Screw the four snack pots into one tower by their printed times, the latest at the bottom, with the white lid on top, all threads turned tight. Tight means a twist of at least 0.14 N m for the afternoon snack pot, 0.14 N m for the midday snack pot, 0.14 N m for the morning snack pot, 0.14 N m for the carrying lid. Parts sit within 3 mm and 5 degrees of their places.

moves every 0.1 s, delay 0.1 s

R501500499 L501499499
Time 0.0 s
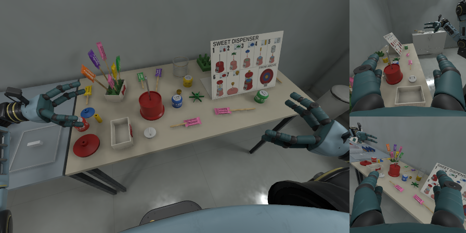C554 R572582307428511568564472572112t519434631i519566631m481566631r481434631e564618228 L423589325596507527526511404112t519566631i519434631m481434631r481566631e398602241

B501501504
B504504514
B507508527
B510511541
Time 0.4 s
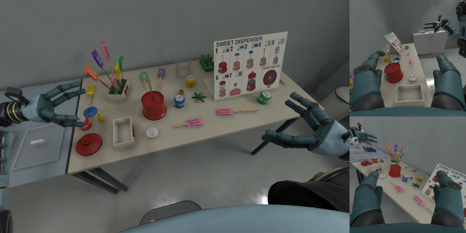C554 R572582307428511568564473572112t519434631i519566631m481566631r481434631e564618227 L423589325596507527526511404112t519566631i519434631m481434631r481566631e397602242

R497499500 L497501500 B513514552
B515517561
B517520568
B517521573
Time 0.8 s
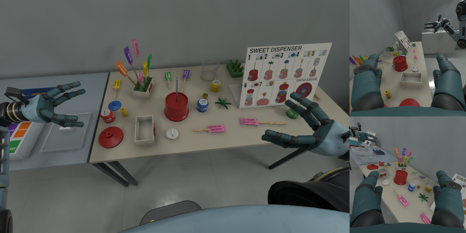C554 R572582307428511568564473572112t519434631i519566631m481566631r481434631e565618225 L423589325596507527526511404112t519566631i519434631m481434631r481566631e399602243

B518521575
B517521573
B517520569
B515518563
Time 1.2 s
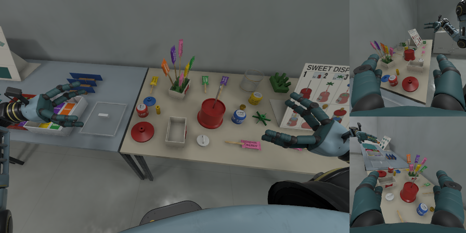C554 R572582307428511568564472572112t519434631i519566631m481566631r481434631e565618225 L423589325596507527526511404112t519566631i519434631m481434631r481566631e399602243

B513515554
B510512543
B508508531
B505504518
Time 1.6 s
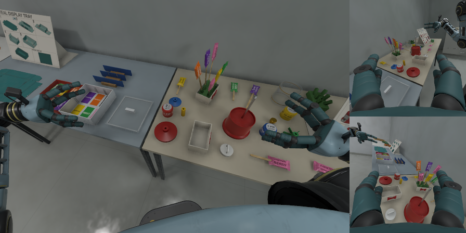C554 R573582307428511568564472572112t519434631i519566631m481566631r481434631e565618226 L423589325596507527526511404112t519566631i519434631m481434631r481566631e399602242

hold
hold
hold
hold
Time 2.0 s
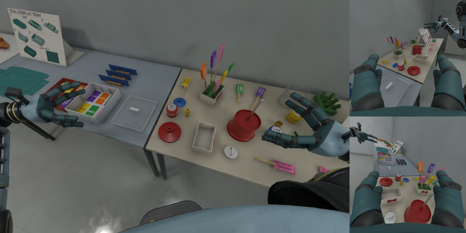C554 R572582307428511568564472572112t519434631i519566631m481566631r481434631e564618228 L423589325596507527526511404112t519566631i519434631m481434631r481566631e397602241

hold
R510502505495501499500t500504500i500496500m500496500r500504500
R523505512489503498500t500512500i500488500m500488500r500512500
R538512520481506498500t500512500
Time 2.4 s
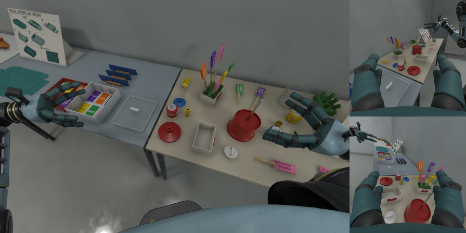C554 R574583308428514568564474572111t519436631i519564631m481564631r481436631e565618228 L423589325596507527526511404112t519566631i519434631m481434631r481566631e398602241

R548518527475509497500t500511500i500489500m500489500r500511500
R552525530471513496500t500511499i500490499m500490499r500510499
R553529531470516495500t500503500i500496500m500496500r500504500
R552532529471520494500t500515500i500477500m500477500r500523500
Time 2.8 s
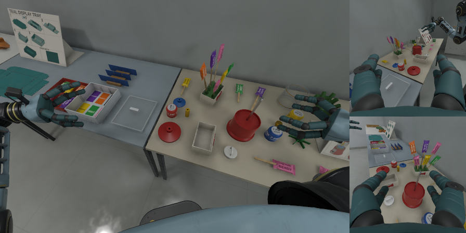C554 R590590318437537568571494570082t519452631i519550631m481550631r481450631e583614231 L423589325596507527526511404112t519566631i519434631m481434631r481566631e397602241

R551534528472523494500t500503500i500496500m500496500r500504500
R551535527475527493500t500517499i500477498m500477498r500523498
R551536526478529493500t500496500i500506499m500506499r500494499
R551536526483531493500t500495500
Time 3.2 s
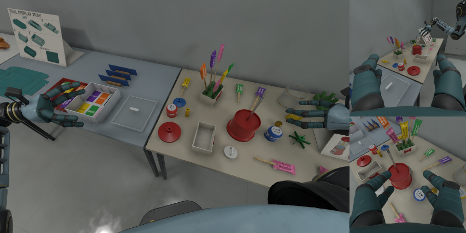C554 R609603328458563565587509548056t519463631i519535631m481535631r481465631e598606234 L423589325596507527526511404112t519566631i519434631m481434631r481566631e397602241

R552536526487532493500i500511500m500511500r500489500e510494513
R551536526491534493500e504500514
R551536526495534493500
R550538525500535493500
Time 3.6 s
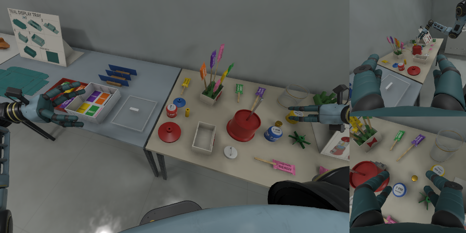C554 R628616338488576564599507510073t519455631i519544631m481544631r481456631e602603239 L423589325596507527526511404112t519566631i519434631m481434631r481566631e397602241

R548537524504533493500
R541532520507528494500
R531524515507521495500
R518514508505513497500
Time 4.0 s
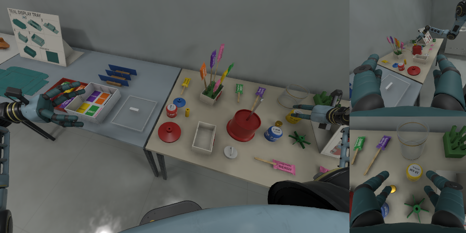C554 R645629347517573566596501474073t519455631i519545631m481545631r481455631e601605244 L423589325596507527526511404112t519566631i519434631m481434631r481566631e397602241

R508506503
R502501500501503499500
hold
hold
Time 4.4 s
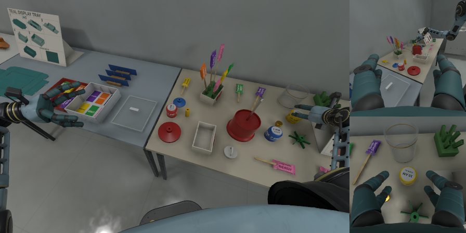C554 R648631348524571566594500465073t519455631i519545631m481545631r481455631e599607246 L423589325596507527526511404112t519566631i519434631m481434631r481566631e397602241

hold
hold
hold
R500499498
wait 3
R502505504e498502507
R504512510
R506519517
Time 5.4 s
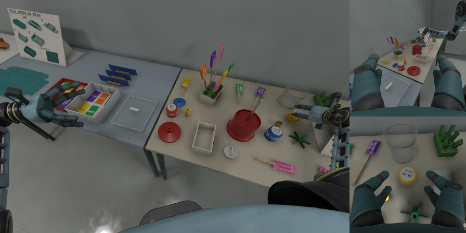C554 R648632348525571566594500465073t519455631i519545631m481545631r481455631e599607246 L423589325596507527526511404112t519566631i519434631m481434631r481566631e397602241

R508522521
R508521520
R507519517t500506500i500494500m500494500r500506500
R505514513t500512500i500488500m500488500r500512500
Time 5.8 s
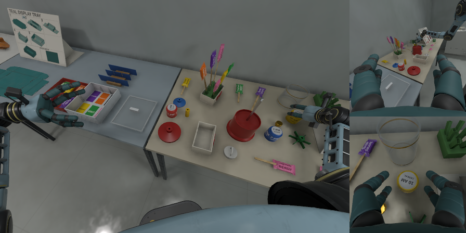C554 R651639355524571566594500465073t519455631i519545631m481545631r481455631e599607253 L423589325596507527526511404112t519566631i519434631m481434631r481566631e397602241

R503510509
Rt500511500i500488500m500488500r500512500
Rt500504499i500494499m500494499r500506499
Rt500508498i500487497m500485497r500515497
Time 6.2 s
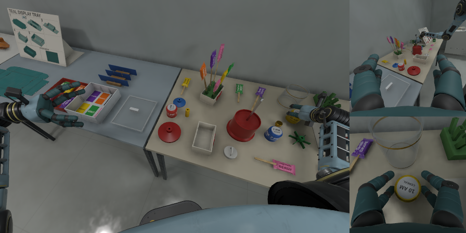C554 R652643359525571566594500465050t519467631i519534631m481535631r481465631e600606257 L423589325596507527526511404112t519566631i519434631m481434631r481566631e397602241

Rt500512497i500480494m500475494r500524494
Rt500513497i500479494m500473493r500527493
R500500500i500486496
Rt500492502i500513504m500494500r500506500
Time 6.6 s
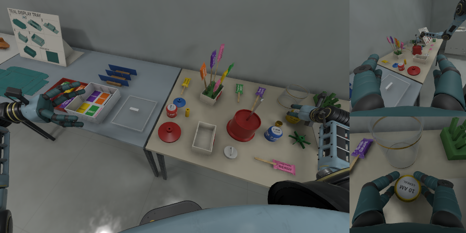C554 R652643359525571566594500465020t519479629i519516627m481534631r481466631e600606257 L423589325596507527526511404112t519566631i519434631m481434631r481566631e397602241

Rt500490503m500493500
R500500499m500492500r500508500
Rm500490500r500510500
Rm500489499r500511499
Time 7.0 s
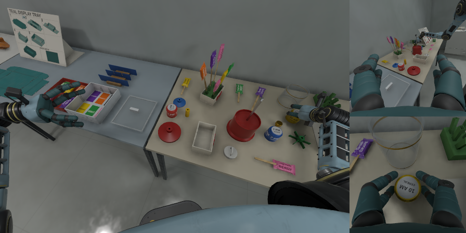C554 R653643360525571566594500465037t519473631i519526631m481534631r481465631e600606257 L423589325596507527526511404112t519566631i519434631m481434631r481566631e397602241

Rm500488499r500512499
Rm500487498r500513498
R500500499m500486498r500514498
R500494499m500485498r500515498
R498486499m500484497r500516497
R488472494m500483497r500517497e498502492
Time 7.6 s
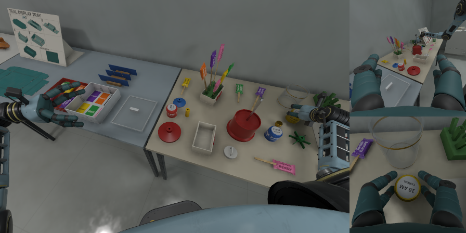C554 R652643359525571566594500465040t519472631i519528631m481534632r481466632e600606257 L423589325596507527526511404112t519566631i519434631m481434631r481566631e397602241

R474460489m500482497r500518497e495505485
R461451488m500481496r500519496e494506484
R453447491m500480496r500520496e495505488
R448447496m500479495r500521496e497503497
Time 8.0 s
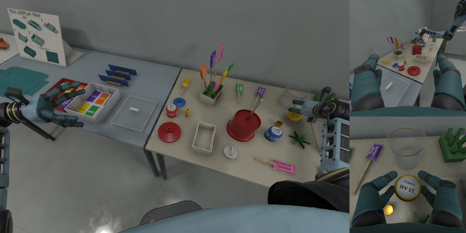C554 R645631357525571566594500465040t519472631i519528631m481534632r481466632e599607253 L423589325596507527526511404112t519566631i519434631m481434631r481566631e397602241

R444449501m500478495r500522495e498501505
R440453505m500477494r500523495e499500512
R438455507m500476494e503496517
R435460507501499501500m500475494r500525494e513488518
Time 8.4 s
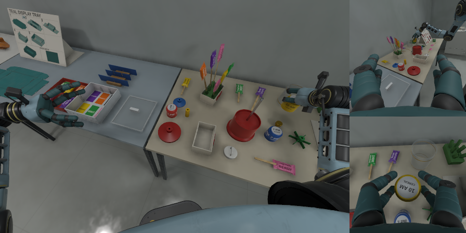C554 R626613357525571566594499465040t519472631i519528631m481534632r481466632e598608253 L423589325596507527526511404112t519566631i519434631m481434631r481566631e397602241

R433463507e524478519
R431468506m500474493r500527493e531467523
R429471505m500473493e535454530
R427475503m500472492r500528492e536441537
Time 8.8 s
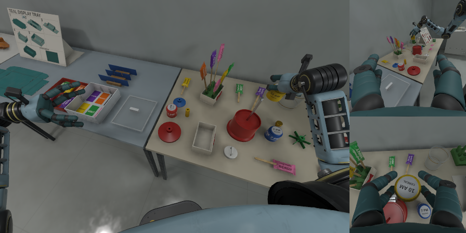C554 R603600359525570567594500465040t519472631i519528631m481533632r481466632e604602260 L423589325596507527526511404112t519566631i519434631m481434631r481566631e397602241

R426478501m500471492r500529492e528437544
R428483497499497501500m500471491r500530491e511449548
R429486495499495501500m500470491r500531491e493470548
R428488493500492501500m500469490e481486547
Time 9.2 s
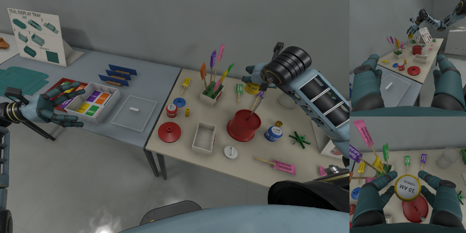C554 R576592360525570567594500466040t519472631i519528631m481533632r481466632e614582274 L423589325596507527526511404112t519566631i519434631m481434631r481566631e397602241

R426490492500490501500m500468490r500532490e474492546
R426494490500488501500r500533489e470492544
R426497489500487501500m500467489r500534489e468489542
R426501487500487501500m500466488r500535488e466486540
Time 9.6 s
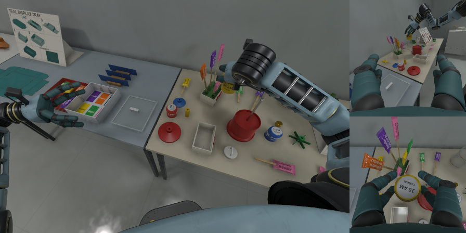C554 R551589358518570569597500475040t519472631i519528631m481533632r481466632e606578291 L423589325596507527526511404112t519566631i519434631m481434631r481566631e398602241

R426504485500487500500m500465488e463483539
R427508484500487500500r500536487e461480536
R428512483500487500500m500464487r500537487e460477533
R430518482500486501500m500463486r500538486e461476528
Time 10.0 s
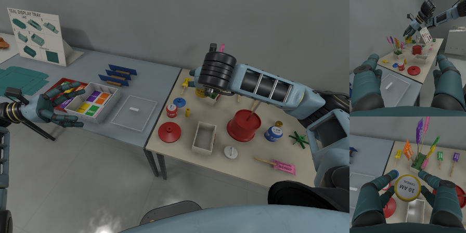C554 R524591353508570571599499490040t519472631i519528631m481533632r481467632e593573305 L423589325596507527526511404112t519566631i519434631m481434631r481566631e398602240

R434526481499485501500m500462486e461479523
R442537482499483501500r500539485
R453547486499482501500m500461485r500540485
R478557495500481501500r500540484
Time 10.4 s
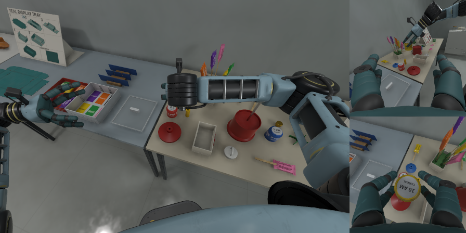C554 R500600347496570571600499507040t519472631i519528631m481533632r481467632e579567313 L423589325596507527526511404112t519566631i519434631m481434631r481566631e398602240

R503560503500481501500m500460484r500541484
R523552509500484500500m500459484
R530538510500488500500r500542483
R523521508500493500500m500458484
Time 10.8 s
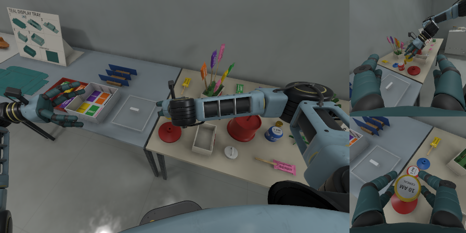C554 R497619347481570568596499528040t519472631i519528631m481533632r481467632e584573310 L423589325596507527526511404112t519566631i519434631m481434631r481566631e398602240

Rr500543483
R503502501m500457483
hold
hold
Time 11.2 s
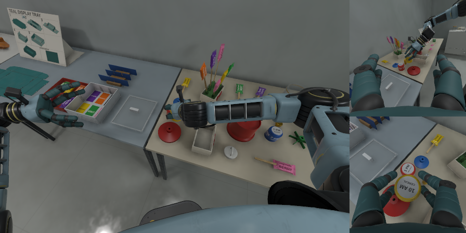C554 R502625350476570567594499534040t519472631i519528631m481533632r481467632e590573307 L423589325596507527526511404112t519566631i519434631m481434631r481566631e398602240

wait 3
R501499499
hold
hold
R499500506
R496500514
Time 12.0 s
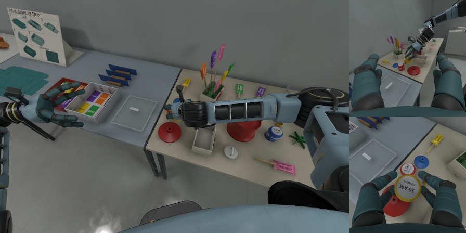C554 R502625350477571567594499534040t519472631i519528631m481533632r481467632e590573306 L423589325596507527526511404112t519566631i519434631m481434631r481566631e398602240

R493499523500500501500
R491499527
R491500529
R491501529
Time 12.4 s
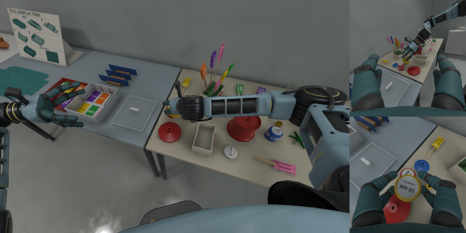C554 R500625357476571567594500534040t519472631i519528631m481533632r481467632e588573308 L423589325596507527526511404112t519566631i519434631m481434631r481566631e398602240

R492503525
R494505519
R497509511
R499512504
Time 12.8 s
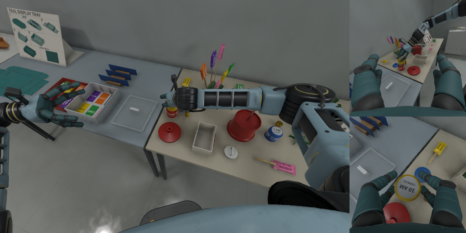C554 R497626366476571567594500534040t519472631i519528631m481533632r481467632e583573310 L423589325596507527526511404112t519566631i519434631m481434631r481566631e398602240

R500511500
R500508498
R501504499
R501501499499500500500t500492500i500507500m500463486r500537486
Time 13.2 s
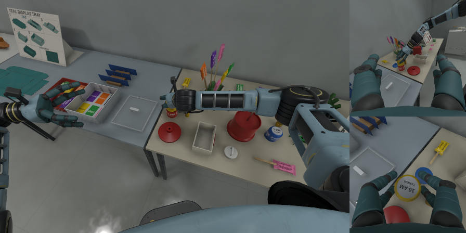C554 R496630367476570567594500534040t519472631i519528631m481533632r481467632e581575310 L423589325596507527526511404112t519566631i519434631m481434631r481566631e398602240

Rt500486500i500514500m500469490r500531490
Rm500471491r500529491
Rm500472492r500528492
Rm500474492r500526492
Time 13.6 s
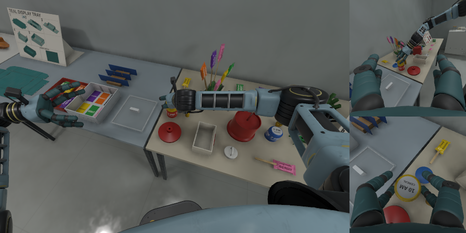C554 R496631368476571566594500534062t519460631i519538631m481533632r481467632e581575310 L423589325596507527526511404112t519566631i519434631m481434631r481566631e398602240

Rm500475493r500525493
Rm500477493r500523493
Rm500478494r500522494
Rm500480494r500521494
Rm500482495r500519495
Rm500483496r500518496
Rm500484496r500516496
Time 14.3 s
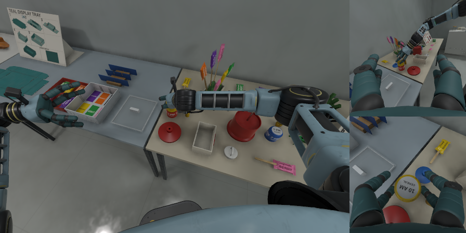C554 R496631367476571566594500534068t519458631i519542631m481534630r481466630e581575310 L423589325596507527526511404112t519566631i519434631m481434631r481566631e398602240

Rm500486497r500515497
Rm500487498r500513498
Rm500489498r500512498
Rm500490499r500510499
Rm500491499r500509499
Rm500493499r500507499
Rm500494500r500506499
Rm500496500r500504500
Rm500497500r500503500
Rm500498500r500502500
Rm500499500r500501500
Rm500501501r500499500
Rm500502501r500498500
Rm500503500r500497500
Rm500504500r500496500
Rm500505500r500495500
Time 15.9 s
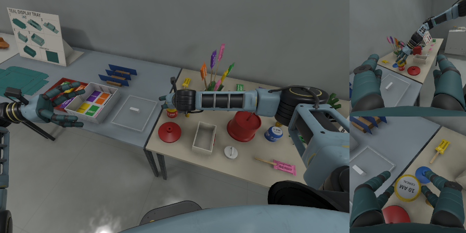C554 R496631367476571566594500534068t519458631i519542631m481537631r481463631e581575310 L423589325596507527526511404112t519566631i519434631m481434631r481566631e398602240

Rm500504500
hold
hold
R503490493t500497500i500503500m500504500r500496500
R506480486501499500500e510489499
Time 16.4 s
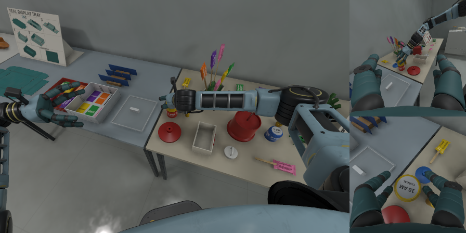C554 R496631367476571566594500534068t519458631i519542631m481542631r481459631e581575310 L423589325596507527526511404112t519566631i519434631m481434631r481566631e398602240

R513470476501497498500
R521469469501493493500
R533481464500485484500
R544496461499476475500
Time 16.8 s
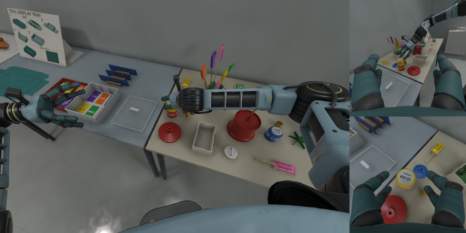C554 R501621359476571566592496539073t519455631i519545631m481545631r481455631e588570309 L423589325596507527526511404112t519566631i519434631m481434631r481566631e398602240

R551506460497469470500
R554509459495466469500
R554509459493464470500
R554509459491463471500
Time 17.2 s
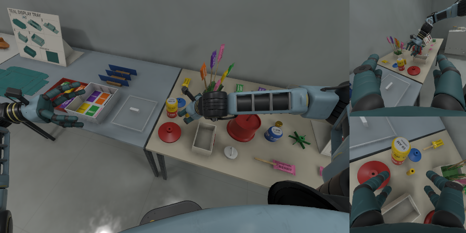C554 R519623345480581555565469569073t519455631i519545631m481545631r481455631e601563301 L423589325596507527526511404112t519566631i519434631m481434631r481566631e398602240

R554510460488462473500
R554512461486462475500
R554514462484462477500
R554516462482462480500
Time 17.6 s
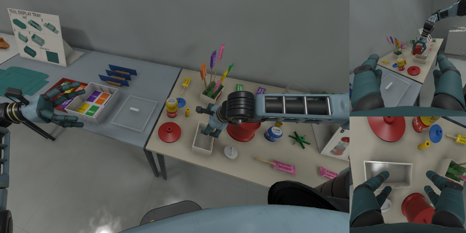C554 R538627331487592536516466593073t519455631i519545631m481545631r481455631e614558288 L423589325596507527526511404112t519566631i519434631m481434631r481566631e398602241

R554518463480463483500
R552519464480465486500
R544516469482472490500
R533513475486480493500
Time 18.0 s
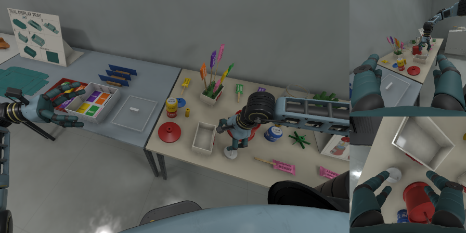C554 R557633318496599511469489594073t519455631i519545631m481545631r481455631e621556275 L423589325596507527526511404112t519566631i519434631m481434631r481566631e397602241

R520508485491489496500
R510504493496495498500
hold
hold
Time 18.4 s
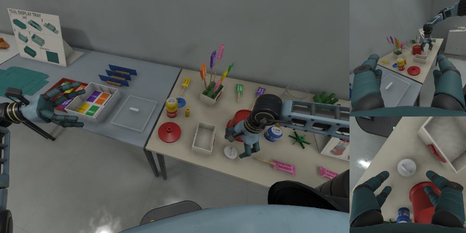C554 R563636313499600500456499590073t519455631i519545631m481545631r481455631e622556270 L423589325596507527526511404112t519566631i519434631m481434631r481566631e397602241

hold
R497507497t500504500i500496500m500496500r500504500
R495516495t500507500i500490500m500491500r500510500
R495526495t500503500i500497500m500497500r500503500
R496531496t500509499i500487499m500488499r500513499
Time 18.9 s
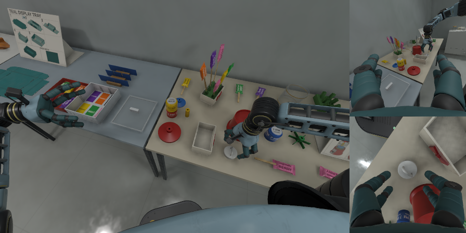C554 R563639312500600500456500590064t519460631i519540631m481540631r481460631e622556271 L423589325596507527526511404112t519566631i519434631m481434631r481566631e397602241

R498530497t500499500i500502500m500502500r500498500
R499526498500500500500t500505500i500495500m500495500r500505500
R500520498t500505501i500495501m500495500r500505501
R500515499t500505500i500495500m500495500r500505500
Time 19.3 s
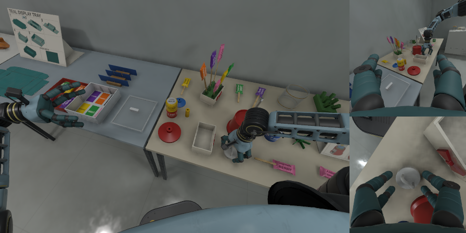C554 R562650311500600500456500590056t519463631i519536631m481537631r481464631e620559276 L423589325596507527526511404112t519566631i519434631m481434631r481566631e397602241

R500508499t500505500i500495500m500495500r500505500
Rt500505500i500495500m500495500r500505500
Rt500505500i500495500m500495500r500505500
Rt500505500i500500499m500495500r500500499
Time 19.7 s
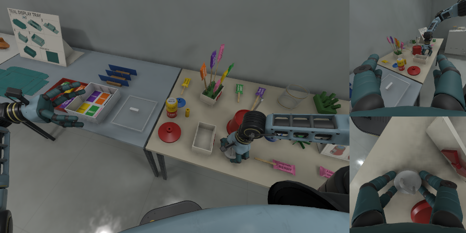C554 R562653311500600500456500590045t519470631i519531631m481531631r481469631e619560278 L423589325596507527526511404112t519566631i519434631m481434631r481566631e397602241

R500500499t500504499i500492498m500492498r500508498
Rt500513497i500477494m500478494r500522494
Rt500521493i500465487m500466487r500534488
Rt500523492i500464486m500464485r500536486
hold
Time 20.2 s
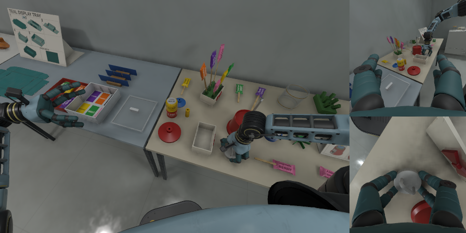C554 R562653311500600500456500590040t519472631i519528631m481528631r481471631e619560278 L423589325596507527526511404112t519566631i519434631m481434631r481566631e397602241

hold
R500493499
R499484500
R494468502500499500500
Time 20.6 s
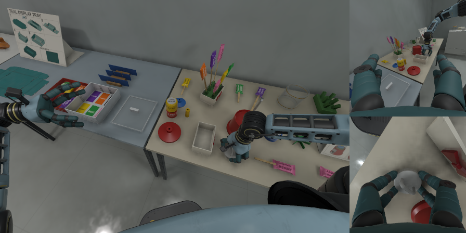C554 R562653311500600500456500590039t520473630i519528631m481528631r481472631e619560278 L423589325596507527526511404112t519566631i519434631m481434631r481566631e397602241

R486454506500498500500
R476449519
R467452532500497500500e483493536
R459462545500497500500e471494551
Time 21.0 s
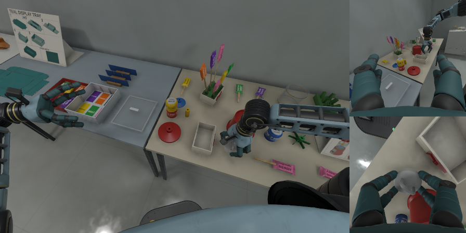C554 R558639314500600500454500589039t520473630i519528631m481528631r481472631e619558277 L423589325596507527526511404112t519566631i519434631m481434631r481566631e397602241

R456472554500497499500
R453481557500497500500
R452486557
R450487556501497501500
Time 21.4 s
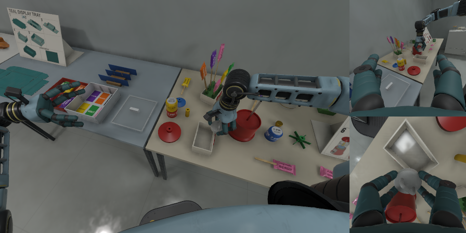C554 R543627332501600499451501587039t520473630i519528631m481528631r481472631e608555296 L423589325596507527526511404112t519566631i519434631m481434631r481566631e398602241

R449487554501497501500
R446486552501497500500
R446485548501497500500
R453486539
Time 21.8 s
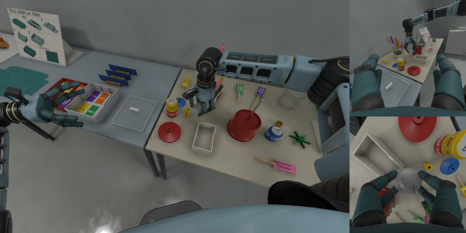C554 R525623351501600498448502586039t520473630i519528631m481528631r481472631e588555311 L423589325596507527526511404112t519566631i519434631m481434631r481566631e397602240

R464489528502498501500
R479493516
hold
R499499502
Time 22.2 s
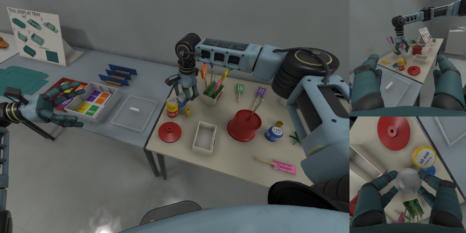C554 R511619363501600499446501584039t520473630i519528631m481528631r481472631e571555317 L423589325596507527526511404112t519566631i519434631m481434631r481566631e398602240

hold
hold
hold
R491500501500498500500i501465485m501465485r501534485
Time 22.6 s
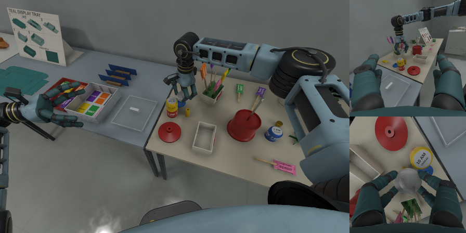C554 R510619364500600500446500584039t520473630i519528631m481528631r481472631e570555317 L423589325596507527526511404112t519566631i519434631m481434631r481566631e398602240

R481501503500495500500i501465485m501465485r501534485
R470504505500492500500i501465485m501465485r501534485
R467509505501492500500i501465486m501465485r501534486
R474516504501494500500i501465486m501465485r501534486
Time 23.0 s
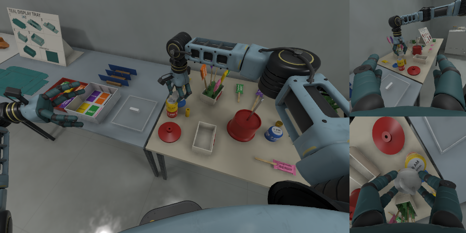C554 R503620365500600499441501580039t520473630i519528631m481528631r481472631e564555318 L423589325596507527526511404112t519566631i519434631m481434631r481566631e398602240

R485521502501496500500i501465486m501465485r501534486
R495520500i501465485m501465485r501534486
R500517499500502501500i501465485m501465485r501534486
R501510499501519501500i501465486m501465485r501534486
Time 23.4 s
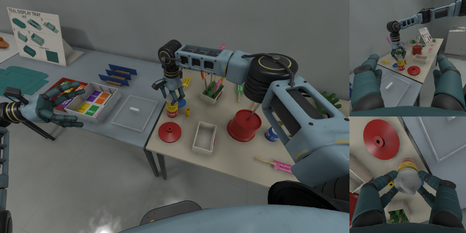C554 R497627366501600500437501578039t520473630i519528631m481528631r481472631e556559318 L423589325596507527526511404112t519566631i519434631m481434631r481566631e398602240

R501504499501538501500t498521493i502465486m502466486r502534486e497500501
R501504500500555500500i502465486m502467486r502534486e496499500
R501504500499563500500i502465486m502466486r502534486
R501504500500567501500i502465486m502466486r502534486
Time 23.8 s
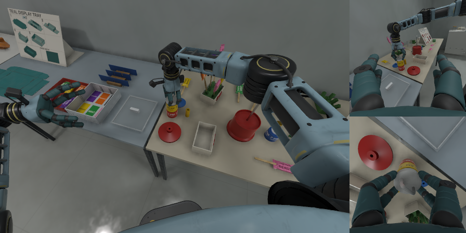C554 R497628367500600500479500598039t519473630i519528631m481527631r481472631e555559319 L423589325596507527526511404112t519566631i519434631m481434631r481566631e398602241

R501504500500568501500i502465486m502467486r502534486
R501504500500568500500i502466486m502467486r502534486
R502504500500568500500i502465486m502466486r502534486
R502504500500568500500i502465486m502466486r502534486
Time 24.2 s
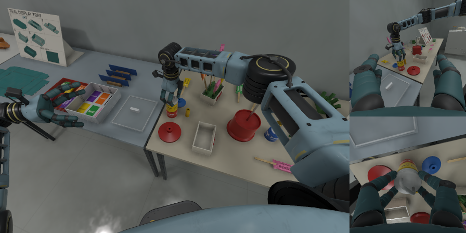C554 R497628367500600500558500582039t519473630i519528631m481527631r481472631e555559319 L423589325596507527526511404112t519566631i519434631m481434631r481566631e398602241

R502504500500568501500i502465486m502466486r502534486
R502504500500568501500i502465486m502466486r502534486
R502504500500569500500i502465486m502466486r502534486
R502505500500569500500i502465486m502466486r502534486
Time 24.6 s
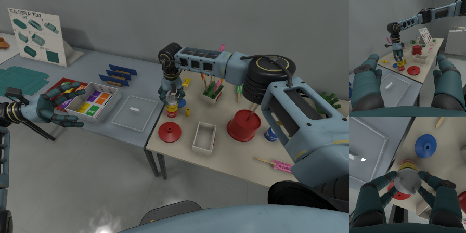C554 R497628367500600500599500513039t519473630i519528631m481527631r481472631e555560319 L423589325596507527526511404112t519566631i519434631m481434631r481566631e398602241

R502505500500568500500i502465486m502467486r502534486
R503504500500568501500i502465486m502466486r502534486
R503504500500568501500i502465486m502466486r502534486
R503505500500569500500i502465485m502466486r502534486e500499499
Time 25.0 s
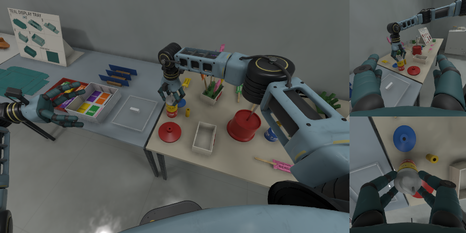C554 R497628367500600500576500435039t519473630i519528631m481527631r481472631e555560319 L423589325596507527526511404112t519566631i519434631m481434631r481566631e398602241

R502505499500568500500i502465485m502466486r502534486
R503505499500568500500i502465486m502466486r502534486
R503504499500568500500i502466486m502467486r502534486
R503505499500568500500i502466486m502467486r502534486
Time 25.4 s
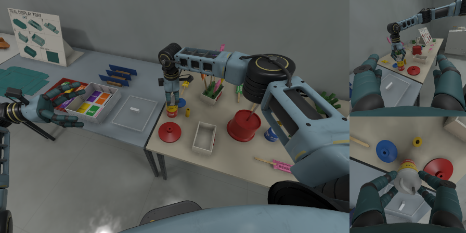C554 R497628367500600500503500400039t519473630i519528631m481527631r481472631e555559318 L423589325596507527526511404112t519566631i519434631m481434631r481566631e398602241

R502505498500568500500i502466486m502467486r502534486
R502505498500568500500i502466486m502466486r502534486
R502505498500569500500i502466486m502467486r502534486
R502505498500569500500i502466486m502467486r502534486
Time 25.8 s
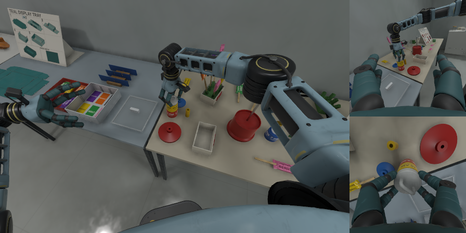C554 R497629367500600501428500430039t519473630i519528631m481527631r481472631e555559318 L423589325596507527526511404112t519566631i519434631m481434631r481566631e398602241

R502505498500568500500i502466486m502467486r502534486
R502505498499564500500i502466486m502467486r502534486
R502505498499557500500i502466486m502467486r502534486
R502504498500539500500i502466486m502466486r502534486
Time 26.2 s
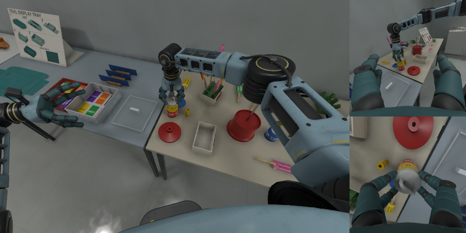C554 R497629367500600500400500504039t519473630i519528631m481527631r481472631e555559318 L423589325596507527526511404112t519566631i519434631m481434631r481566631e398602241

Ri502466486m502466486r502534486
Ri502466486m502466486r502534486
Ri502466486m502466486r502534486
Ri502466486m503466486r502534486
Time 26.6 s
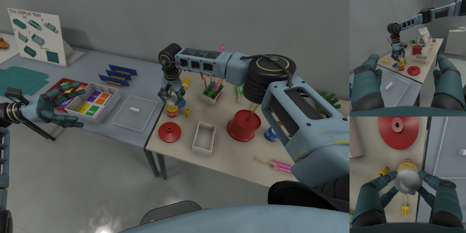C554 R497629367500600501404500529039t519473630i519528631m481527631r481472631e555559318 L423589325596507527526511404112t519566631i519434631m481434631r481566631e398602241

Ri503466485m503466485r503534485
R501500499i503466485m503466485r503534485
R501497499499497500500i503466486m503466486r503534486
R501496499499481500500i503466486m503467486r503534486
R501497499500462500500i503466486m503467486r503534486
R501497499500446500500i503466486m503467486r503534486
R501498499500438500500i503466486m503466486r503534486
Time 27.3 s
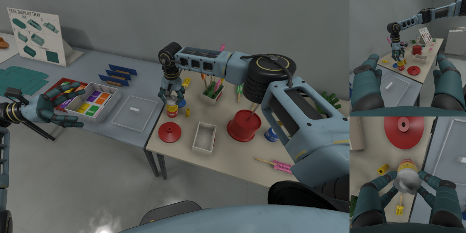C555 R497628366500600500400500509039t519473630i519528631m481527631r481472631e555559318 L423589325596507527526511404112t519566631i519434631m481434631r481566631e398602240

R501499499500434500500i503466485m503466485r503534485
R501499499500433500500i503466485m503467485r503534485
R501499499500433500500i503466486m503467486r503534486
R501499499500433500500i503466486m503467486r503534486
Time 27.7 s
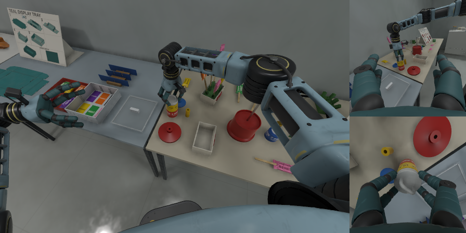C554 R497628366500600500423500436039t519473630i519528631m481527631r481472631e555559318 L423589325596507527526511404112t519566631i519434631m481434631r481566631e398602240

R501499499501432500500i503466486m503467486r503534486
R501499499501432500500i503466485m503466485r503534485
R501499498500433500500i503466485m503466485r503534485
R501499498500433500500i503466485m503467485r503534485
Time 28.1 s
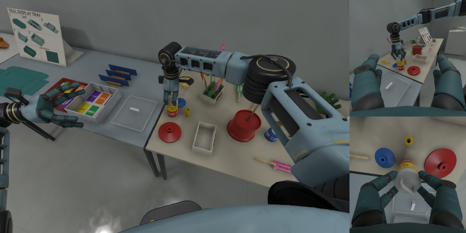C554 R497628367500600500496500400039t519473630i519528631m481527631r481472631e555560318 L423589325596507527526511404112t519566631i519434631m481434631r481566631e398602240

R501499499500433500500i503466486m503467486r503534486
R501499499500432500500i503466486m503467486r503534486
R501499499500432500500i503466485m503467485r503534485
R501499498500433500500i503466485m503466485r503534485
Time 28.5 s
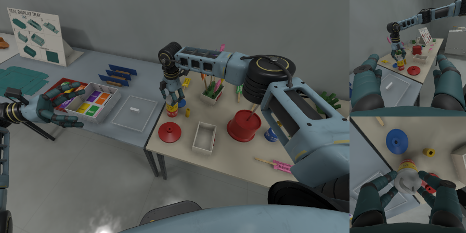C554 R497628366500600500571500430039t519473630i519528631m481527631r481472631e555560318 L423589325596507527526511404112t519566631i519434631m481434631r481566631e398602240

R501499499500433500500i503466485m503467485r503534485
R501499499500433500500i503466486m503467486r503534486
R501499499500432500500i503466486m503467486r503534486
R501499499500432500500i503466485m503467485r503534485
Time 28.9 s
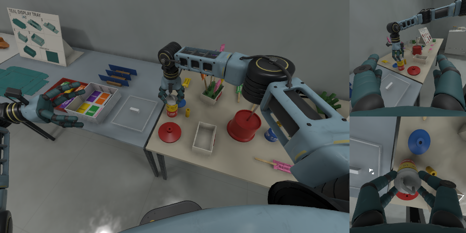C554 R497628366500600500600500505039t519473630i519528631m481527631r481472631e555560318 L423589325596507527526511404112t519566631i519434631m481434631r481566631e398602240

R502499499500433500500i503466485m503466485r503534485
R502499499500433501500i503466485m503467485r503534485
R502500498500433501500i503466485m503467485r503534485
R501500498500433500500i503466485m503467485r503534485
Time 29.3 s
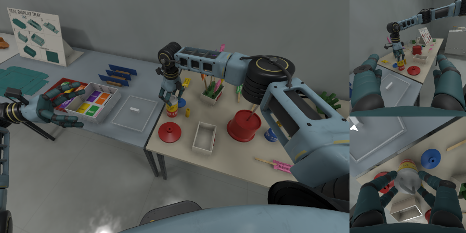C554 R497628366500600500563500577039t519473630i519528631m481527631r481472631e555560318 L423589325596507527526511404112t519566631i519434631m481434631r481566631e398602240

R501499499500433500500i503466485m503467485r503534485
R501499499500433500500i503466485m503467485r503534485
R501499499500436500500i503466485m503467485r503534485
R501500499500443500500i503466485m503467485r503534485
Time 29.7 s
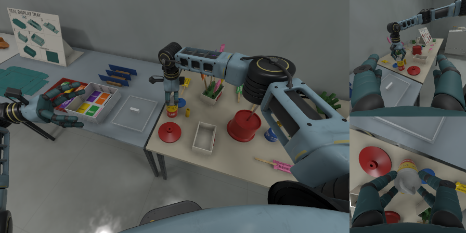C554 R497628366500600500486500599039t519473630i519528631m481527631r481472631e555560318 L423589325596507527526511404112t519566631i519434631m481434631r481566631e398602240

R501503499500462500500i503466485m503467485r503534485
R501506499500481500500i503466485m503467485r503534485
R501506499i503466485m503467485r503534485
Ri503466485m503467486r503534485
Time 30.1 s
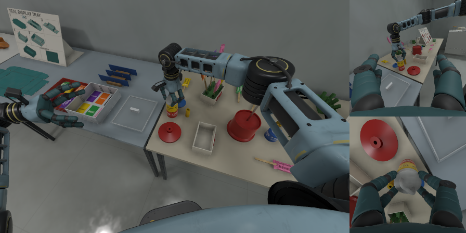C554 R497629366500600500438500578039t519473630i519528631m481527630r481472631e555561318 L423589325596507527526511404112t519566631i519434631m481434631r481566631e398602240

Ri503466485m503467486r503534485
Ri504466485m504467486r504534485
Ri504466485m504467486r504534485
R501505499500504500500i504466485m504467486r504534485
R501505499500520500500i504466485m504467486r504534485e498498500
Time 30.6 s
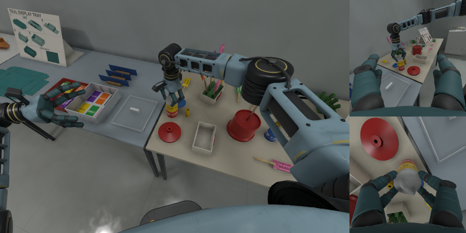C554 R497629367500600500437500577039t519473630i519528630m481527630r481472630e555561318 L423589325596507527526511404112t519566631i519434631m481434631r481566631e398602241

R501505499500539500500i504466485m504467486r504534485
R501505499500555500500i504466486m504467486r504534486
R501505499500563500500i504466486m504467486r504534486
R501505499500567501500i504466485m504467486r504534485
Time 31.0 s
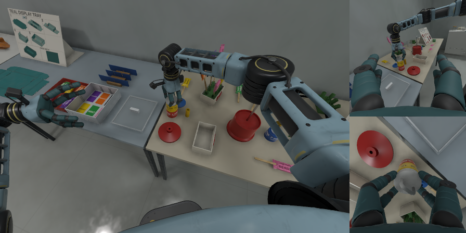C554 R497629367500600500470500595039t519473630i519528630m481527630r481472630e555560319 L423589325596507527526511404112t519566631i519434631m481434631r481566631e398602241

R501505499500568501500i504466485m504467486r504534485
R501505499500569501500i504466485m504467486r504534485
R501505500500569500500i504466485m504467486r504534485
R501505500500569500500i504466486m504467486r504534486
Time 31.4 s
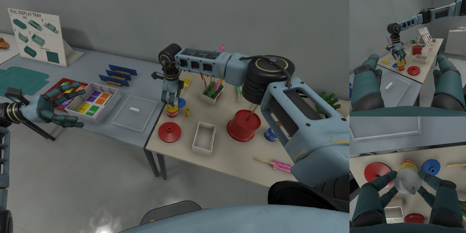C554 R497629367500600500548500588039t519473630i519528630m481527630r481472630e555560318 L423589325596507527526511404112t519566631i519434631m481434631r481566631e398602241

R501505500500569500500i504466485m504467486r504534485
R501505500500569501500i504466485m504467486r504534485
R501505500500569501500i504466485m504467486r504534485
R501505500500569500500i504466485m504467486r504534485
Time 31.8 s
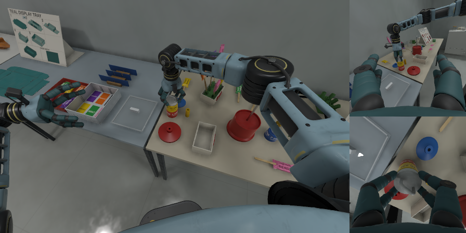C554 R497629367500600500597500523039t519473630i519528630m481527630r481472630e555560319 L423589325596507527526511404112t519566631i519434631m481434631r481566631e398602241

R501505500500569500500i504466485m504467486r504534485
R501506500500569500500i504466485m504467486r504534485
R501505500500569500500i504465486m504466486r504534486
R502505500500569500500i504465486m504466486r504534486
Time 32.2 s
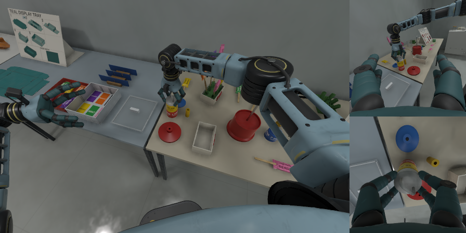C554 R497629367500600500582500443039t519473630i519528630m481528630r481473630e554561319 L423589325596507527526511404112t519566631i519434631m481434631r481566631e398602241

R502505500500569500500i504465486m504466486r504534486
R502506500500569501500i504465486m504466486r504534486
R502506500500569501500i504465486m504466486r504534486e500499500
R502505500500569500500i504465485m504466486r504534486
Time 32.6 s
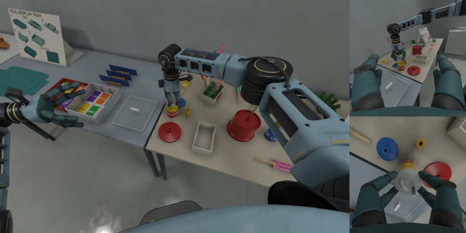C554 R497629367500600500514500401039t519473630i519528630m481528630r481473630e555561318 L423589325596507527526511404112t519566631i519434631m481434631r481566631e398602241

R502505499500569500500i504465486m504466486r504534486
R502506499500569500500i504465486m504466486r504534486
R502506499500569500500i504465485m504466486r504534485
R502506499500569500500i504465485m504466486r504534485
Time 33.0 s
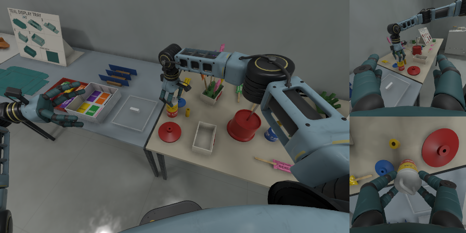C554 R497629367500600500436500423039t519473630i519528630m481527630r481473630e555559319 L423589325596507527526511404112t519566631i519434631m481434631r481566631e398602241

R502506499500568500500i504465485m504466486r504534485
R502506499500565500500i504465486m504466486r504534486
R502505499499558500500i504465486m504466486r504534486
R502505499499539500500i504465485m504466486r504534485
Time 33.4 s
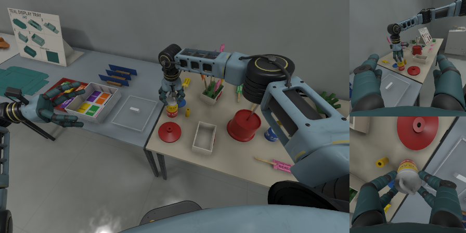C554 R497629367500600501400500495039t519473630i519528630m481527630r481473630e555559319 L423589325596507527526511404112t519566631i519434631m481434631r481566631e398602241

R502505499500520500500i504465485m504466486r504534485
Ri504465485m504466486r504534485
Ri504465485m504466486r504534485
Ri504465486m504466486r504534486
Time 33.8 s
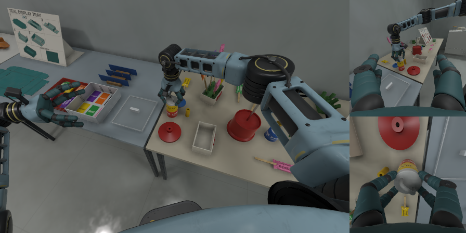C554 R497629367500600501404500528039t519473630i519528630m481527630r481473630e555560318 L423589325596507527526511404112t519566631i519434631m481434631r481566631e398602241

R501504499i504465485m505466486r504534485
R501499499i504465485m505466486r504534485
R502491498500498500500i505465485m505466486r505534485
R507477490500486500500i505465485m505466486r505534485
R512463481500470500500i505465485m505466486r505534485
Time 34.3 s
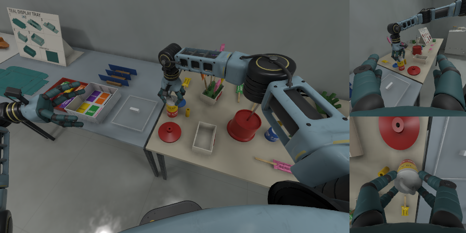C555 R497628366500600500404500526039t519473630i519528630m481527630r481473630e555559318 L423589325596507527526511404112t519566631i519434631m481434631r481566631e398602240

R517459470500456500500i505465485m505466486r505534485
R520460462499446500500i505465485m505466486r505534485
R521466455499442500500i505465485m505466486r505534485
R523472450499440499500i505465485m505466486r505534485
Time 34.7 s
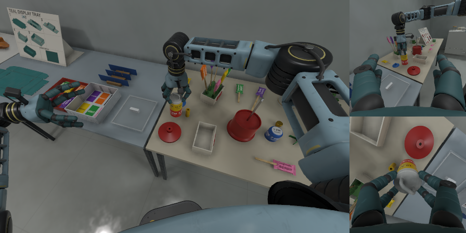C554 R502614356500600501404500472039t519473630i519528630m481527630r481473630e567552318 L423589325596507527526511404112t519566631i519434631m481434631r481566631e398602240

R524478445499440499500i505465485m505466486r505534485
R526481442499441499500i505465485m505466486r505534485
R528485441499442499500i505465485m505466486r505534485e537494484
R528488442499446499500i505465485m505466486r505534485e537494482
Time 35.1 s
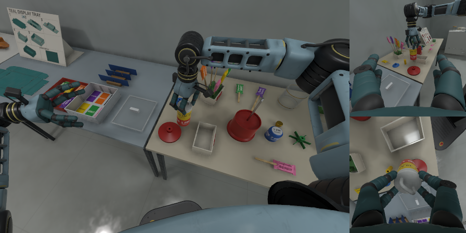C554 R511607337500600501447501415039t519473630i519528630m481527630r481473630e582549313 L423589325596507527526511404112t519566631i519434631m481434631r481566631e398602240

R524492450499456499500i505465485m505466486r505534485e530497484
R518494462499468499500i505465485m505466486r505534485e520498488
R511496477498481500500i505465485m505466486r505534485
R505498489t498521493i505465485m505466486r505534485
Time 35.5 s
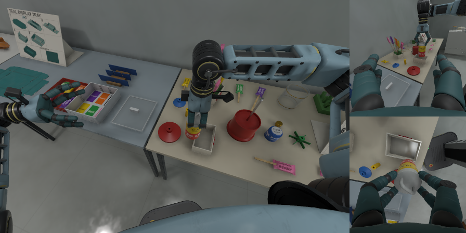C554 R518604321500600501495501400039t519473630i519528630m481527630r481473630e593547308 L423589325596507527526511404112t519566631i519434631m481434631r481566631e397602241

Ri505465485m505466486r505534485
Ri505465485m505466486r505534485
Ri505465486m505466486r505534486
Ri505465486m505466486r505534486
Ri505465486m505466486r505534486 B500499500
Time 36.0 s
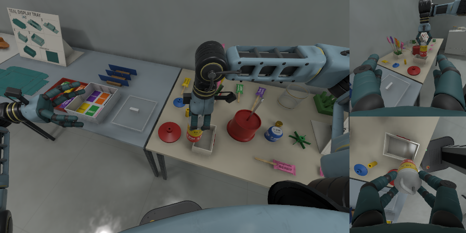C554 R519604319500600500500500400039t519473630i519528630m481528631r481473630e595547307 L423589325596507527526511404112t519566631i519434631m481434631r481566631e398602240

Ri505465486m505466486r505534486 B499498500
Ri505465485m505466486r505534486 B498497500
Ri505465485m505466486r505534486 B497495500
Ri505465486m505466486r505534486 B496494500
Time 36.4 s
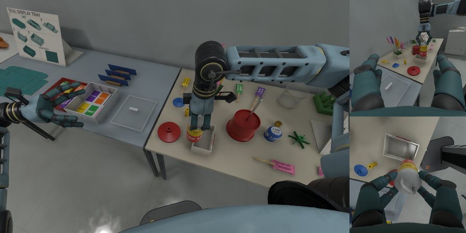C554 R519604319500600500500500400039t519473630i519528630m481528631r481473630e595547307 L423589325596507527526511404112t519566631i519434631m481434631r481566631e398602240

Ri505465486m505466486r505534486 B496493500
Ri505465486m505466486r505534486 B496493499
Ri505465485m505466486r505534486 B495492499
Ri505465485m505466486r505534486 B495491500
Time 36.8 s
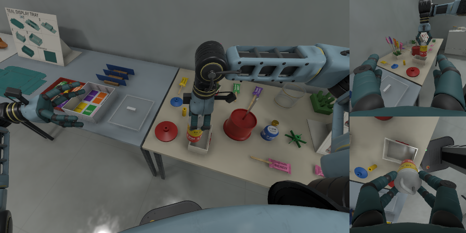C554 R519604319500600500500500400039t519473630i519528631m481528631r481473630e594547307 L423589325596507527526511404112t519566631i519434631m481434631r481566631e397602241

Ri505465485m505466486r505534486 B495491500
Ri505465486m505466486r505534486 B495491500
Ri505465486m505466486r505534486 B495492500
Ri505465485m505466486r505534486 B495492500
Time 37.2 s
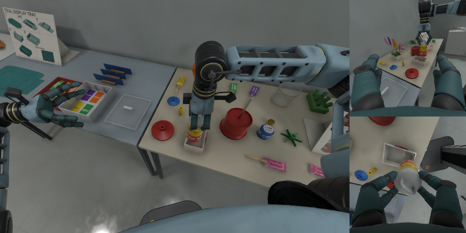C554 R519604319500600500500500400039t519473630i519528631m481528631r481473630e594547307 L423589325596507527526511404112t519566631i519434631m481434631r481566631e397602241

Ri505465485m505466486r505534486 B495493500
Ri505465485m505466486r505534486 B496493500
Ri505465486m505466486r505534486 B497495500
Ri505465486m505466486r505534486 B498496500
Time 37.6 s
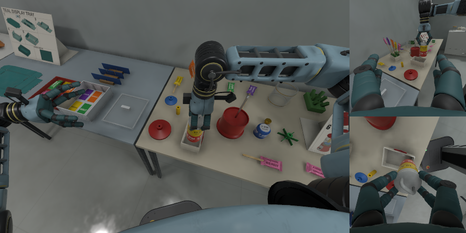C554 R519604319500600500500500400039t519473630i519528630m481528631r481473630e594547307 L423589325596507527526511404112t519566631i519434631m481434631r481566631e397602241

Ri505465485m505466486r505534486 B499497500
Ri505465485m505466486r505534486
Ri505465485m505466486r505534486 B499499500
Ri505465485m505466486r505534486
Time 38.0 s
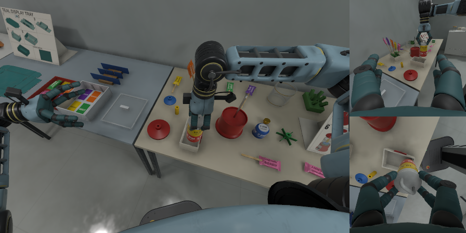C554 R519604319500600500500500400039t519473630i519528630m481528631r481473630e595547307 L423589325596507527526511404112t519566631i519434631m481434631r481566631e397602240

Ri505465485m505466486r505534486 B498498500
Ri505465485m505466486r505534486 B498496499
Ri505465485m505466486r505534486 B497494499
Ri505465485m505466486r505534486 B496493500
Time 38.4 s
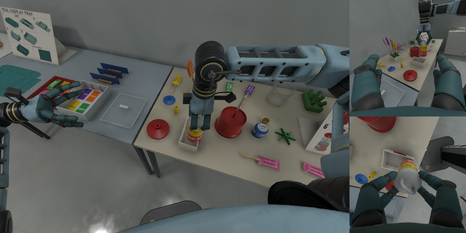C554 R519604319500600500500500400039t519473630i519528630m481528631r481473630e595547307 L423589325596507527526511404112t519566631i519434631m481434631r481566631e398602240

Ri505465485m505466486r505534486 B495492500
Ri505465485m505466486r505534486 B495492500
Ri505465485m505466486r505534486 B495492500
Ri505465485m505466486r505534486 B495492500
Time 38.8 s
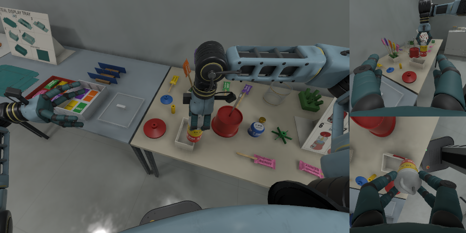C554 R519604319500600500500500400039t519473630i519528630m481528631r481473630e594547307 L423589325596507527526511404112t519566631i519434631m481434631r481566631e397602241

Ri505465485m505466486r505534486 B495491500
Ri505465485m505466486r505534486 B495491500
Ri505465485m505466486r505534486 B495492500
Ri505465485m505466486r505534486 B496492499
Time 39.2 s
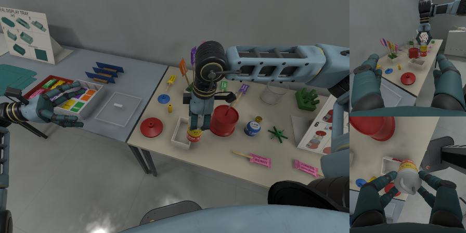C554 R519604319500600500500500400039t519473630i519528630m481528631r481473630e594547307 L423589325596507527526511404112t519566631i519434631m481434631r481566631e397602241

Ri505465485m505466486r505534486 B496493499
Ri505465485m505466486r505534486 B497494500
Ri505465485m505466486r505534486 B497496500
Ri505465485m505466486r505534486 B498497500
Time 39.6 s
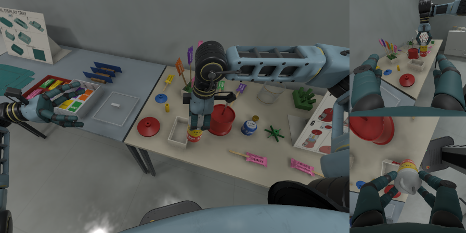C554 R519604319500600500500500400039t519473630i519528630m481528631r481473630e594547307 L423589325596507527526511404112t519566631i519434631m481434631r481566631e397602241

Ri505465485m505466486r505534486 B499498500
Ri505465485m505466486r505534486
Ri505465485m505466486r505534486 B499499500
Ri505465485m505466486r505534486 B499498500
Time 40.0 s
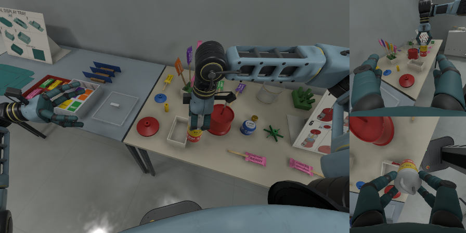C554 R519604319500600500500500400039t519473630i519528630m481528631r481473630e595547307 L423589325596507527526511404112t519566631i519434631m481434631r481566631e398602240

Ri505465485m505466486r505534486 B498496500
Ri505465485m505466486r505534486 B497495500
Ri505465485m505466486r505534486 B496494500
Ri505465485m505466486r505534486 B496494500
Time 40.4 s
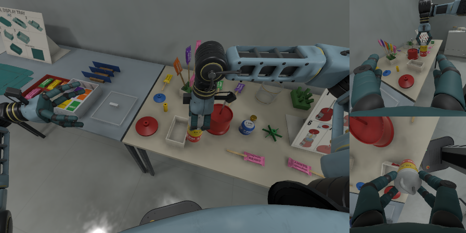C554 R519604319500600500500500400039t519473630i519528630m481528631r481473630e595547307 L423589325596507527526511404112t519566631i519434631m481434631r481566631e397602240

Ri505465485m505466486r505534486 B496493500
Ri505465485m505466486r505534486 B495492499
Ri505465485m505466486r505534486 B495491499
Ri505465485m505466486r505534486 B495491500
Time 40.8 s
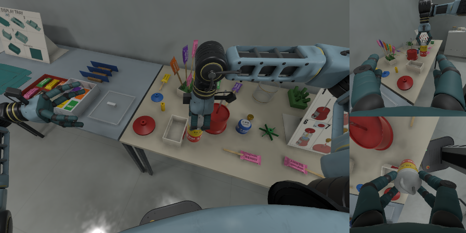C554 R519604319500600500500500400039t519473630i519528630m481528631r481473630e595547307 L423589325596507527526511404112t519566631i519434631m481434631r481566631e397602240

Ri505465485m505466486r505534486 B495491500
Ri505465485m505466486r505534486 B495491500
Ri505465485m505466486r505534486 B495492500
Ri505465485m505466486r505534486 B496493500
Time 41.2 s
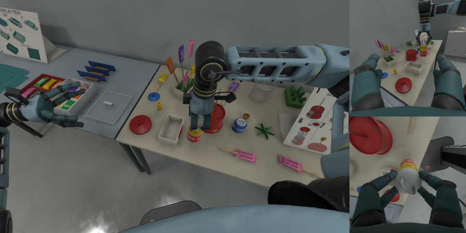C554 R519604319500600500500500400039t519473630i519528630m481528631r481473630e594547307 L423589325596507527526511404112t519566631i519434631m481434631r481566631e397602241

Ri505465485m505466486r505534486 B496493500
Ri505465485m505466486r505534486 B497494500
Ri505465485m505466486r505534486 B497495500
Ri505465485m505466486r505534486 B498497500
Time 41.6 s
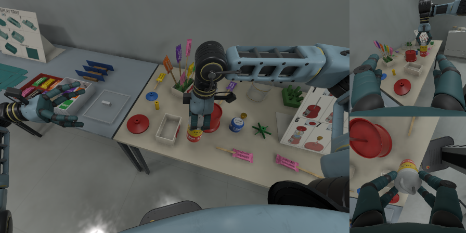C554 R519604319500600500500500400039t519473630i519528630m481528631r481473630e594547307 L423589325596507527526511404112t519566631i519434631m481434631r481566631e397602241

Ri505465485m505466486r505534486 B499498500
Ri505465485m505466486r505534486
Ri505465485m505466486r505534486 B499499500
Ri505465485m505466486r505534486 B498498500
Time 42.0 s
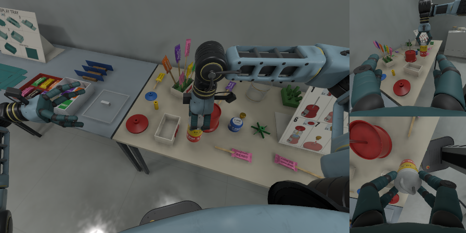C554 R519604319500600500500500400039t519473630i519528630m481528631r481473630e595547307 L423589325596507527526511404112t519566631i519434631m481434631r481566631e398602240

Ri505465485m505466486r505534486 B498497500
Ri505465485m505466486r505534486 B498495499
Ri505465485m505466486r505534486 B497494499
Ri505465485m505466486r505534486 B496493500
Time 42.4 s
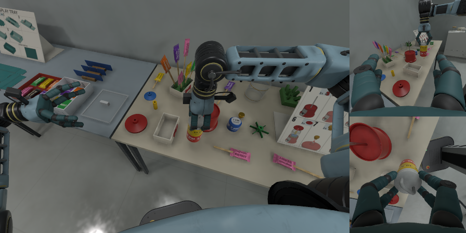C554 R519604319500600500500500400039t519473630i519528630m481528631r481473630e595547307 L423589325596507527526511404112t519566631i519434631m481434631r481566631e397602241

Ri505465485m505466486r505534486 B495492500
Ri505465485m505466486r505534486 B495492500
Ri505465485m505466486r505534486 B495492500
Ri505465485m505466486r505534486 B495491500
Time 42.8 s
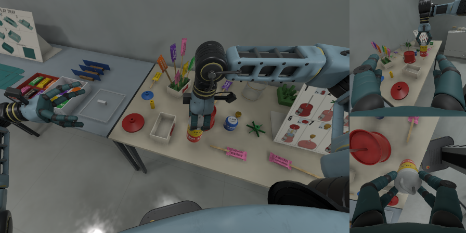C554 R519604319500600500500500400039t519473630i519528630m481528631r481473630e594547307 L423589325596507527526511404112t519566631i519434631m481434631r481566631e397602241

Ri505465485m505466486r505534486 B495491500
Ri505465485m505466486r505534486 B495491500
Ri505465485m505466486r505534486 B495492500
Ri505465485m505466486r505534486 B495493499
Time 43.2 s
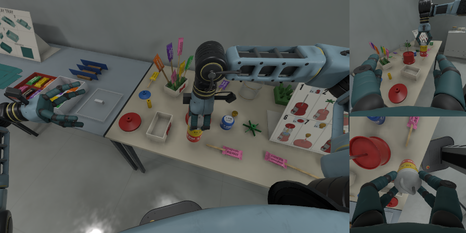C554 R519604319500600500500500400039t519473630i519528630m481528631r481473630e594547307 L423589325596507527526511404112t519566631i519434631m481434631r481566631e397602241

Ri505465485m505466486r505534486 B496494499
Ri505465485m505466486r505534486 B497494500
Ri505465485m505466486r505534486 B498495500
Ri505465485m505466486r505534486 B498496500
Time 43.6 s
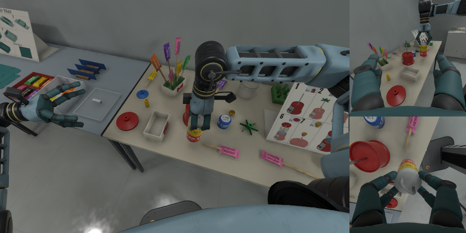C554 R519604320500600500500500400039t519473630i519528630m481528631r481473630e595547307 L423589325596507527526511404112t519566631i519434631m481434631r481566631e397602241

Ri505465485m505466486r505534486
Ri505465485m505466486r505534486
Ri505465485m505466486r505534486 B499499500
Ri505465485m505466486r505534486 B499498500
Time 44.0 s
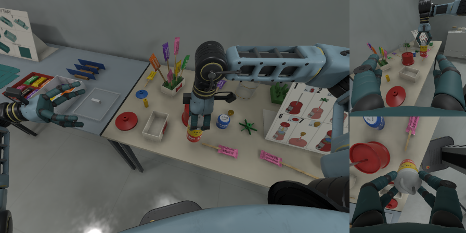C554 R519604319500600500500500400039t519473630i519528630m481528631r481473630e595547307 L423589325596507527526511404112t519566631i519434631m481434631r481566631e398602241

Ri505465485m505466486r505534486 B498497500
Ri505465485m505466486r505534486 B497495500
Ri505465485m505466486r505534486 B496494500
Ri505465485m505466486r505534486 B496493500
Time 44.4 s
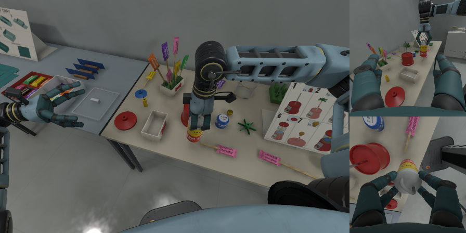C554 R519604319500600500500500400039t519473630i519528630m481528631r481473630e595547307 L423589325596507527526511404112t519566631i519434631m481434631r481566631e398602240

Ri505465485m505466486r505534486 B496492500
Ri505465485m505466486r505534486 B495492500
Ri505465485m505466486r505534486 B495491499
Ri505465485m505466486r505534486 B495491499
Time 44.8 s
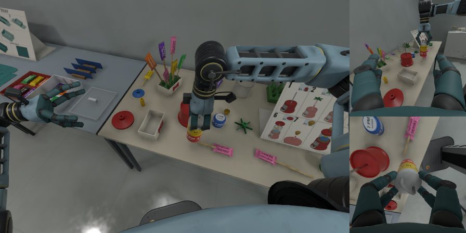C554 R519604319500600500500500400039t519473630i519528630m481528631r481473630e594547307 L423589325596507527526511404112t519566631i519434631m481434631r481566631e397602240

Ri505465485m505466486r505534486 B495491500
Ri505465485m505466486r505534486 B495492500
Ri505465485m505466486r505534486 B495492500
Ri505465485m505466486r505534486 B495493500
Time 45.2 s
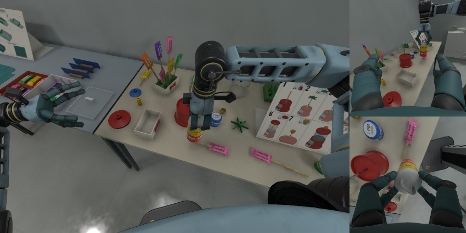C554 R519604319500600500500500400039t519473630i519528630m481528631r481473630e594547307 L423589325596507527526511404112t519566631i519434631m481434631r481566631e397602241

Ri505465485m505466486r505534486 B496493500
Ri505465485m505466486r505534486 B497494500
Ri505465485m505466486r505534486 B498496500
Ri505465485m505466486r505534486 B498497500
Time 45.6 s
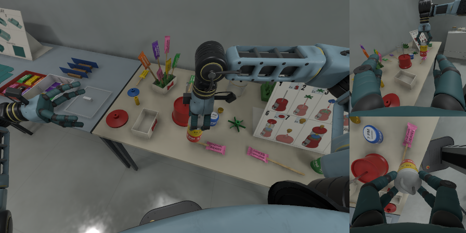C554 R519604319500600500500500400039t519473630i519528630m481528631r481473630e594547307 L423589325596507527526511404112t519566631i519434631m481434631r481566631e397602241

Ri505465485m505466486r505534486
Ri505465485m505466486r505534486
Ri505465485m505466486r505534486 B500499500
Ri505465485m505466486r505534486 B499498500
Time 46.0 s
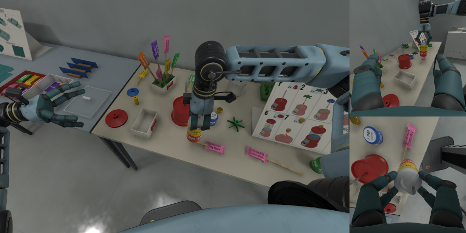C554 R519604319500600500500500400039t519473630i519528630m481528631r481473630e595547307 L423589325596507527526511404112t519566631i519434631m481434631r481566631e398602241

Ri505465485m505466486r505534486 B498496500
Ri505465485m505466486r505534486 B497495499
Ri505465485m505466486r505534486 B496494499
Ri505465485m505466486r505534486 B495493500
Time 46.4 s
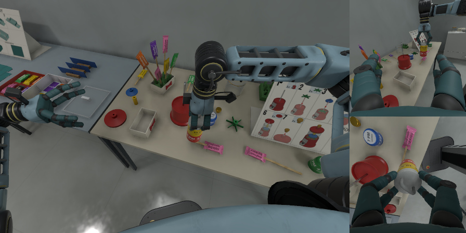C554 R519604319500600500500500400039t519473630i519528630m481528631r481473630e595547307 L423589325596507527526511404112t519566631i519434631m481434631r481566631e397602240

Ri505465485m505466486r505534486 B495492500
Ri505465485m505466486r505534486 B495492500
Ri505465485m505466486r505534486 B495491500
Ri505465485m505466486r505534486 B495491500
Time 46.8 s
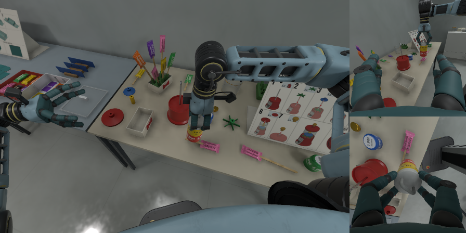C554 R519604319500600500500500400039t519473630i519528630m481528631r481473630e594547307 L423589325596507527526511404112t519566631i519434631m481434631r481566631e397602241

Ri505465485m505466486r505534486 B495491500
Ri505465485m505466486r505534486 B495492500
Ri505465485m505466486r505534486 B495492500
Ri505465485m506466486r505534486 B496493499
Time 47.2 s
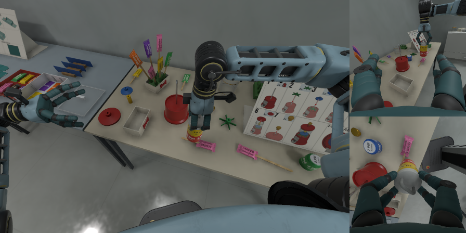C554 R519604319500600500500500400039t519473630i519528630m481528631r481473630e594547307 L423589325596507527526511404112t519566631i519434631m481434631r481566631e397602241

Ri505465485m506466486r505534486 B497493499
Ri505465485m506466486r505534486 B497494500
Ri505465485m506466486r505534486 B497496500
Ri505465485m506466486r505534486 B498497500
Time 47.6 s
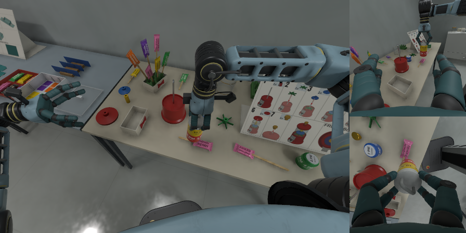C554 R519604319500600500500500400039t519473630i519528630m481528631r481473630e594547307 L423589325596507527526511404112t519566631i519434631m481434631r481566631e397602240

Ri505465485m506466486r505534486
Ri505465485m506466486r505534486
Ri505465485m506466486r505534486 B499499500
Ri505465485m506466486r505534486 B499498500
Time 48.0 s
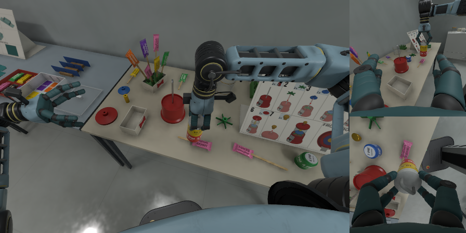C554 R519604319500600500500500400039t519473630i519528630m481528631r481473630e595547307 L423589325596507527526511404112t519566631i519434631m481434631r481566631e398602240

Ri505465485m506466486r505534486 B498496500
Ri505465485m506466486r505534486 B497495500
Ri505465485m506466486r505534486 B496494500
Ri505465485m506466486r505534486 B496493500
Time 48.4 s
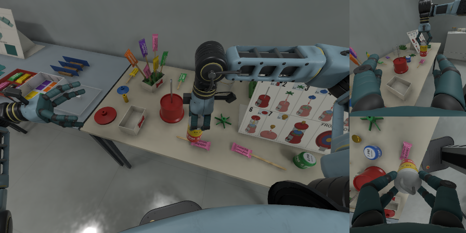C554 R519604319500600500500500400039t519473630i519528630m481528631r481473630e595547307 L423589325596507527526511404112t519566631i519434631m481434631r481566631e397602240

Ri505465485m506466486r506534486 B495492500
Ri505465485m506466486r506534486 B495491499
Ri505465485m506466486r506534486 B495491499
Ri505465485m506466486r506534486 B495491500
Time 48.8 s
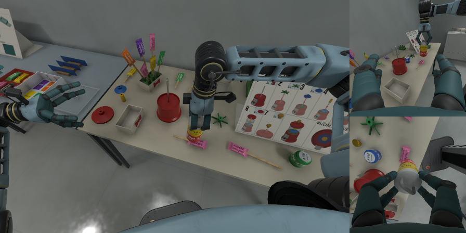C554 R519604319500600500500500400039t519473630i519528630m481528631r481473630e594547307 L423589325596507527526511404112t519566631i519434631m481434631r481566631e397602241

Ri505465485m506466486r506534486 B495492500
Ri505465485m506466486r506534486 B495492500
Ri505465485m506466486r506534486 B495492500
Ri505465485m506466486r506534486 B496493500
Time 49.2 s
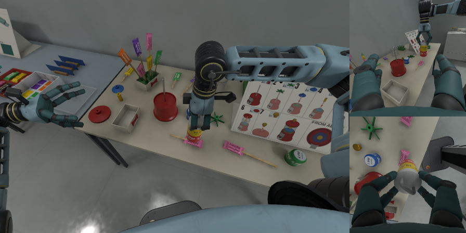C554 R519604319500600500500500400039t519473630i519528630m481528631r481473630e594547307 L423589325596507527526511404112t519566631i519434631m481434631r481566631e397602241

Ri505465485m506466486r506534486 B497494500
Ri506465485m506466486r506534486 B497495500
Ri506465485m506466486r506534486 B497496500
Ri506465485m506466486r506534486 B498497500
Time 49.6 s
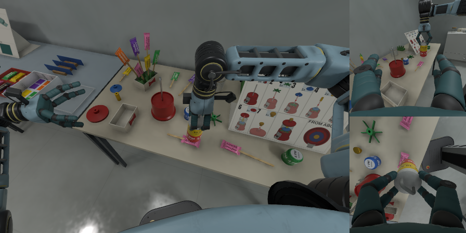C554 R519604319500600500500500400039t519473630i519528630m481528631r481473630e594547307 L423589325596507527526511404112t519566631i519434631m481434631r481566631e397602240

Ri506465485m506466486r506534486
Ri506465485m506466486r506534486 B499498500
Ri506465485m506466486r506534486 B498497499
Ri506465485m506466486r506534486 B498497500
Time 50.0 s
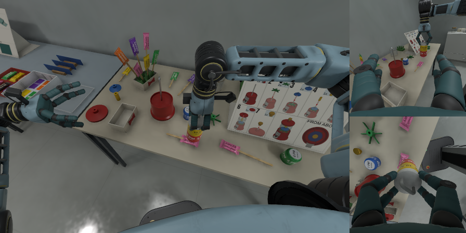C554 R519604319500600500500500400039t519473630i519528630m481528631r481473630e595547307 L423589325596507527526511404112t519566631i519434631m481434631r481566631e398602240

Ri506465485m506466486r506534486
Ri506465485m506466486r506534486
Ri506465485m506466486r506534486
Ri506465485m506466486r506534486
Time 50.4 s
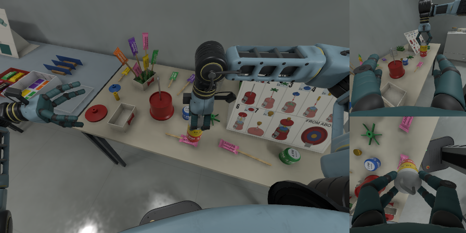C554 R519604319500600500500500400039t519473630i519528630m481528631r481473630e595547307 L423589325596507527526511404112t519566631i519434631m481434631r481566631e397602241

Ri506465485m506466486r506534486
Ri506465485m506466486r506534486
Ri506465485m506466486r506534486
Ri506465485m506466486r506534486
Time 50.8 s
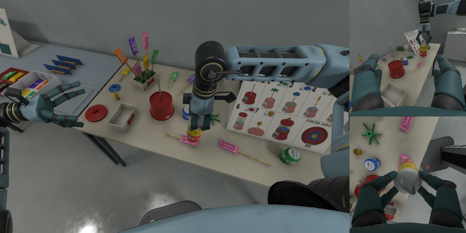C554 R519604319500600500500500400039t519473630i519528630m481528631r481473630e595547307 L423589325596507527526511404112t519566631i519434631m481434631r481566631e398602240

Ri506465485m506466486r506534486
Ri506465485m506466486r506534486
Ri506465485m506466486r506534486
Ri506465485m506466486r506534486
R507499498500495500500i506465485m506466486r506534486
R519499497500486500500i506465485m506466486r506534486
R537498496500473500500i506465485m506466486r506534486
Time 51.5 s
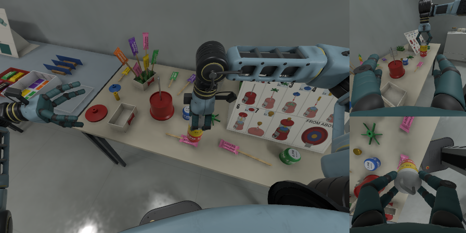C554 R520604319500600500503500400039t519473630i519528630m481528631r481473630e595547306 L423589325596507527526511404112t519566631i519434631m481434631r481566631e398602240

R555498495500459500500i506465485m506466486r506534486
R567498494500450500500i506465485m506466486r506534486
R572498493500445500500i506465485m506466486r506534486
R573498492501444499500i506465485m506466486r506534486
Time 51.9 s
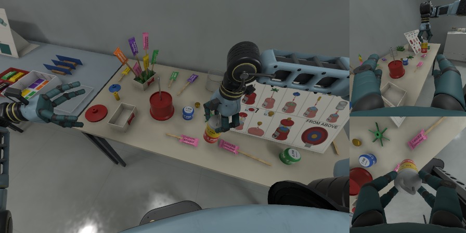C554 R539603318499600500551500414039t519473630i519528630m481528631r481473630e609550294 L423589325596507527526511404112t519566631i519434631m481434631r481566631e398602240

R573498491501443499500i506465485m506466486r506534486
R573498488500443499500i506465485m506466486r506534486
R572497485500442499500i506465485m506466486r506534486e517511426
R571497481500442499500i506465485m506466486r506534486e511511427
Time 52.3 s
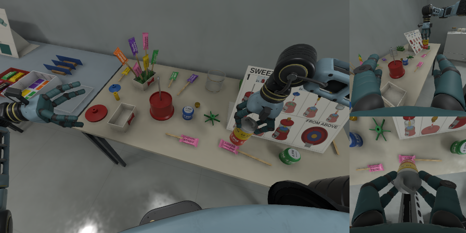C554 R565603315499600500594501467039t519473630i519528630m481528631r481473630e623553269 L423589325596507527526511404112t519566631i519434631m481434631r481566631e397602241

R569497476500441499500i506465485m506466486r506534486e503513429
R567498471500440499500i506465485m506466486r506534486e496512430
R565498467500440499500i506465485m506466486r506534486e490512432
R563498463500441499500i506465485m506466486r506534486e484506436
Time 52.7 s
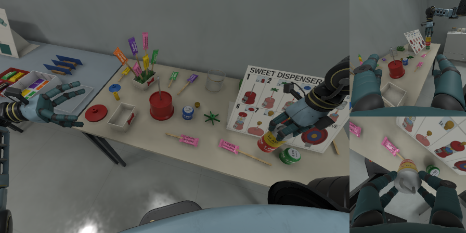C554 R589602307499600500592501538039t519473630i519528630m481528631r481473630e625557242 L423589325596507527526511404112t519566631i519434631m481434631r481566631e397602241

R562498460500442499500i506465485m506466486r506534486e480497438
R555498461500447499500i506465485m506466486r506534486e479494448
R544498467500457498500i506465485m506466486r506534486e482497463
R529498477500471499500i506465485m506466486r506534486
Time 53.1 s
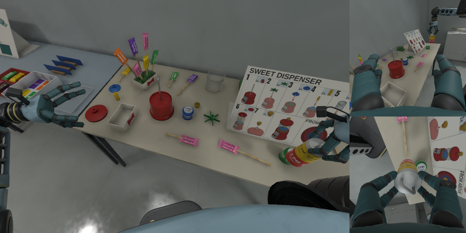C554 R610602294499600500548500588039t519473630i519528630m481528631r481473630e618558220 L423589325596507527526511404112t519566631i519434631m481434631r481566631e397602241

R516498488500484499500i506465485m506466486r506534486
Ri506465485m506466486r506534486
Ri506465485m506466486r506534486
Ri506465485m506466486r506534486
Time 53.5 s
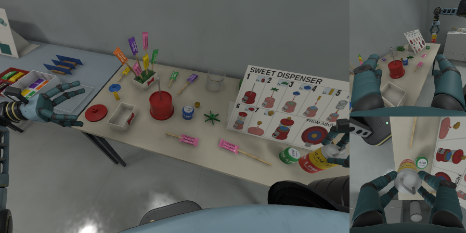C554 R616601290500600501529500596039t519473630i519528630m481528631r481473630e615558214 L423589325596507527526511404112t519566631i519434631m481434631r481566631e397602241

Ri506465485m506466486r506534486
Ri506465485m506466486r506534486
Ri506465485m506466486r506534486
Ri506465485m506466486r506534486
Ri506465485m506466486r506534486
R499500499i506465485m506466486r506534486
Ri506465485m506466486r506534486
Ri506465485m506466486r506534486
Ri506465485m506466486r506534486
Ri506465485m506466486r506534486
Ri506465485m506466486r506534486
R500499500i506465485m506466486r506534486
R503499508500498500500i506465485m506466486r506534486
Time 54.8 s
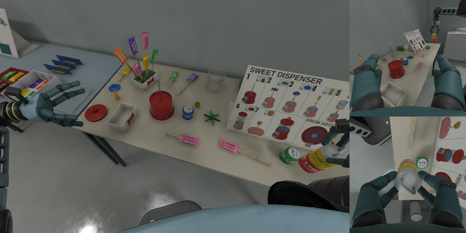C554 R616601290500600500529500596039t519473630i519528630m481528631r481473630e615558214 L423589325596507527526511404112t519566631i519434631m481434631r481566631e397602241

R506501517500496500500t499521494i506465485m506466486r506534486
R510505528500494500500i506465485m506466486r506534486
R512509533500494500500i506465485m506466486r506534486
R511517532500494500500i506465485m506466486r506534486
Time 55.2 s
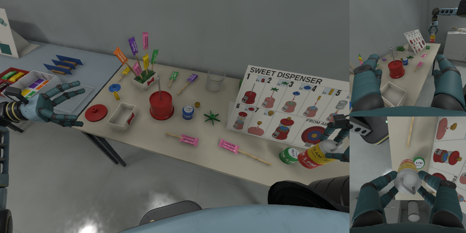C554 R618602295500600500526500597039t519473630i519528630m481528631r481473630e618557220 L423589325596507527526511404112t519566631i519434631m481434631r481566631e397602241

R509525526500495499500i506465484m506466486r506534485e509501524
R506529515i506465484m506466486r506534485e505503516 Le500498500
R503527507501498499500i506465484m506466486r506534485
R501523501i506465485m506466486r506534485
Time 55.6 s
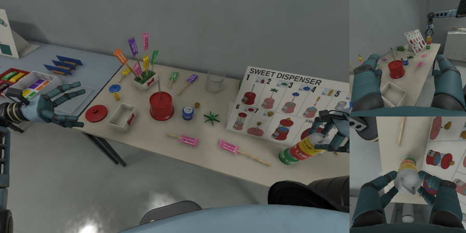C554 R621611305500600499520501598039t519473630i519528630m481528631r481473630e622557229 L423590325596507527526511404112t519566631i519434631m481434631r481566631e397602241

R499516499501503500500i506465485m506466486r506534485
R499509499500519500500i506465485m506466486r506534485
R499505499500538500500i506465485m506467486r506534485e500503500
R500505500500554500500i506465485m506467486r506534485e500504501
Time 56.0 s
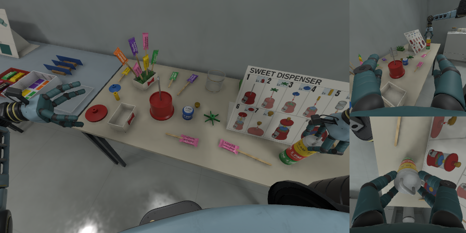C554 R622617306500600500526500597039t519473630i519528630m481528630r481473630e622557230 L423589325596507527526511404112t519566631i519434631m481434631r481566631e398602241

R500505500500563500500i506465485m506466486r506534485e499506498
R500505499500567500500i506465485m506467486r506534485e499505499
R500505499500568500500i506465485m506467486r506534485e500502501
R500505499500568500500i506465485m506466486r506534485e500502500
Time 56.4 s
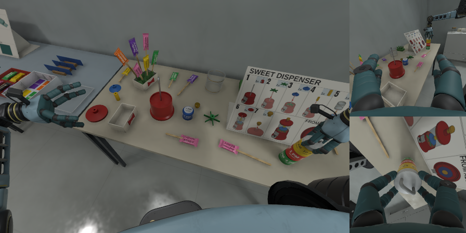C554 R622618306500600500582500557039t519473630i519528630m481528630r481473630e622559230 L423590325596507527526511404112t519566631i519434631m481434631r481566631e398602242

R500505500500568500500i506465484m506466486r506534485e500504500
R500505500500568500500i506465484m506466486r506534485e500503501
R500505500500568500500i506465485m506466486r506534485e500503501
R500505500500568500500i506465485m506466486r506534485e500503501
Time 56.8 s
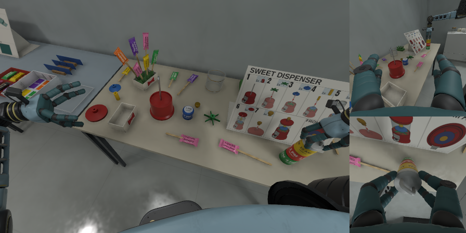C554 R622617306500600500597500478039t519473630i519528630m481528630r481473630e622559230 L423589325596507527526511404112t519566631i519434631m481434631r481566631e398602242

R500505500500569500500i506465485m506466486r506534485e499506499
R500505500500569500500i506465485m506466486r506534485e499506499
R500505500500568500500i506465485m506466486r506534486e500503500
R500505500500568500500i506465485m506466486r506534486e500503501
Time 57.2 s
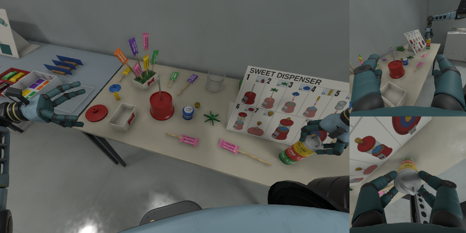C554 R622617306500600500549500413039t519473630i519528630m481528630r481473630e622561230 L423589325596507527526511404112t519566631i519434631m481434631r481566631e398602242

R500505500500568500500i506465485m506467486r506534485e500504501
R500505500500568500500t498521493i506465485m506467486r506534485e499506500
R501505500500568500500i506465485m506467486r506534485e499506499
R500505500500568500500i506465485m506467486r506534486e499506499
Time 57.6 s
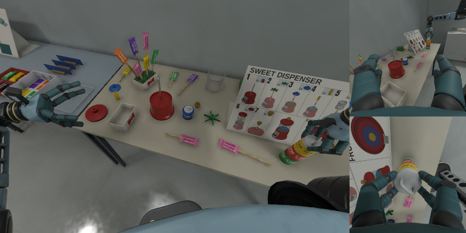C554 R622617306500600500468500405039t519472630i519528630m481528630r481473630e622561230 L423589325596507527526511404112t519566631i519434631m481434631r481566631e398602242

R500505500500568500500i506465485m506467486r506534485e499505499
R500505500500568500500i506465485m506467486r506534485e500503500
R501505500500569500500i506465485m506467486r506534485e499505499
R501505500500569500500i506465485m506467486r506534485e499506499
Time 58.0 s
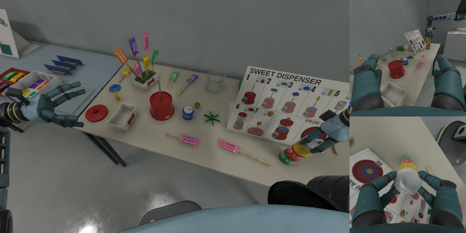C554 R622618306500600500409500459039t518472630i519528630m481528630r481473630e622564230 L423589325596507527526511404112t519566631i519434631m481434631r481566631e398602242

R500505500500568500500i506465485m506467486r506534485e499506500
R500505500500568500500i506465485m506467487r506534486e499506499
R501505500500567500500i506465485m506467486r506534485e499506500
R501505500500564500500i506465485m506467486r506534485e499505500
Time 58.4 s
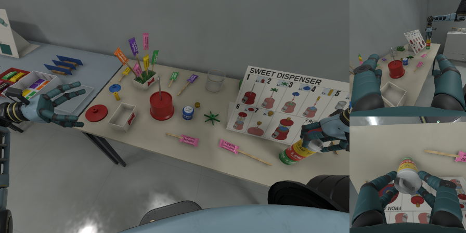C554 R622618306500600500409500540039t518472630i519528630m481527630r481472630e622565230 L423589325596507527526511404112t519566631i519434631m481434631r481566631e398602242

R501505500500558500500i506465485m506467486r506534485e499505500
R500505500500539500500i506465485m506467486r506534485
R500505500500520501500i506465485m506467486r506534485
Ri506465485m506467486r506534485
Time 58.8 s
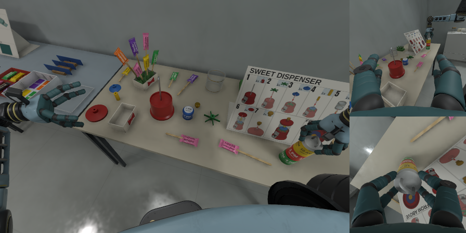C554 R622618306501600500455500590039t518472630i519528630m481527630r481472630e621567230 L423589325596507527526511404112t519566631i519434631m481434631r481566631e398602242

Ri506465485m506467486r506534485
Ri506465485m506467486r506534485
R500504499i506465485m506467486r506534485
R500500499i506465485m506467486r506534485
R500497498500497500500i506465485m506467486r506534485
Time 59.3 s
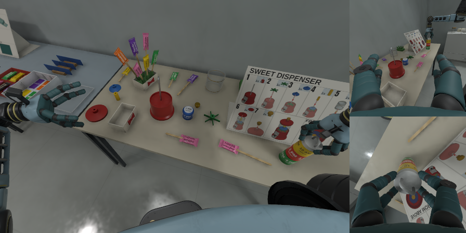C554 R622618306500600500460500592039t518472630i519528630m481527630r481472630e621567230 L423589325596507527526511404112t519566631i519434631m481434631r481566631e398602242

R500496499500481500500i506465485m506467486r506534485
R499496499500462500500i506465485m506467486r506534485e501497500
R499497498500446500500i506465485m506467486r506534485e501496500
R499498498500438500500i506465485m506467486r506534485
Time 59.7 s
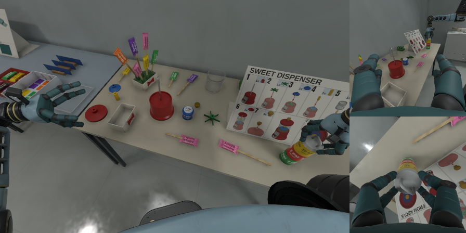C554 R621617306500600500436500577039t518472630i519528630m481528630r481472630e621566229 L423589325596507527526511404112t519566631i519434631m481434631r481566631e397602241

R500499499500434500500i506465485m506467486r506534485e501495500
R500499499500433500500i506465485m506467486r506534485
R499499499500433500500i506465485m506467486r506534485e501496502
R499499499500433500500i506465485m506467486r506534485
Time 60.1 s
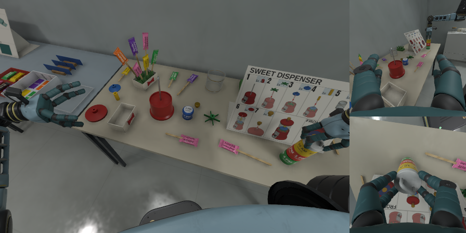C554 R621617306500600500400500507039t518472630i519528630m481528630r481472630e621564229 L423589325596507527526511404112t519566631i519434631m481434631r481566631e397602241

R499499499500432500500i506465485m506467486r506534485e501496502
R499499499500432500500i506465485m506467486r506534485
R499499499500433500500i506465485m506467486r506534485e500499499
R499499499500433500500i506465485m506467486r506534485
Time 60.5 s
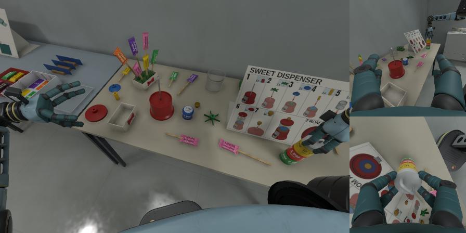C554 R621617306500600499428499431039t518472630i519528630m481528630r481472630e621562229 L423589325596507527526511404112t519566631i519434631m481434631r481566631e397602241

R500498499500433500500i506465485m506467486r506534485e500499499
R500498499500432500500i506465485m506467486r506534485
R500499499501432500500i506465485m506467486r506534485e500497499
R499499499500433500500i506465485m506467486r506534485
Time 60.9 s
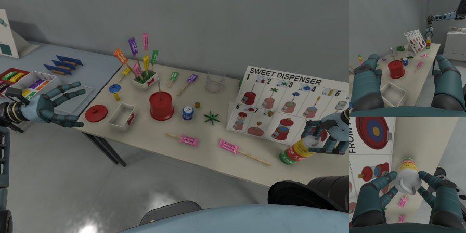C554 R621617306500600499503499400039t518472630i519528630m481528630r481472630e622562229 L423589325596507527526511404112t519566631i519434631m481434631r481566631e397602241

R499499499500433500500i506465485m506467486r506534485e500498499
R499499498500433500500i506465485m506467486r506534485
R500499498500433501500i506465485m506467486r506534485e500499499
R500499498500433501500i506465485m506467486r506534485
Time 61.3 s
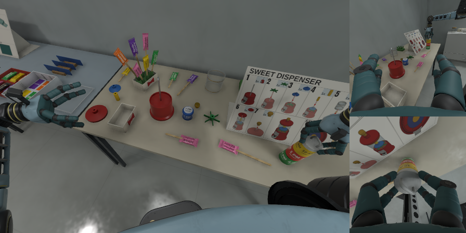C554 R621618306500600500575499434039t518472630i519528630m481528630r481472630e622561229 L423590325596507527526511404112t519566631i519434631m481434631r481566631e397602241

R500498499500433500500i506465485m506467486r506534485e501497501
R500498499500432500500i506465485m506467486r506534485
R499499499500432500500i506465485m506467486r506534485e500499499
R499499499500433501500i506465485m506467486r506534485
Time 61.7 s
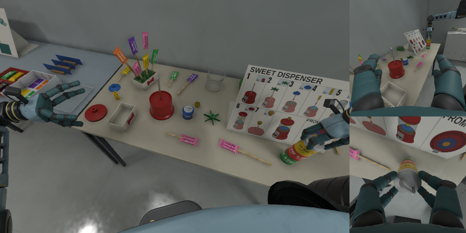C554 R621616306500600499599500512039t518472630i519528630m481528630r481472630e622558229 L423588325596507527526511404112t519566631i519434631m481434631r481566631e397602241

R500499499500433501500i506465485m506467486r506534485e500499500
R500499499500433500500i506465485m506467486r506534485
R500499499500436500500i506465485m506467486r506534485e500500499
R499500499500443500500i506465485m506467486r506534485
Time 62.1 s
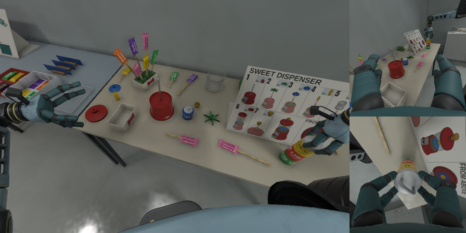C554 R621617306500600500559500581039t518472630i519528630m481528630r481472630e622558229 L423589325596507527526511404112t519566631i519434631m481434631r481566631e397602241

R500503498500462500500i506465485m506467486r506534485
R500506498i506465485m506467486r506534485
R500506499i506465485m506467486r506534485
Ri506465485m506467486r506534485
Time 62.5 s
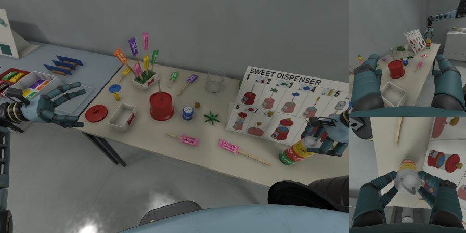C554 R621618306500600500519500598039t518472630i519528630m481528630r481472630e622558229 L423590325596507527526511404112t519566631i519434631m481434631r481566631e397602241

Ri506465485m506467486r506534485
Ri506465485m506467486r506534485
Ri506465485m506467486r506534485
R500504499500503501500i506465485m506467486r506534485
R500505499500519501500i506465485m506467486r506534485
R499505499500539500500i506465485m506467486r506534485e500503501
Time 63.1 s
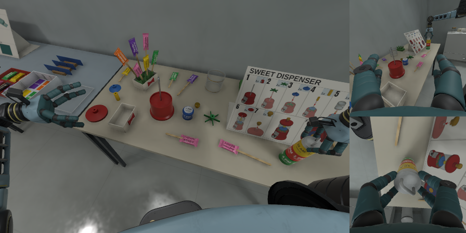C554 R622618306500600500520500598039t518472630i519528630m481528630r481472630e622558230 L423590325596507527526511404112t519566631i519434631m481434631r481566631e398602241

R499505499499555500500i506465485m506467486r506534485e500506501
R499505499500563500500i506465485m506466486r506534485e500505502
R500505500500567501500i506465485m506466487r506534486e500503501
R500505500500569500500i506465485m506466486r506534485e500502500
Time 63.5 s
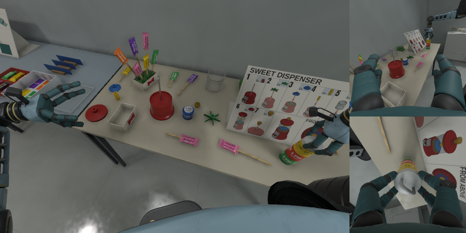C554 R621617306500600500569500573039t518472630i519528630m481528630r481473630e622558230 L423589325596507527526511404112t519566631i519434631m481434631r481566631e398602242

R500505500500569500500i506465485m506466486r506534485e500503501
R500505500500569500500i506465485m506466486r506534485e499506500
R500505500500569500500i506465485m506466486r506534485e499507499
R500505500500569500500i505465485m506466487r506534486e500503500
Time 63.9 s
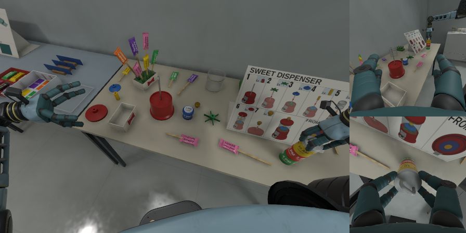C554 R621618306501600500600499498039t518472630i519528630m481528630r481473630e622559230 L423589325596507527526511404112t519566631i519434631m481434631r481566631e398602242

R500505500500569500500i505465485m506466487r506534486e500503500
R500505500500569500500i505465485m506466487r506534486e500503501
R500505500500569500500i505465485m506466486r505534486e499506499
R500505500500568500500i505465485m506466486r505534486e499506499
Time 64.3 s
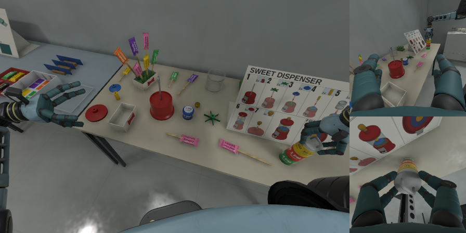C554 R621618306500600500566499424039t518473630i519528630m481528631r481473630e622561230 L423589325596507527526511404112t519566631i519434631m481434631r481566631e398602242

R500505500500568500500i505465485m506466486r505534486e499506499
R500505500500569500500i505465485m506466486r505534486e500503501
R500505500500569500500i505465485m506466486r505534486e500503501
R500505500500569500500i505465485m506466486r505534486e499506499
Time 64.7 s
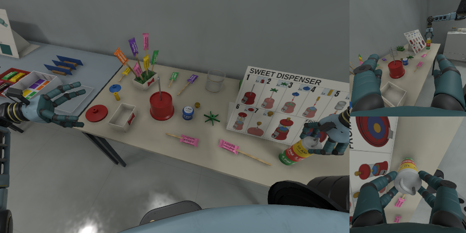C554 R621618306500600500489500401039t518472630i519528630m481528630r481473630e622563230 L423590325596507527526511404112t519566631i519434631m481434631r481566631e398602242

R500505500500569500500i505465485m506466486r505534486e499506500
R500505500500569500500i505465485m505466486r505534486e499506500
R500505500500568500500i505465485m505466486r505534486e499506499
R500505500500568500500i505465485m505466486r505534485e499506500
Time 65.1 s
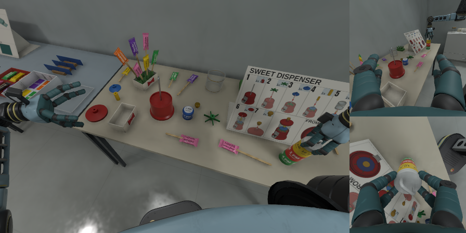C554 R621618306500600500419500442039t518472630i519528630m481528630r481473630e621564230 L423589325596507527526511404112t519566631i519434631m481434631r481566631e398602242

R500505500500569500500i505465485m505466486r505534485e499506500
R500505500500569500500i505465485m505466487r505534486e499506500
R501505500500569500500i505465485m505466487r505534486e499506500
R501505500500568500500i505465485m505466486r505534485e499505500
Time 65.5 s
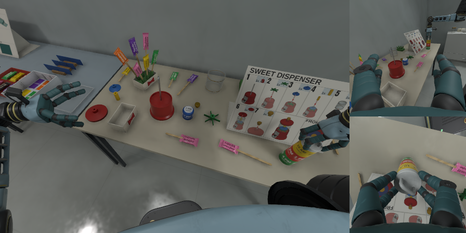C554 R621618306500600500402500521039t518472630i519528630m481528630r481472630e621566230 L423589325596507527526511404112t519566631i519434631m481434631r481566631e398602242

R500505500500565500500i505465485m505466486r505534485e498508500
R500505500500558500500i505465485m505467486r505534485
R500505500500540500500i505465485m505467486r505534485
Ri505465485m505467487r505534486
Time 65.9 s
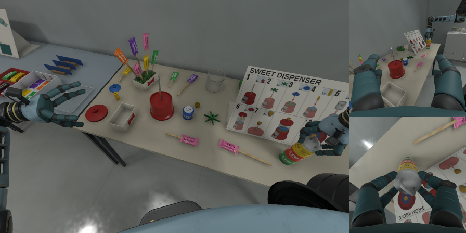C554 R621619306501600500445500584039t518472630i519528630m481528630r481472630e621569230 L423589325596507527526511404112t519566631i519434631m481434631r481566631e398602242

Ri505465485m505467487r505534486
Ri505465485m505467487r505534486
Ri505465485m505467486r505534485
R501504500i505465485m505467486r505534485
R501499500i505465485m505467487r505534486
R500492500500498501500i505465485m505467487r505534486
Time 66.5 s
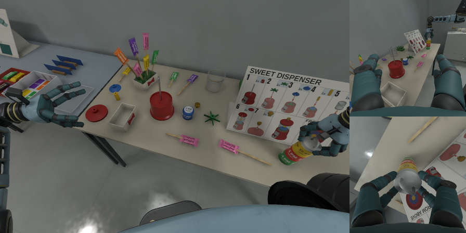C554 R621619306501600500460500592039t518472630i519528630m481528630r481472630e621569230 L423589325596507527526511404112t519566631i519434631m481434631r481566631e398602242

R495484504500482500500i505465485m505466487r505534486e502499506
R487477507500462500500i505465485m505466486r505534485e504497511
R478475511500445500500i505465485m505466486r505534485e506494516
R473477514500437500500i505465485m505466486r505534485e507491521
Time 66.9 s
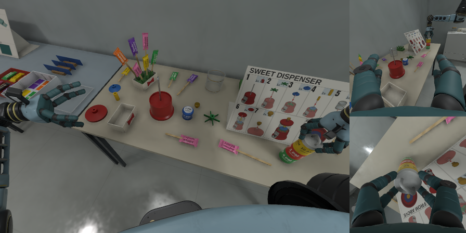C554 R619614307500600500443500582039t518472630i519528630m481528631r481473630e620568231 L423589325596507527526511404112t519566631i519434631m481434631r481566631e397602241

R470481516500434500500i505465485m505466486r505534486e507491524
R469485517500433500500i505465485m505466486r505534486e507489525
R467488517500432500500i505465485m505466486r505534485e506490527
R465490518500432500500i505465485m505466486r505534485e505490530
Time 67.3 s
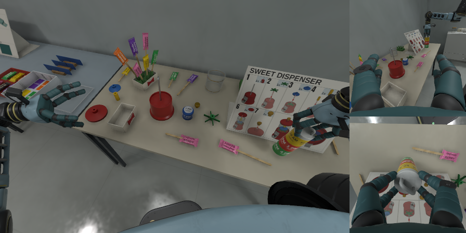C554 R609607313500600500401500516039t518472630i519528630m481528631r481473630e623565238 L423589325596507527526511404112t519566631i519434631m481434631r481566631e397602241

R464491518500432501500i505465485m505466486r505534485e504490531
R464493518500432501500i505465485m505466486r505534486e502489534
R464494517500432501500i505465485m505466486r505534486e501488533
R464494518500432501500i505465485m505466486r505534486e499489535
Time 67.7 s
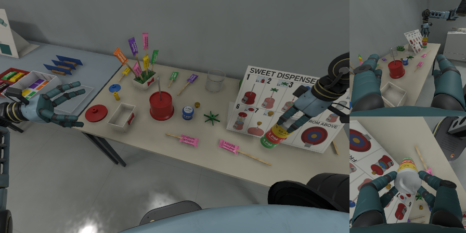C554 R597604319500600499422500437039t518472630i519528630m481528631r481473630e625561249 L423589325596507527526511404112t519566631i519434631m481434631r481566631e397602241

R464493517501432501500t499521493i505465485m505466486r505534485
R465493517501432500500i505465485m505466486r505534485
R465494516501432500500i505465485m505466486r505534486
R465494516500432501500i505465485m505466486r505534486
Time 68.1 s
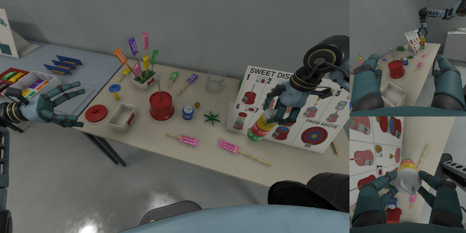C554 R584603326500600499495499400039t518472630i519528630m481528631r481473630e624557262 L423589325596507527526511404112t519566631i519434631m481434631r481566631e397602241

R466494517500433501500i505465485m505466486r505534486
R466493517500433501500i505465485m505466486r505534485
R467493518501432501500i505465485m505466486r505534485
R467494517501432501500i505465485m505466486r505534486
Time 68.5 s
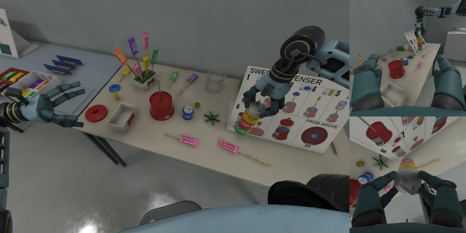C554 R572601332500600499571499430039t518472630i519528630m481528631r481473630e621552274 L423589325596507527526511404112t519566631i519434631m481434631r481566631e397602241

R467494518501432501500i505465485m505466486r505534486e481486533
R467495519500432501500i505465485m505466486r505534486
R467495520500432500500i505465485m505466486r505534486
R467495521501432501500i505465485m505466486r505534486
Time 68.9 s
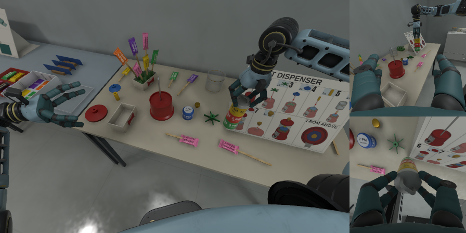C554 R560599339500600499600500506039t518472630i519528630m481528631r481472630e615547286 L423589325596507527526511404112t519566631i519434631m481434631r481566631e397602240

R467496521501432501500i505465485m505466486r505534486
R467497522501432501500i505465485m505466486r505534486e472491529
R466498523501432501500i505465485m505466486r505534486e470491528
R466498524501432501500i505465485m505466486r505534486
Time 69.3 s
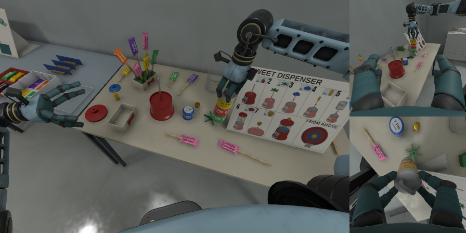C554 R548598347500600499562500579039t518472630i519528630m481528631r481472630e606544297 L423589325596507527526511404112t519566631i519434631m481434631r481566631e397602240

R467498524500432501500i505465485m505466486r505534486
R468498523500434500500i505465485m505466486r505534486
R473498519501444500500i505465485m505466486r505534486
R479499514501457501500i505465485m505466486r505534486
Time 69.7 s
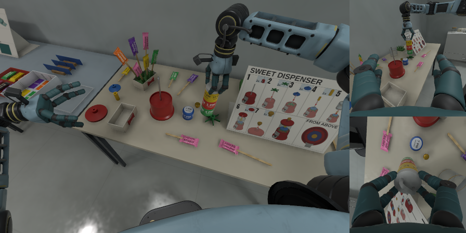C554 R536598356500600499483501599039t518472630i519528630m481528631r481472630e594543306 L423589325596507527526511404112t519566631i519434631m481434631r481566631e398602240

R488498508501474501500i505465485m505466486r505534486
Ri505465485m505466486r505534486
Ri505465485m505466486r505534486
Ri505465485m505466486r505534486
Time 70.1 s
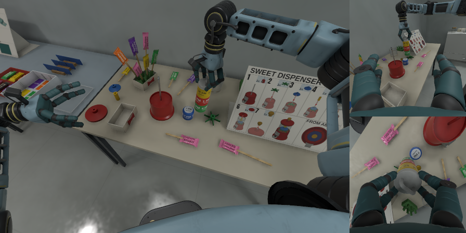C554 R531598360500600499446501584039t518472630i519528630m481528631r481472630e589543310 L423589325596507527526511404112t519566631i519434631m481434631r481566631e398602240

Ri505465485m505466486r505534486
Ri505465485m505466486r505534486
Ri505465485m505466486r505534486
R501499499500499500500i505465485m505466486r505534486
Ri505465485m505466486r505534486
R495499500500498500500i505465485m505466486r505534486 L507501500497499502500t500488500i500512500m500512500r500488500
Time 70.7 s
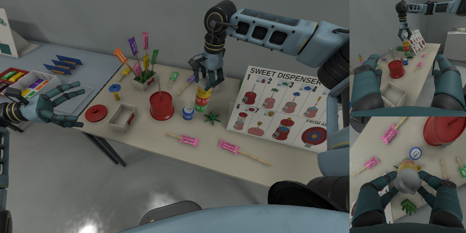C554 R531598360500600500445500584039t518472630i519528630m481528631r481472630e589543310 L423589325596507527526511404112t519566631i519434631m481434631r481566631e398602240

R486499501500496500500i505465485m505466486r505534486 L517504502492498506500
R476501504501494500500i505465485m505466486r505534486e478497510 L533508506485496512500t500489500i500511500m500511500r500489500
R468505505501491500500i505465485m505466486r505534486e471497512 L549511509478493517500t500489499i500511499m500511499r500490499
R469511505501492500500i505465485m505466486r505534486e472501511 L561514512473489520500t500497501i500505501m500505501r500495501
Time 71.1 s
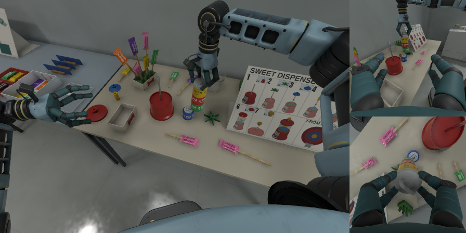C554 R525598361500600500441500581039t518472630i519528630m481528631r481472630e585543311 L431591326594519528528502404092t519554631i519446631m481446631r481554631e397602240

R479517503500494500500i505465485m505466486r505534486 L568516513471486521500t500485501i500523501m500523501r500477501
R490520501i505465485m505466486r505534486 L569517512472482520500t500497500i500504500m500504500r500496500
R497519500i505465485m505466486r505534486 L569518512473478519500t500487499i500519499m500519499r500481499
R500513499501510501500i505465485m505466486r505534486 L567519510476474518500t500503499i500494499m500494499r500506499
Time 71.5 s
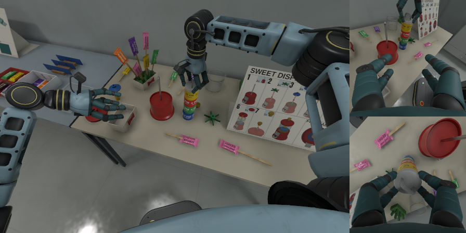C554 R518604363501600499436501577039t518472630i519528630m481528631r481472630e577544314 L454599331580552530547478414068t519543632i519459632m481459632r481541632e396599244

R501506498501529501500i505465485m505466486r505534486 L565519509478470516500i500494499m500494499e527500539
R501505499500547500500i505465485m505466486r505534486 L561521509482466513500r500509499
R501504500500559500500i505465485m505466486r505534486 L559523509485463510500
R501504501500565500500i505465485m505466486r505534486 L557526508492464509500
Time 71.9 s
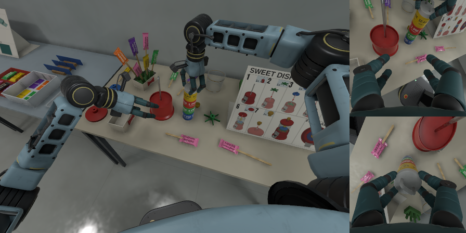C554 R517606363500600500468500595039t518472630i519528630m481528631r481472630e577545315 L476607336555574538578470445074t519545631i519455631m481455631r481545631e404599257

R501504500500568500500i505465485m505466486r505534486 L557531507501468511500
R501504500500568500500i505465485m505466486r505534486e499499500 L556537507511475512500
R501505499500568500500i505465485m505466486r505534486e499498500 L554544509520482513500
R501505499500568500500i505465485m505466486r505534486e499497500 L551550510526488511500
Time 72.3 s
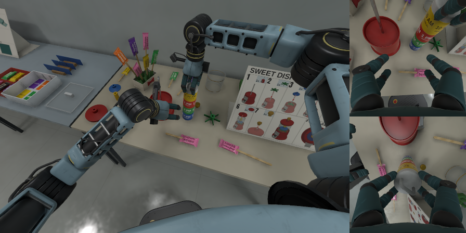C554 R517606363500600500547500588039t518472630i519528630m481528631r481472630e577545315 L495619339528578555596482477075t519546631i519454631m481454631r481546631e421603265

R501505499500569500500i505465485m505466486r505534486e499497500 L548554512530492508500
R501504500500569500500i505465485m505466486r505534486 L542550512530496505500
R501504500500568500500i505465485m505466486r505534486 L533542509526498502500e535520476
R501505500500568500500i505465485m505466486r505534486 L522529505518500500500e528517477
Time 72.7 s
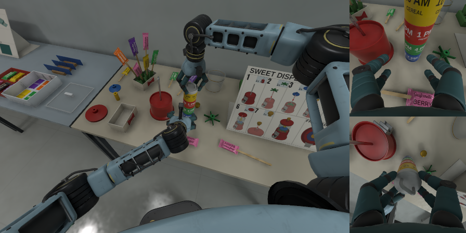C554 R517606363500600500597500524039t518472630i519528630m481528630r481472630e576543315 L510637345514557581599498484075t519546631i519454631m481454631r481546631e435609262

R501505499500568500500i505465485m505466486r505534486 L511516501e517511484
R501505499500568500500i505465485m505466486r505534486 L504506500
R501505500500568500500i505465485m505466486r505534486
R501505500500569500500i505465485m505466486r505534485 L500500500501500500500
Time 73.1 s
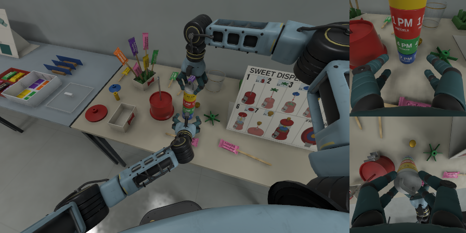C554 R517606363500600500583501445039t518472630i519528630m481528630r481472630e576542315 L515642346515547587599500484075t519546631i519454631m481454631r481546631e443613257

R501505499500569500500i505465485m505466486r505534485e498496500
R501505499500568500500t499521494i505465485m505466486r505534486
R501505499499568500500i505465485m505466486r505534486
R501505499499568500500i505465485m505466486r505534485
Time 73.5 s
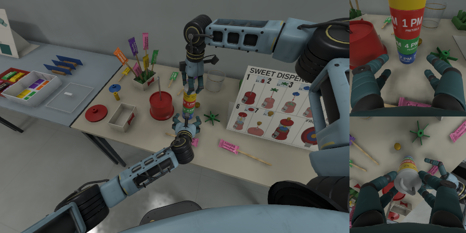C554 R517606363500600501515501401039t519472630i519528630m481528630r481472630e576541315 L515642346514547587599500484075t519546631i519454631m481454631r481546631e443613256

R501505499500568500500i505465485m505466486r505534485
R501505499500568500500i505465485m505466486r505534485
R501505499500569500500i505465485m505466486r505534485e497495500
R502505499499569500500i505465485m505466486r505534485
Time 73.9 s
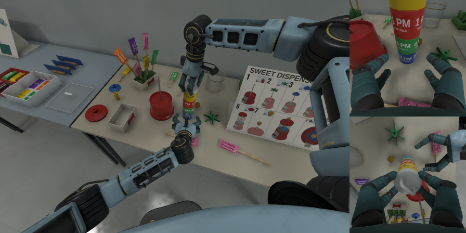C554 R517606363499600501437500422039t519472630i519528630m481528630r481472630e575540315 L515642346514547587599500484075t519546631i519454631m481454631r481546631e443613256

R502505499499568500500i505465485m505466486r505534486
R501505499499566500500i505465485m505466486r505534486
R501505499500562499500i505465485m505466486r505534486
R501505498500549499500i505465485m505466486r505534486
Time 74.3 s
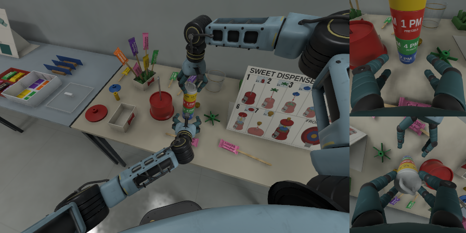C554 R517607363499600500400499493039t519472630i519528630m481528630r481472630e575538314 L515642346514547587599500484075t519546631i519454631m481454631r481546631e443613256

R501504498500529500500i505465485m505466486r505534486
Ri505465485m505466486r505534486
Ri505465485m505466486r505534486
Ri505465485m505466486r505534486
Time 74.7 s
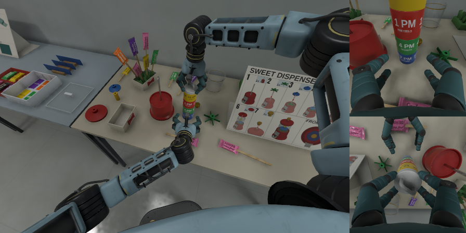C554 R517607363499600501404499527039t519472630i519528630m481528630r481473630e575537314 L515642346514547587599500484075t519546631i519454631m481454631r481546631e443613256

Ri505465485m505466486r505534486
Ri505465485m505466486r505534486
Rt499520494i505467486m505468487r505532487
R501500499t499518495i505470488m505471489r505530489
R501496499499497499500t499517496i505472490m505473491r505528490
R500496499499481499500t499516496i505473490m505474491r505526491
R500496498500462500500t499515496i505474491m505476492r505525491
R499497498500446500500t499515497i505475492m505476493r505525492e500502500
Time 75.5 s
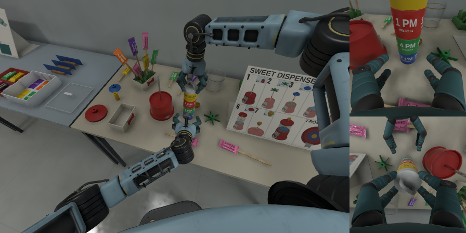C554 R517606363500600500402500520040t519472630i519528630m481528630r481472630e574537314 L514642346514547587599500484075t519546631i519454631m481454631r481546631e442613256

R499498498500438500500t499514497i505475492m505477493r505524492
R499498498500434500500i505476492m505477493r505524492
R499498499500432500500i505476492m505478493r505523492
R500498499501432500500i505476492m505478493r505523492
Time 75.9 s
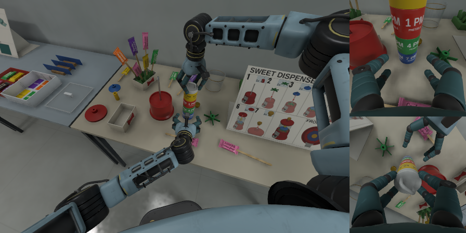C554 R517606363500600500413500451040t519472630i519528630m481528631r481472630e575538314 L515642345514547587599500484075t519546631i519454631m481454631r481546631e442613256

R499499498501432500500i505476493m505478494r505523493
R499499498501433499500i505477493m505478494r505523493
R499498498500433499500i505477493m505478494r505523493e498502501
R499499498500432499500i505476492m505478493r505523493
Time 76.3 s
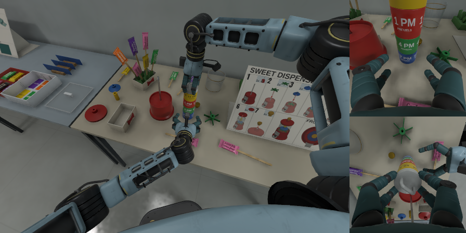C554 R517606363500600500478500402040t519472630i519528631m481528631r481472630e576540314 L514642345514547587599500484075t519546631i519454631m481454631r481546631e442613256

R499499498500432500500i505477492m505478493r505523493
R499499499500432500500i505477492m505478493r505523493
R500498499500432500500i505477492m505478493r505523493
R500498498500432500500t499513497i505477492m505478493r505523493
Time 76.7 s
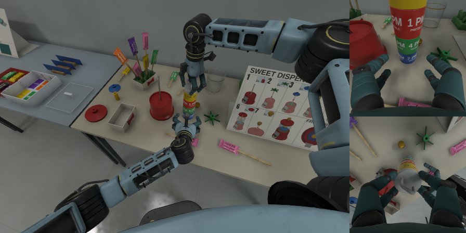C554 R517606363500600500558500418040t519472630i519528630m481528631r481472630e576541314 L515642345514547587599500484075t519546631i519454631m481454631r481546631e442613256

R500499498500433500500i505477493m505478493r505523493e500501500 L499500500
R499499498500433500500i505477493m505478494r505523493 L500504506e507500499
R499498499500432500500i505477493m505478494r505523493 L501508513e513500499
R499498499500432500500i505477493m505478494r505523493 L502512520
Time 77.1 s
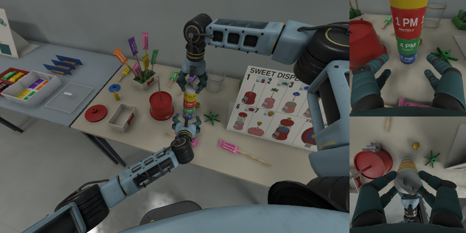C554 R517606363500600500599500488040t519472630i519528631m481528631r481472630e576542314 L514643346514547587599500484075t519546631i519454631m481454631r481546631e443613255

R500498499500432500500i505477493m505478493r505523493 L503514524
R499498498500432501500i505477493m505478493r505523493 L504513526e515487519
R500499498500433500500i505477493m505478493r505523493 L503509525t500495500i500505500m500505500r500495500e512483523
R499499498500436500500i505477493m505478493r505523493 L502505521e509483522
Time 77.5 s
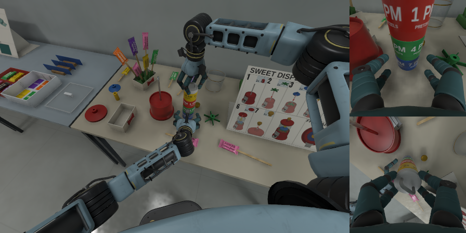C554 R517606363500600500575500566040t519472630i519528631m481528631r481472630e576543314 L516647355514547587599500484075t519546631i519454631m481454631r481546631e449611258

R499499498500443500500i505477493m505478493r505523493 L501503515i500505500m500505500r500495500e508486517
R499500498500462500500i505477493m505478493r505523493 L500501509t500495500i500505500m500505500r500495500
R499502498500481500500i505477493m505478493r505523493 L500499503t500495500i500505500m500505500r500495500
Ri505477493m505478493r505523493 Lt500495500i500505500m500505500r500495500
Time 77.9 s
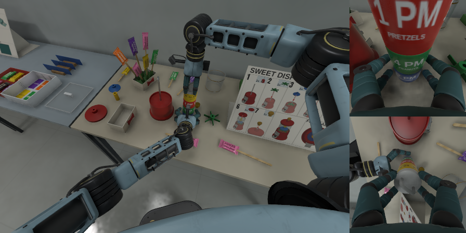C555 R517606362500600500516500599040t519472630i519528631m481528631r481472630e577545314 L517649361514547587599500484065t519540631i519459631m481459631r481541631e452606264

Ri505477493m505478493r505523493 Lt500495500i500505500m500505500r500495500
Ri505477493m505478493r505523493 Lt500495500i500505500m500505500r500495500
Ri505477493m505478493r505523493 Lt500495500i500505500m500505500r500495500
R500500499i505477493m505478493r505523493 Lt500501500i500505500m500501500r500495500
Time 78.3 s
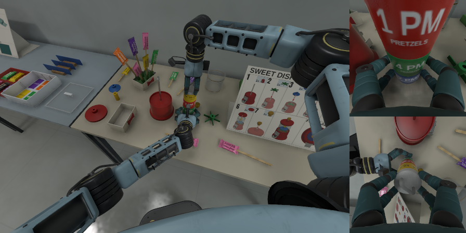C554 R517606363500600500510500599040t519472630i519528630m481528631r481472630e577545315 L517649362514547587599500484054t519534631i519465631m481464631r481535631e452606265

Ri505477493m505478493r505523493 Lt500497499m500505499
Ri505477493m505478493r505523493 Lt500491498i500514498m500514498r500487498
Ri505477493m505478493r505523493 Lt500484497i500522495m500523495r500478495
Ri505477493m505478493r505523493 Lt500483497i500524494m500525494r500476494
Ri505477493m505478493r505523493
Ri505477493m505478493r505523493 Lt500485497
Ri505477493m505478493r505523493
Ri505477493m505478493r505523493 L499499498
Ri505477493m505478493r505523493
Ri505477493m505478493r505523493
Ri505477493m505478493r505523493
Ri505477493m506478493r505523493
Ri505477493m506478493r505523493
R500500499500510500500t499520494i505468487m505469488r505532488
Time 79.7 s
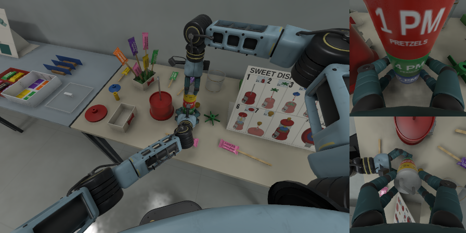C554 R517606363500600500510500599040t519472630i519528630m481528631r481472630e577545315 L517649362514547587599500484049t519532631i519467631m481466631r481533631e452606265

R500500499500527500500t499522493i505466486m505467487r505534486
R499501499500545500500i505465485m505467486r505534486
R499501499500556500500i505465485m505467486r505534485
R499501499500562500500i505465485m505467486r505534485
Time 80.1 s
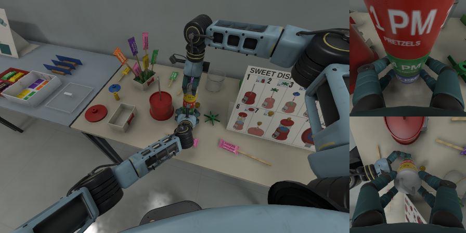C554 R517606363500600500537500593039t519472630i519528630m481528631r481472630e577545315 L517649362514547587599500484049t519532631i519467631m481466631r481533631e452606265

R500501499500564500500i505465485m505467486r505534485e498495500
R500501499500565499500i505465485m505467486r505534485
R500501499500565499500i505465485m505467486r505534485
R499501499500565500500i505465485m505467486r505534485
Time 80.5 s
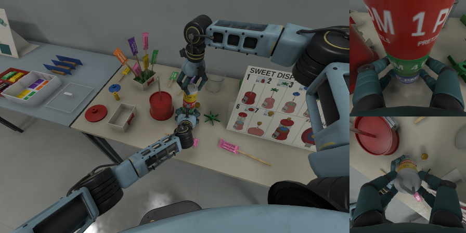C554 R517607363500600500591500541039t519472630i519528630m481527631r481472630e576544315 L517649362514547587599500484049t519532631i519467631m481466631r481533631e452606265

R499501499501564500500i505465485m505467486r505534485
R500501500500564500500i505465485m505467486r505534486
R500501500500564500500i505465485m505467486r505534486
R500501500500565500500i505465485m505467486r505534485
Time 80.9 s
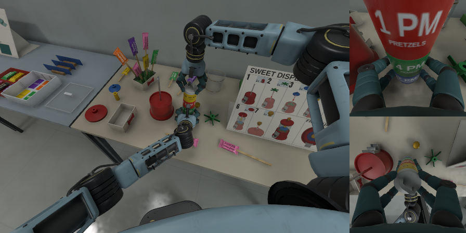C554 R517607363500600500593500464039t519472630i519528630m481527631r481472630e576543315 L517649362514547587599500483048t519532631i519467631m481466631r481533631e452606265

R500501499500565499500i505465485m505467486r505534485e497495500
R500501499500565499500i505465485m505467486r505534485
R500501499500565499500i505465485m505467486r505534486
R500502500500563500500i505465485m505467486r505534486
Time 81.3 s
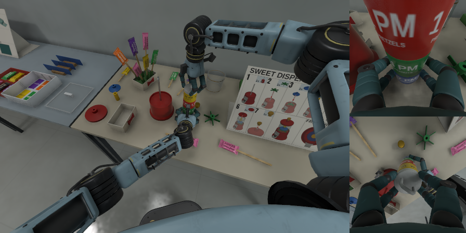C554 R517607363500600500540500409039t519472630i519528630m481528631r481472630e576542314 L517649362515547587599500483048t519532631i519468631m481466631r481533631e452606265

R500502500500559500500i505465485m505467486r505534486
R500501500500550500500i505465485m505467486r505534486
R500501499500540499500i505465485m505467486r505534486
R500501499501527499500i505465485m505467486r505534486
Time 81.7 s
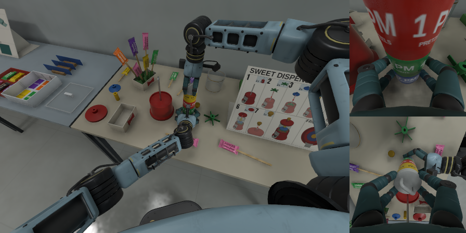C554 R517607363499600500471499404039t519472630i519528630m481528631r481472630e576541315 L517649362515547587599500483048t519532631i519468631m481466631r481533631e452606265

R500501499501515500500i505465485m505466486r505534486
Ri505465485m505466486r505534486
Ri505465485m505466486r505534486
Ri505465485m505466486r505534486
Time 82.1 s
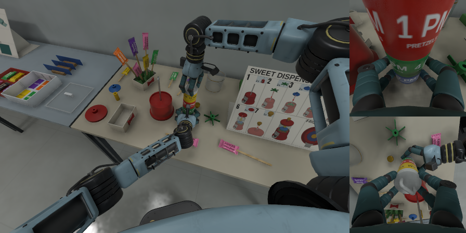C554 R517607363499600500449500414039t519472630i519528630m481528631r481472630e576540314 L517649362515547587598500482048t519532631i519467631m481466631r481532631e452606265

Ri505465485m505466486r505534486
R500501500500506499500i505465485m505466486r505534486
R500501500500515499500i505465485m505466486r505534486
R500501500500520500500i505465485m505466486r505534486e497497500
R501501499500520500500i505465485m505466486r505534486
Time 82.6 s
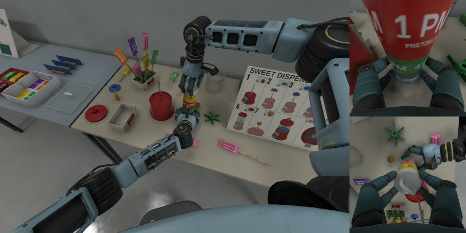C554 R517607363500600500445500417039t519472630i519528630m481528631r481472630e575540314 L517649362516547587598500482048t519531631i519467631m481466631r481532630e452606265

R501501499500515500500i505465485m505466486r505534486
R500501499500510499500i505465485m505466486r505534486 Li500525493m500525493r500480496
Ri505465485m505466486r505534486
Ri505465485m505466486r505534486
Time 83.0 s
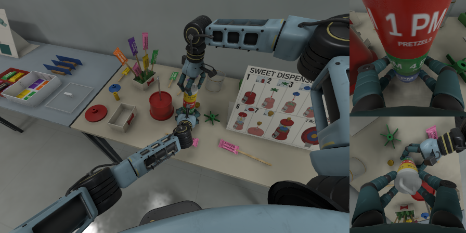C554 R517607363500600500432500427039t518472630i519528630m481528631r481472630e575539314 L517649361517548586598500481049t519531631i519466632m481466631r481530630e451606265

R500501499500503500500i505465485m505466486r505534486
Ri505465485m505466486r505534486
R500502499t500511497i503481495m503482495r503518495 Lt500493499i500513498m500513498r500490499
Rt500499500i500501500m500499500r500501500 Lt500499500i500499500m500501500r500501500
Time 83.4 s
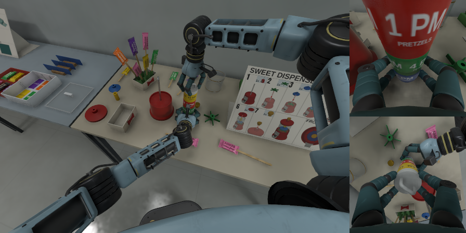C554 R517607363500600500431500427039t518472630i519528630m481528631r481472630e575539314 L517649361517548586598500481049t519531631i519466632m481466631r481530630e451606265

Rt500498500i500502500m500502500r500498500 Lt500502500i500498500m500498500r500502500
Rt500496500i500504500m500504500r500496500 Lt500503500i500496500m500495500r500504500
Rt500493500i500507500m500508500r500493500 Lt500508500i500492500m500491500r500509501
Rt500492500i500508500m500508500r500492500 Lt500509500i500493499r500511501
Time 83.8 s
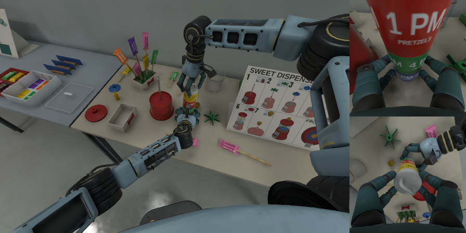C554 R517607363500600500430500429045t519469630i519531631m481531631r481469630e575539314 L517649362515547587598500483055t518535631i519464632m481464631r481533630e451606265

Rt500495500i500505500m500506500 Lt500507500i500496499m500496500r500508501
Rm500502500r500497500 Lt500502500r500504500
R499492499t500494501i500506501m500506501r500494501 L499498494t500504500i500496500m500496500r500505500
R499480499 L497497487i500496500r500504500e496509489
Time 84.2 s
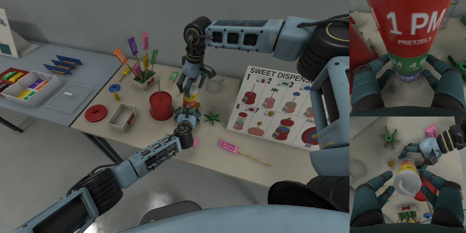C554 R517608363500600500429500429058t519462630i519537631m481537631r481462630e575539314 L517649361514547587599500484069t518543631i519458631m481458631r481542631e452606265

R499465498505500501500i500505500m500505500 L496494477t500503500e492517478
R500453497513500504500 L493490468500500500500e489521470
R501452496521500507500 L492484462e485520470
R501459496527500510500 L492480461
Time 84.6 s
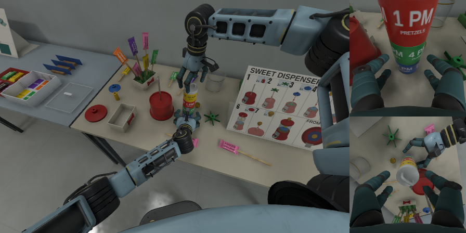C555 R517598363498600506429503429069t519457631i519542631m481542631r481458631e578535312 L516647354515547587599500483075t518546631i519455631m481455631r481546631e449611258

R501468496530500511500 L493477462
R500475497532499512500 L494476464
R499480496530499511500 L494476468
R499485496524499509500 L495479474e489504490
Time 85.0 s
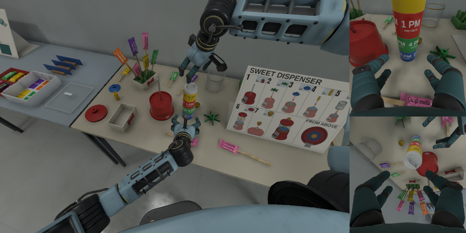C554 R517585363486590540428519433070t519457631i519543631m481543631r481457631e592531304 L513640342515547587599500483076t518546631i519454631m481454631r481546631e443616249

R499489497516500506500 L496485482
R499494498508500503500 L498492491
hold
hold
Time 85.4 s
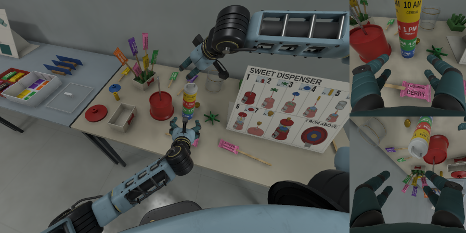C554 R517580363478577560426527438070t519457631i519543631m481543631r481457631e599533300 L512634335515547587599500483076t518546631i519454631m481454631r481546631e439618246

hold
hold
hold
hold
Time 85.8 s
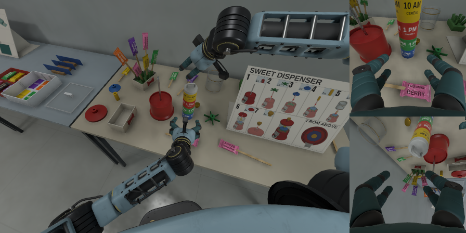C554 R517580363478577560426527438070t519457631i519543631m481543631r481457631e599533299 L512634335515547587599500483076t518546631i519454631m481454631r481546631e440618246

R499500499
hold
hold
hold
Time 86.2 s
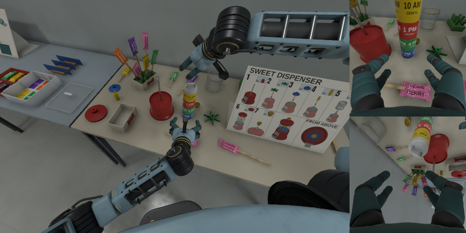C554 R517580363478577560426527438070t519457631i519543631m481543631r481457631e599533300 L512634335515547587599500483076t518546631i519454631m481454631r481546631e440618246

done
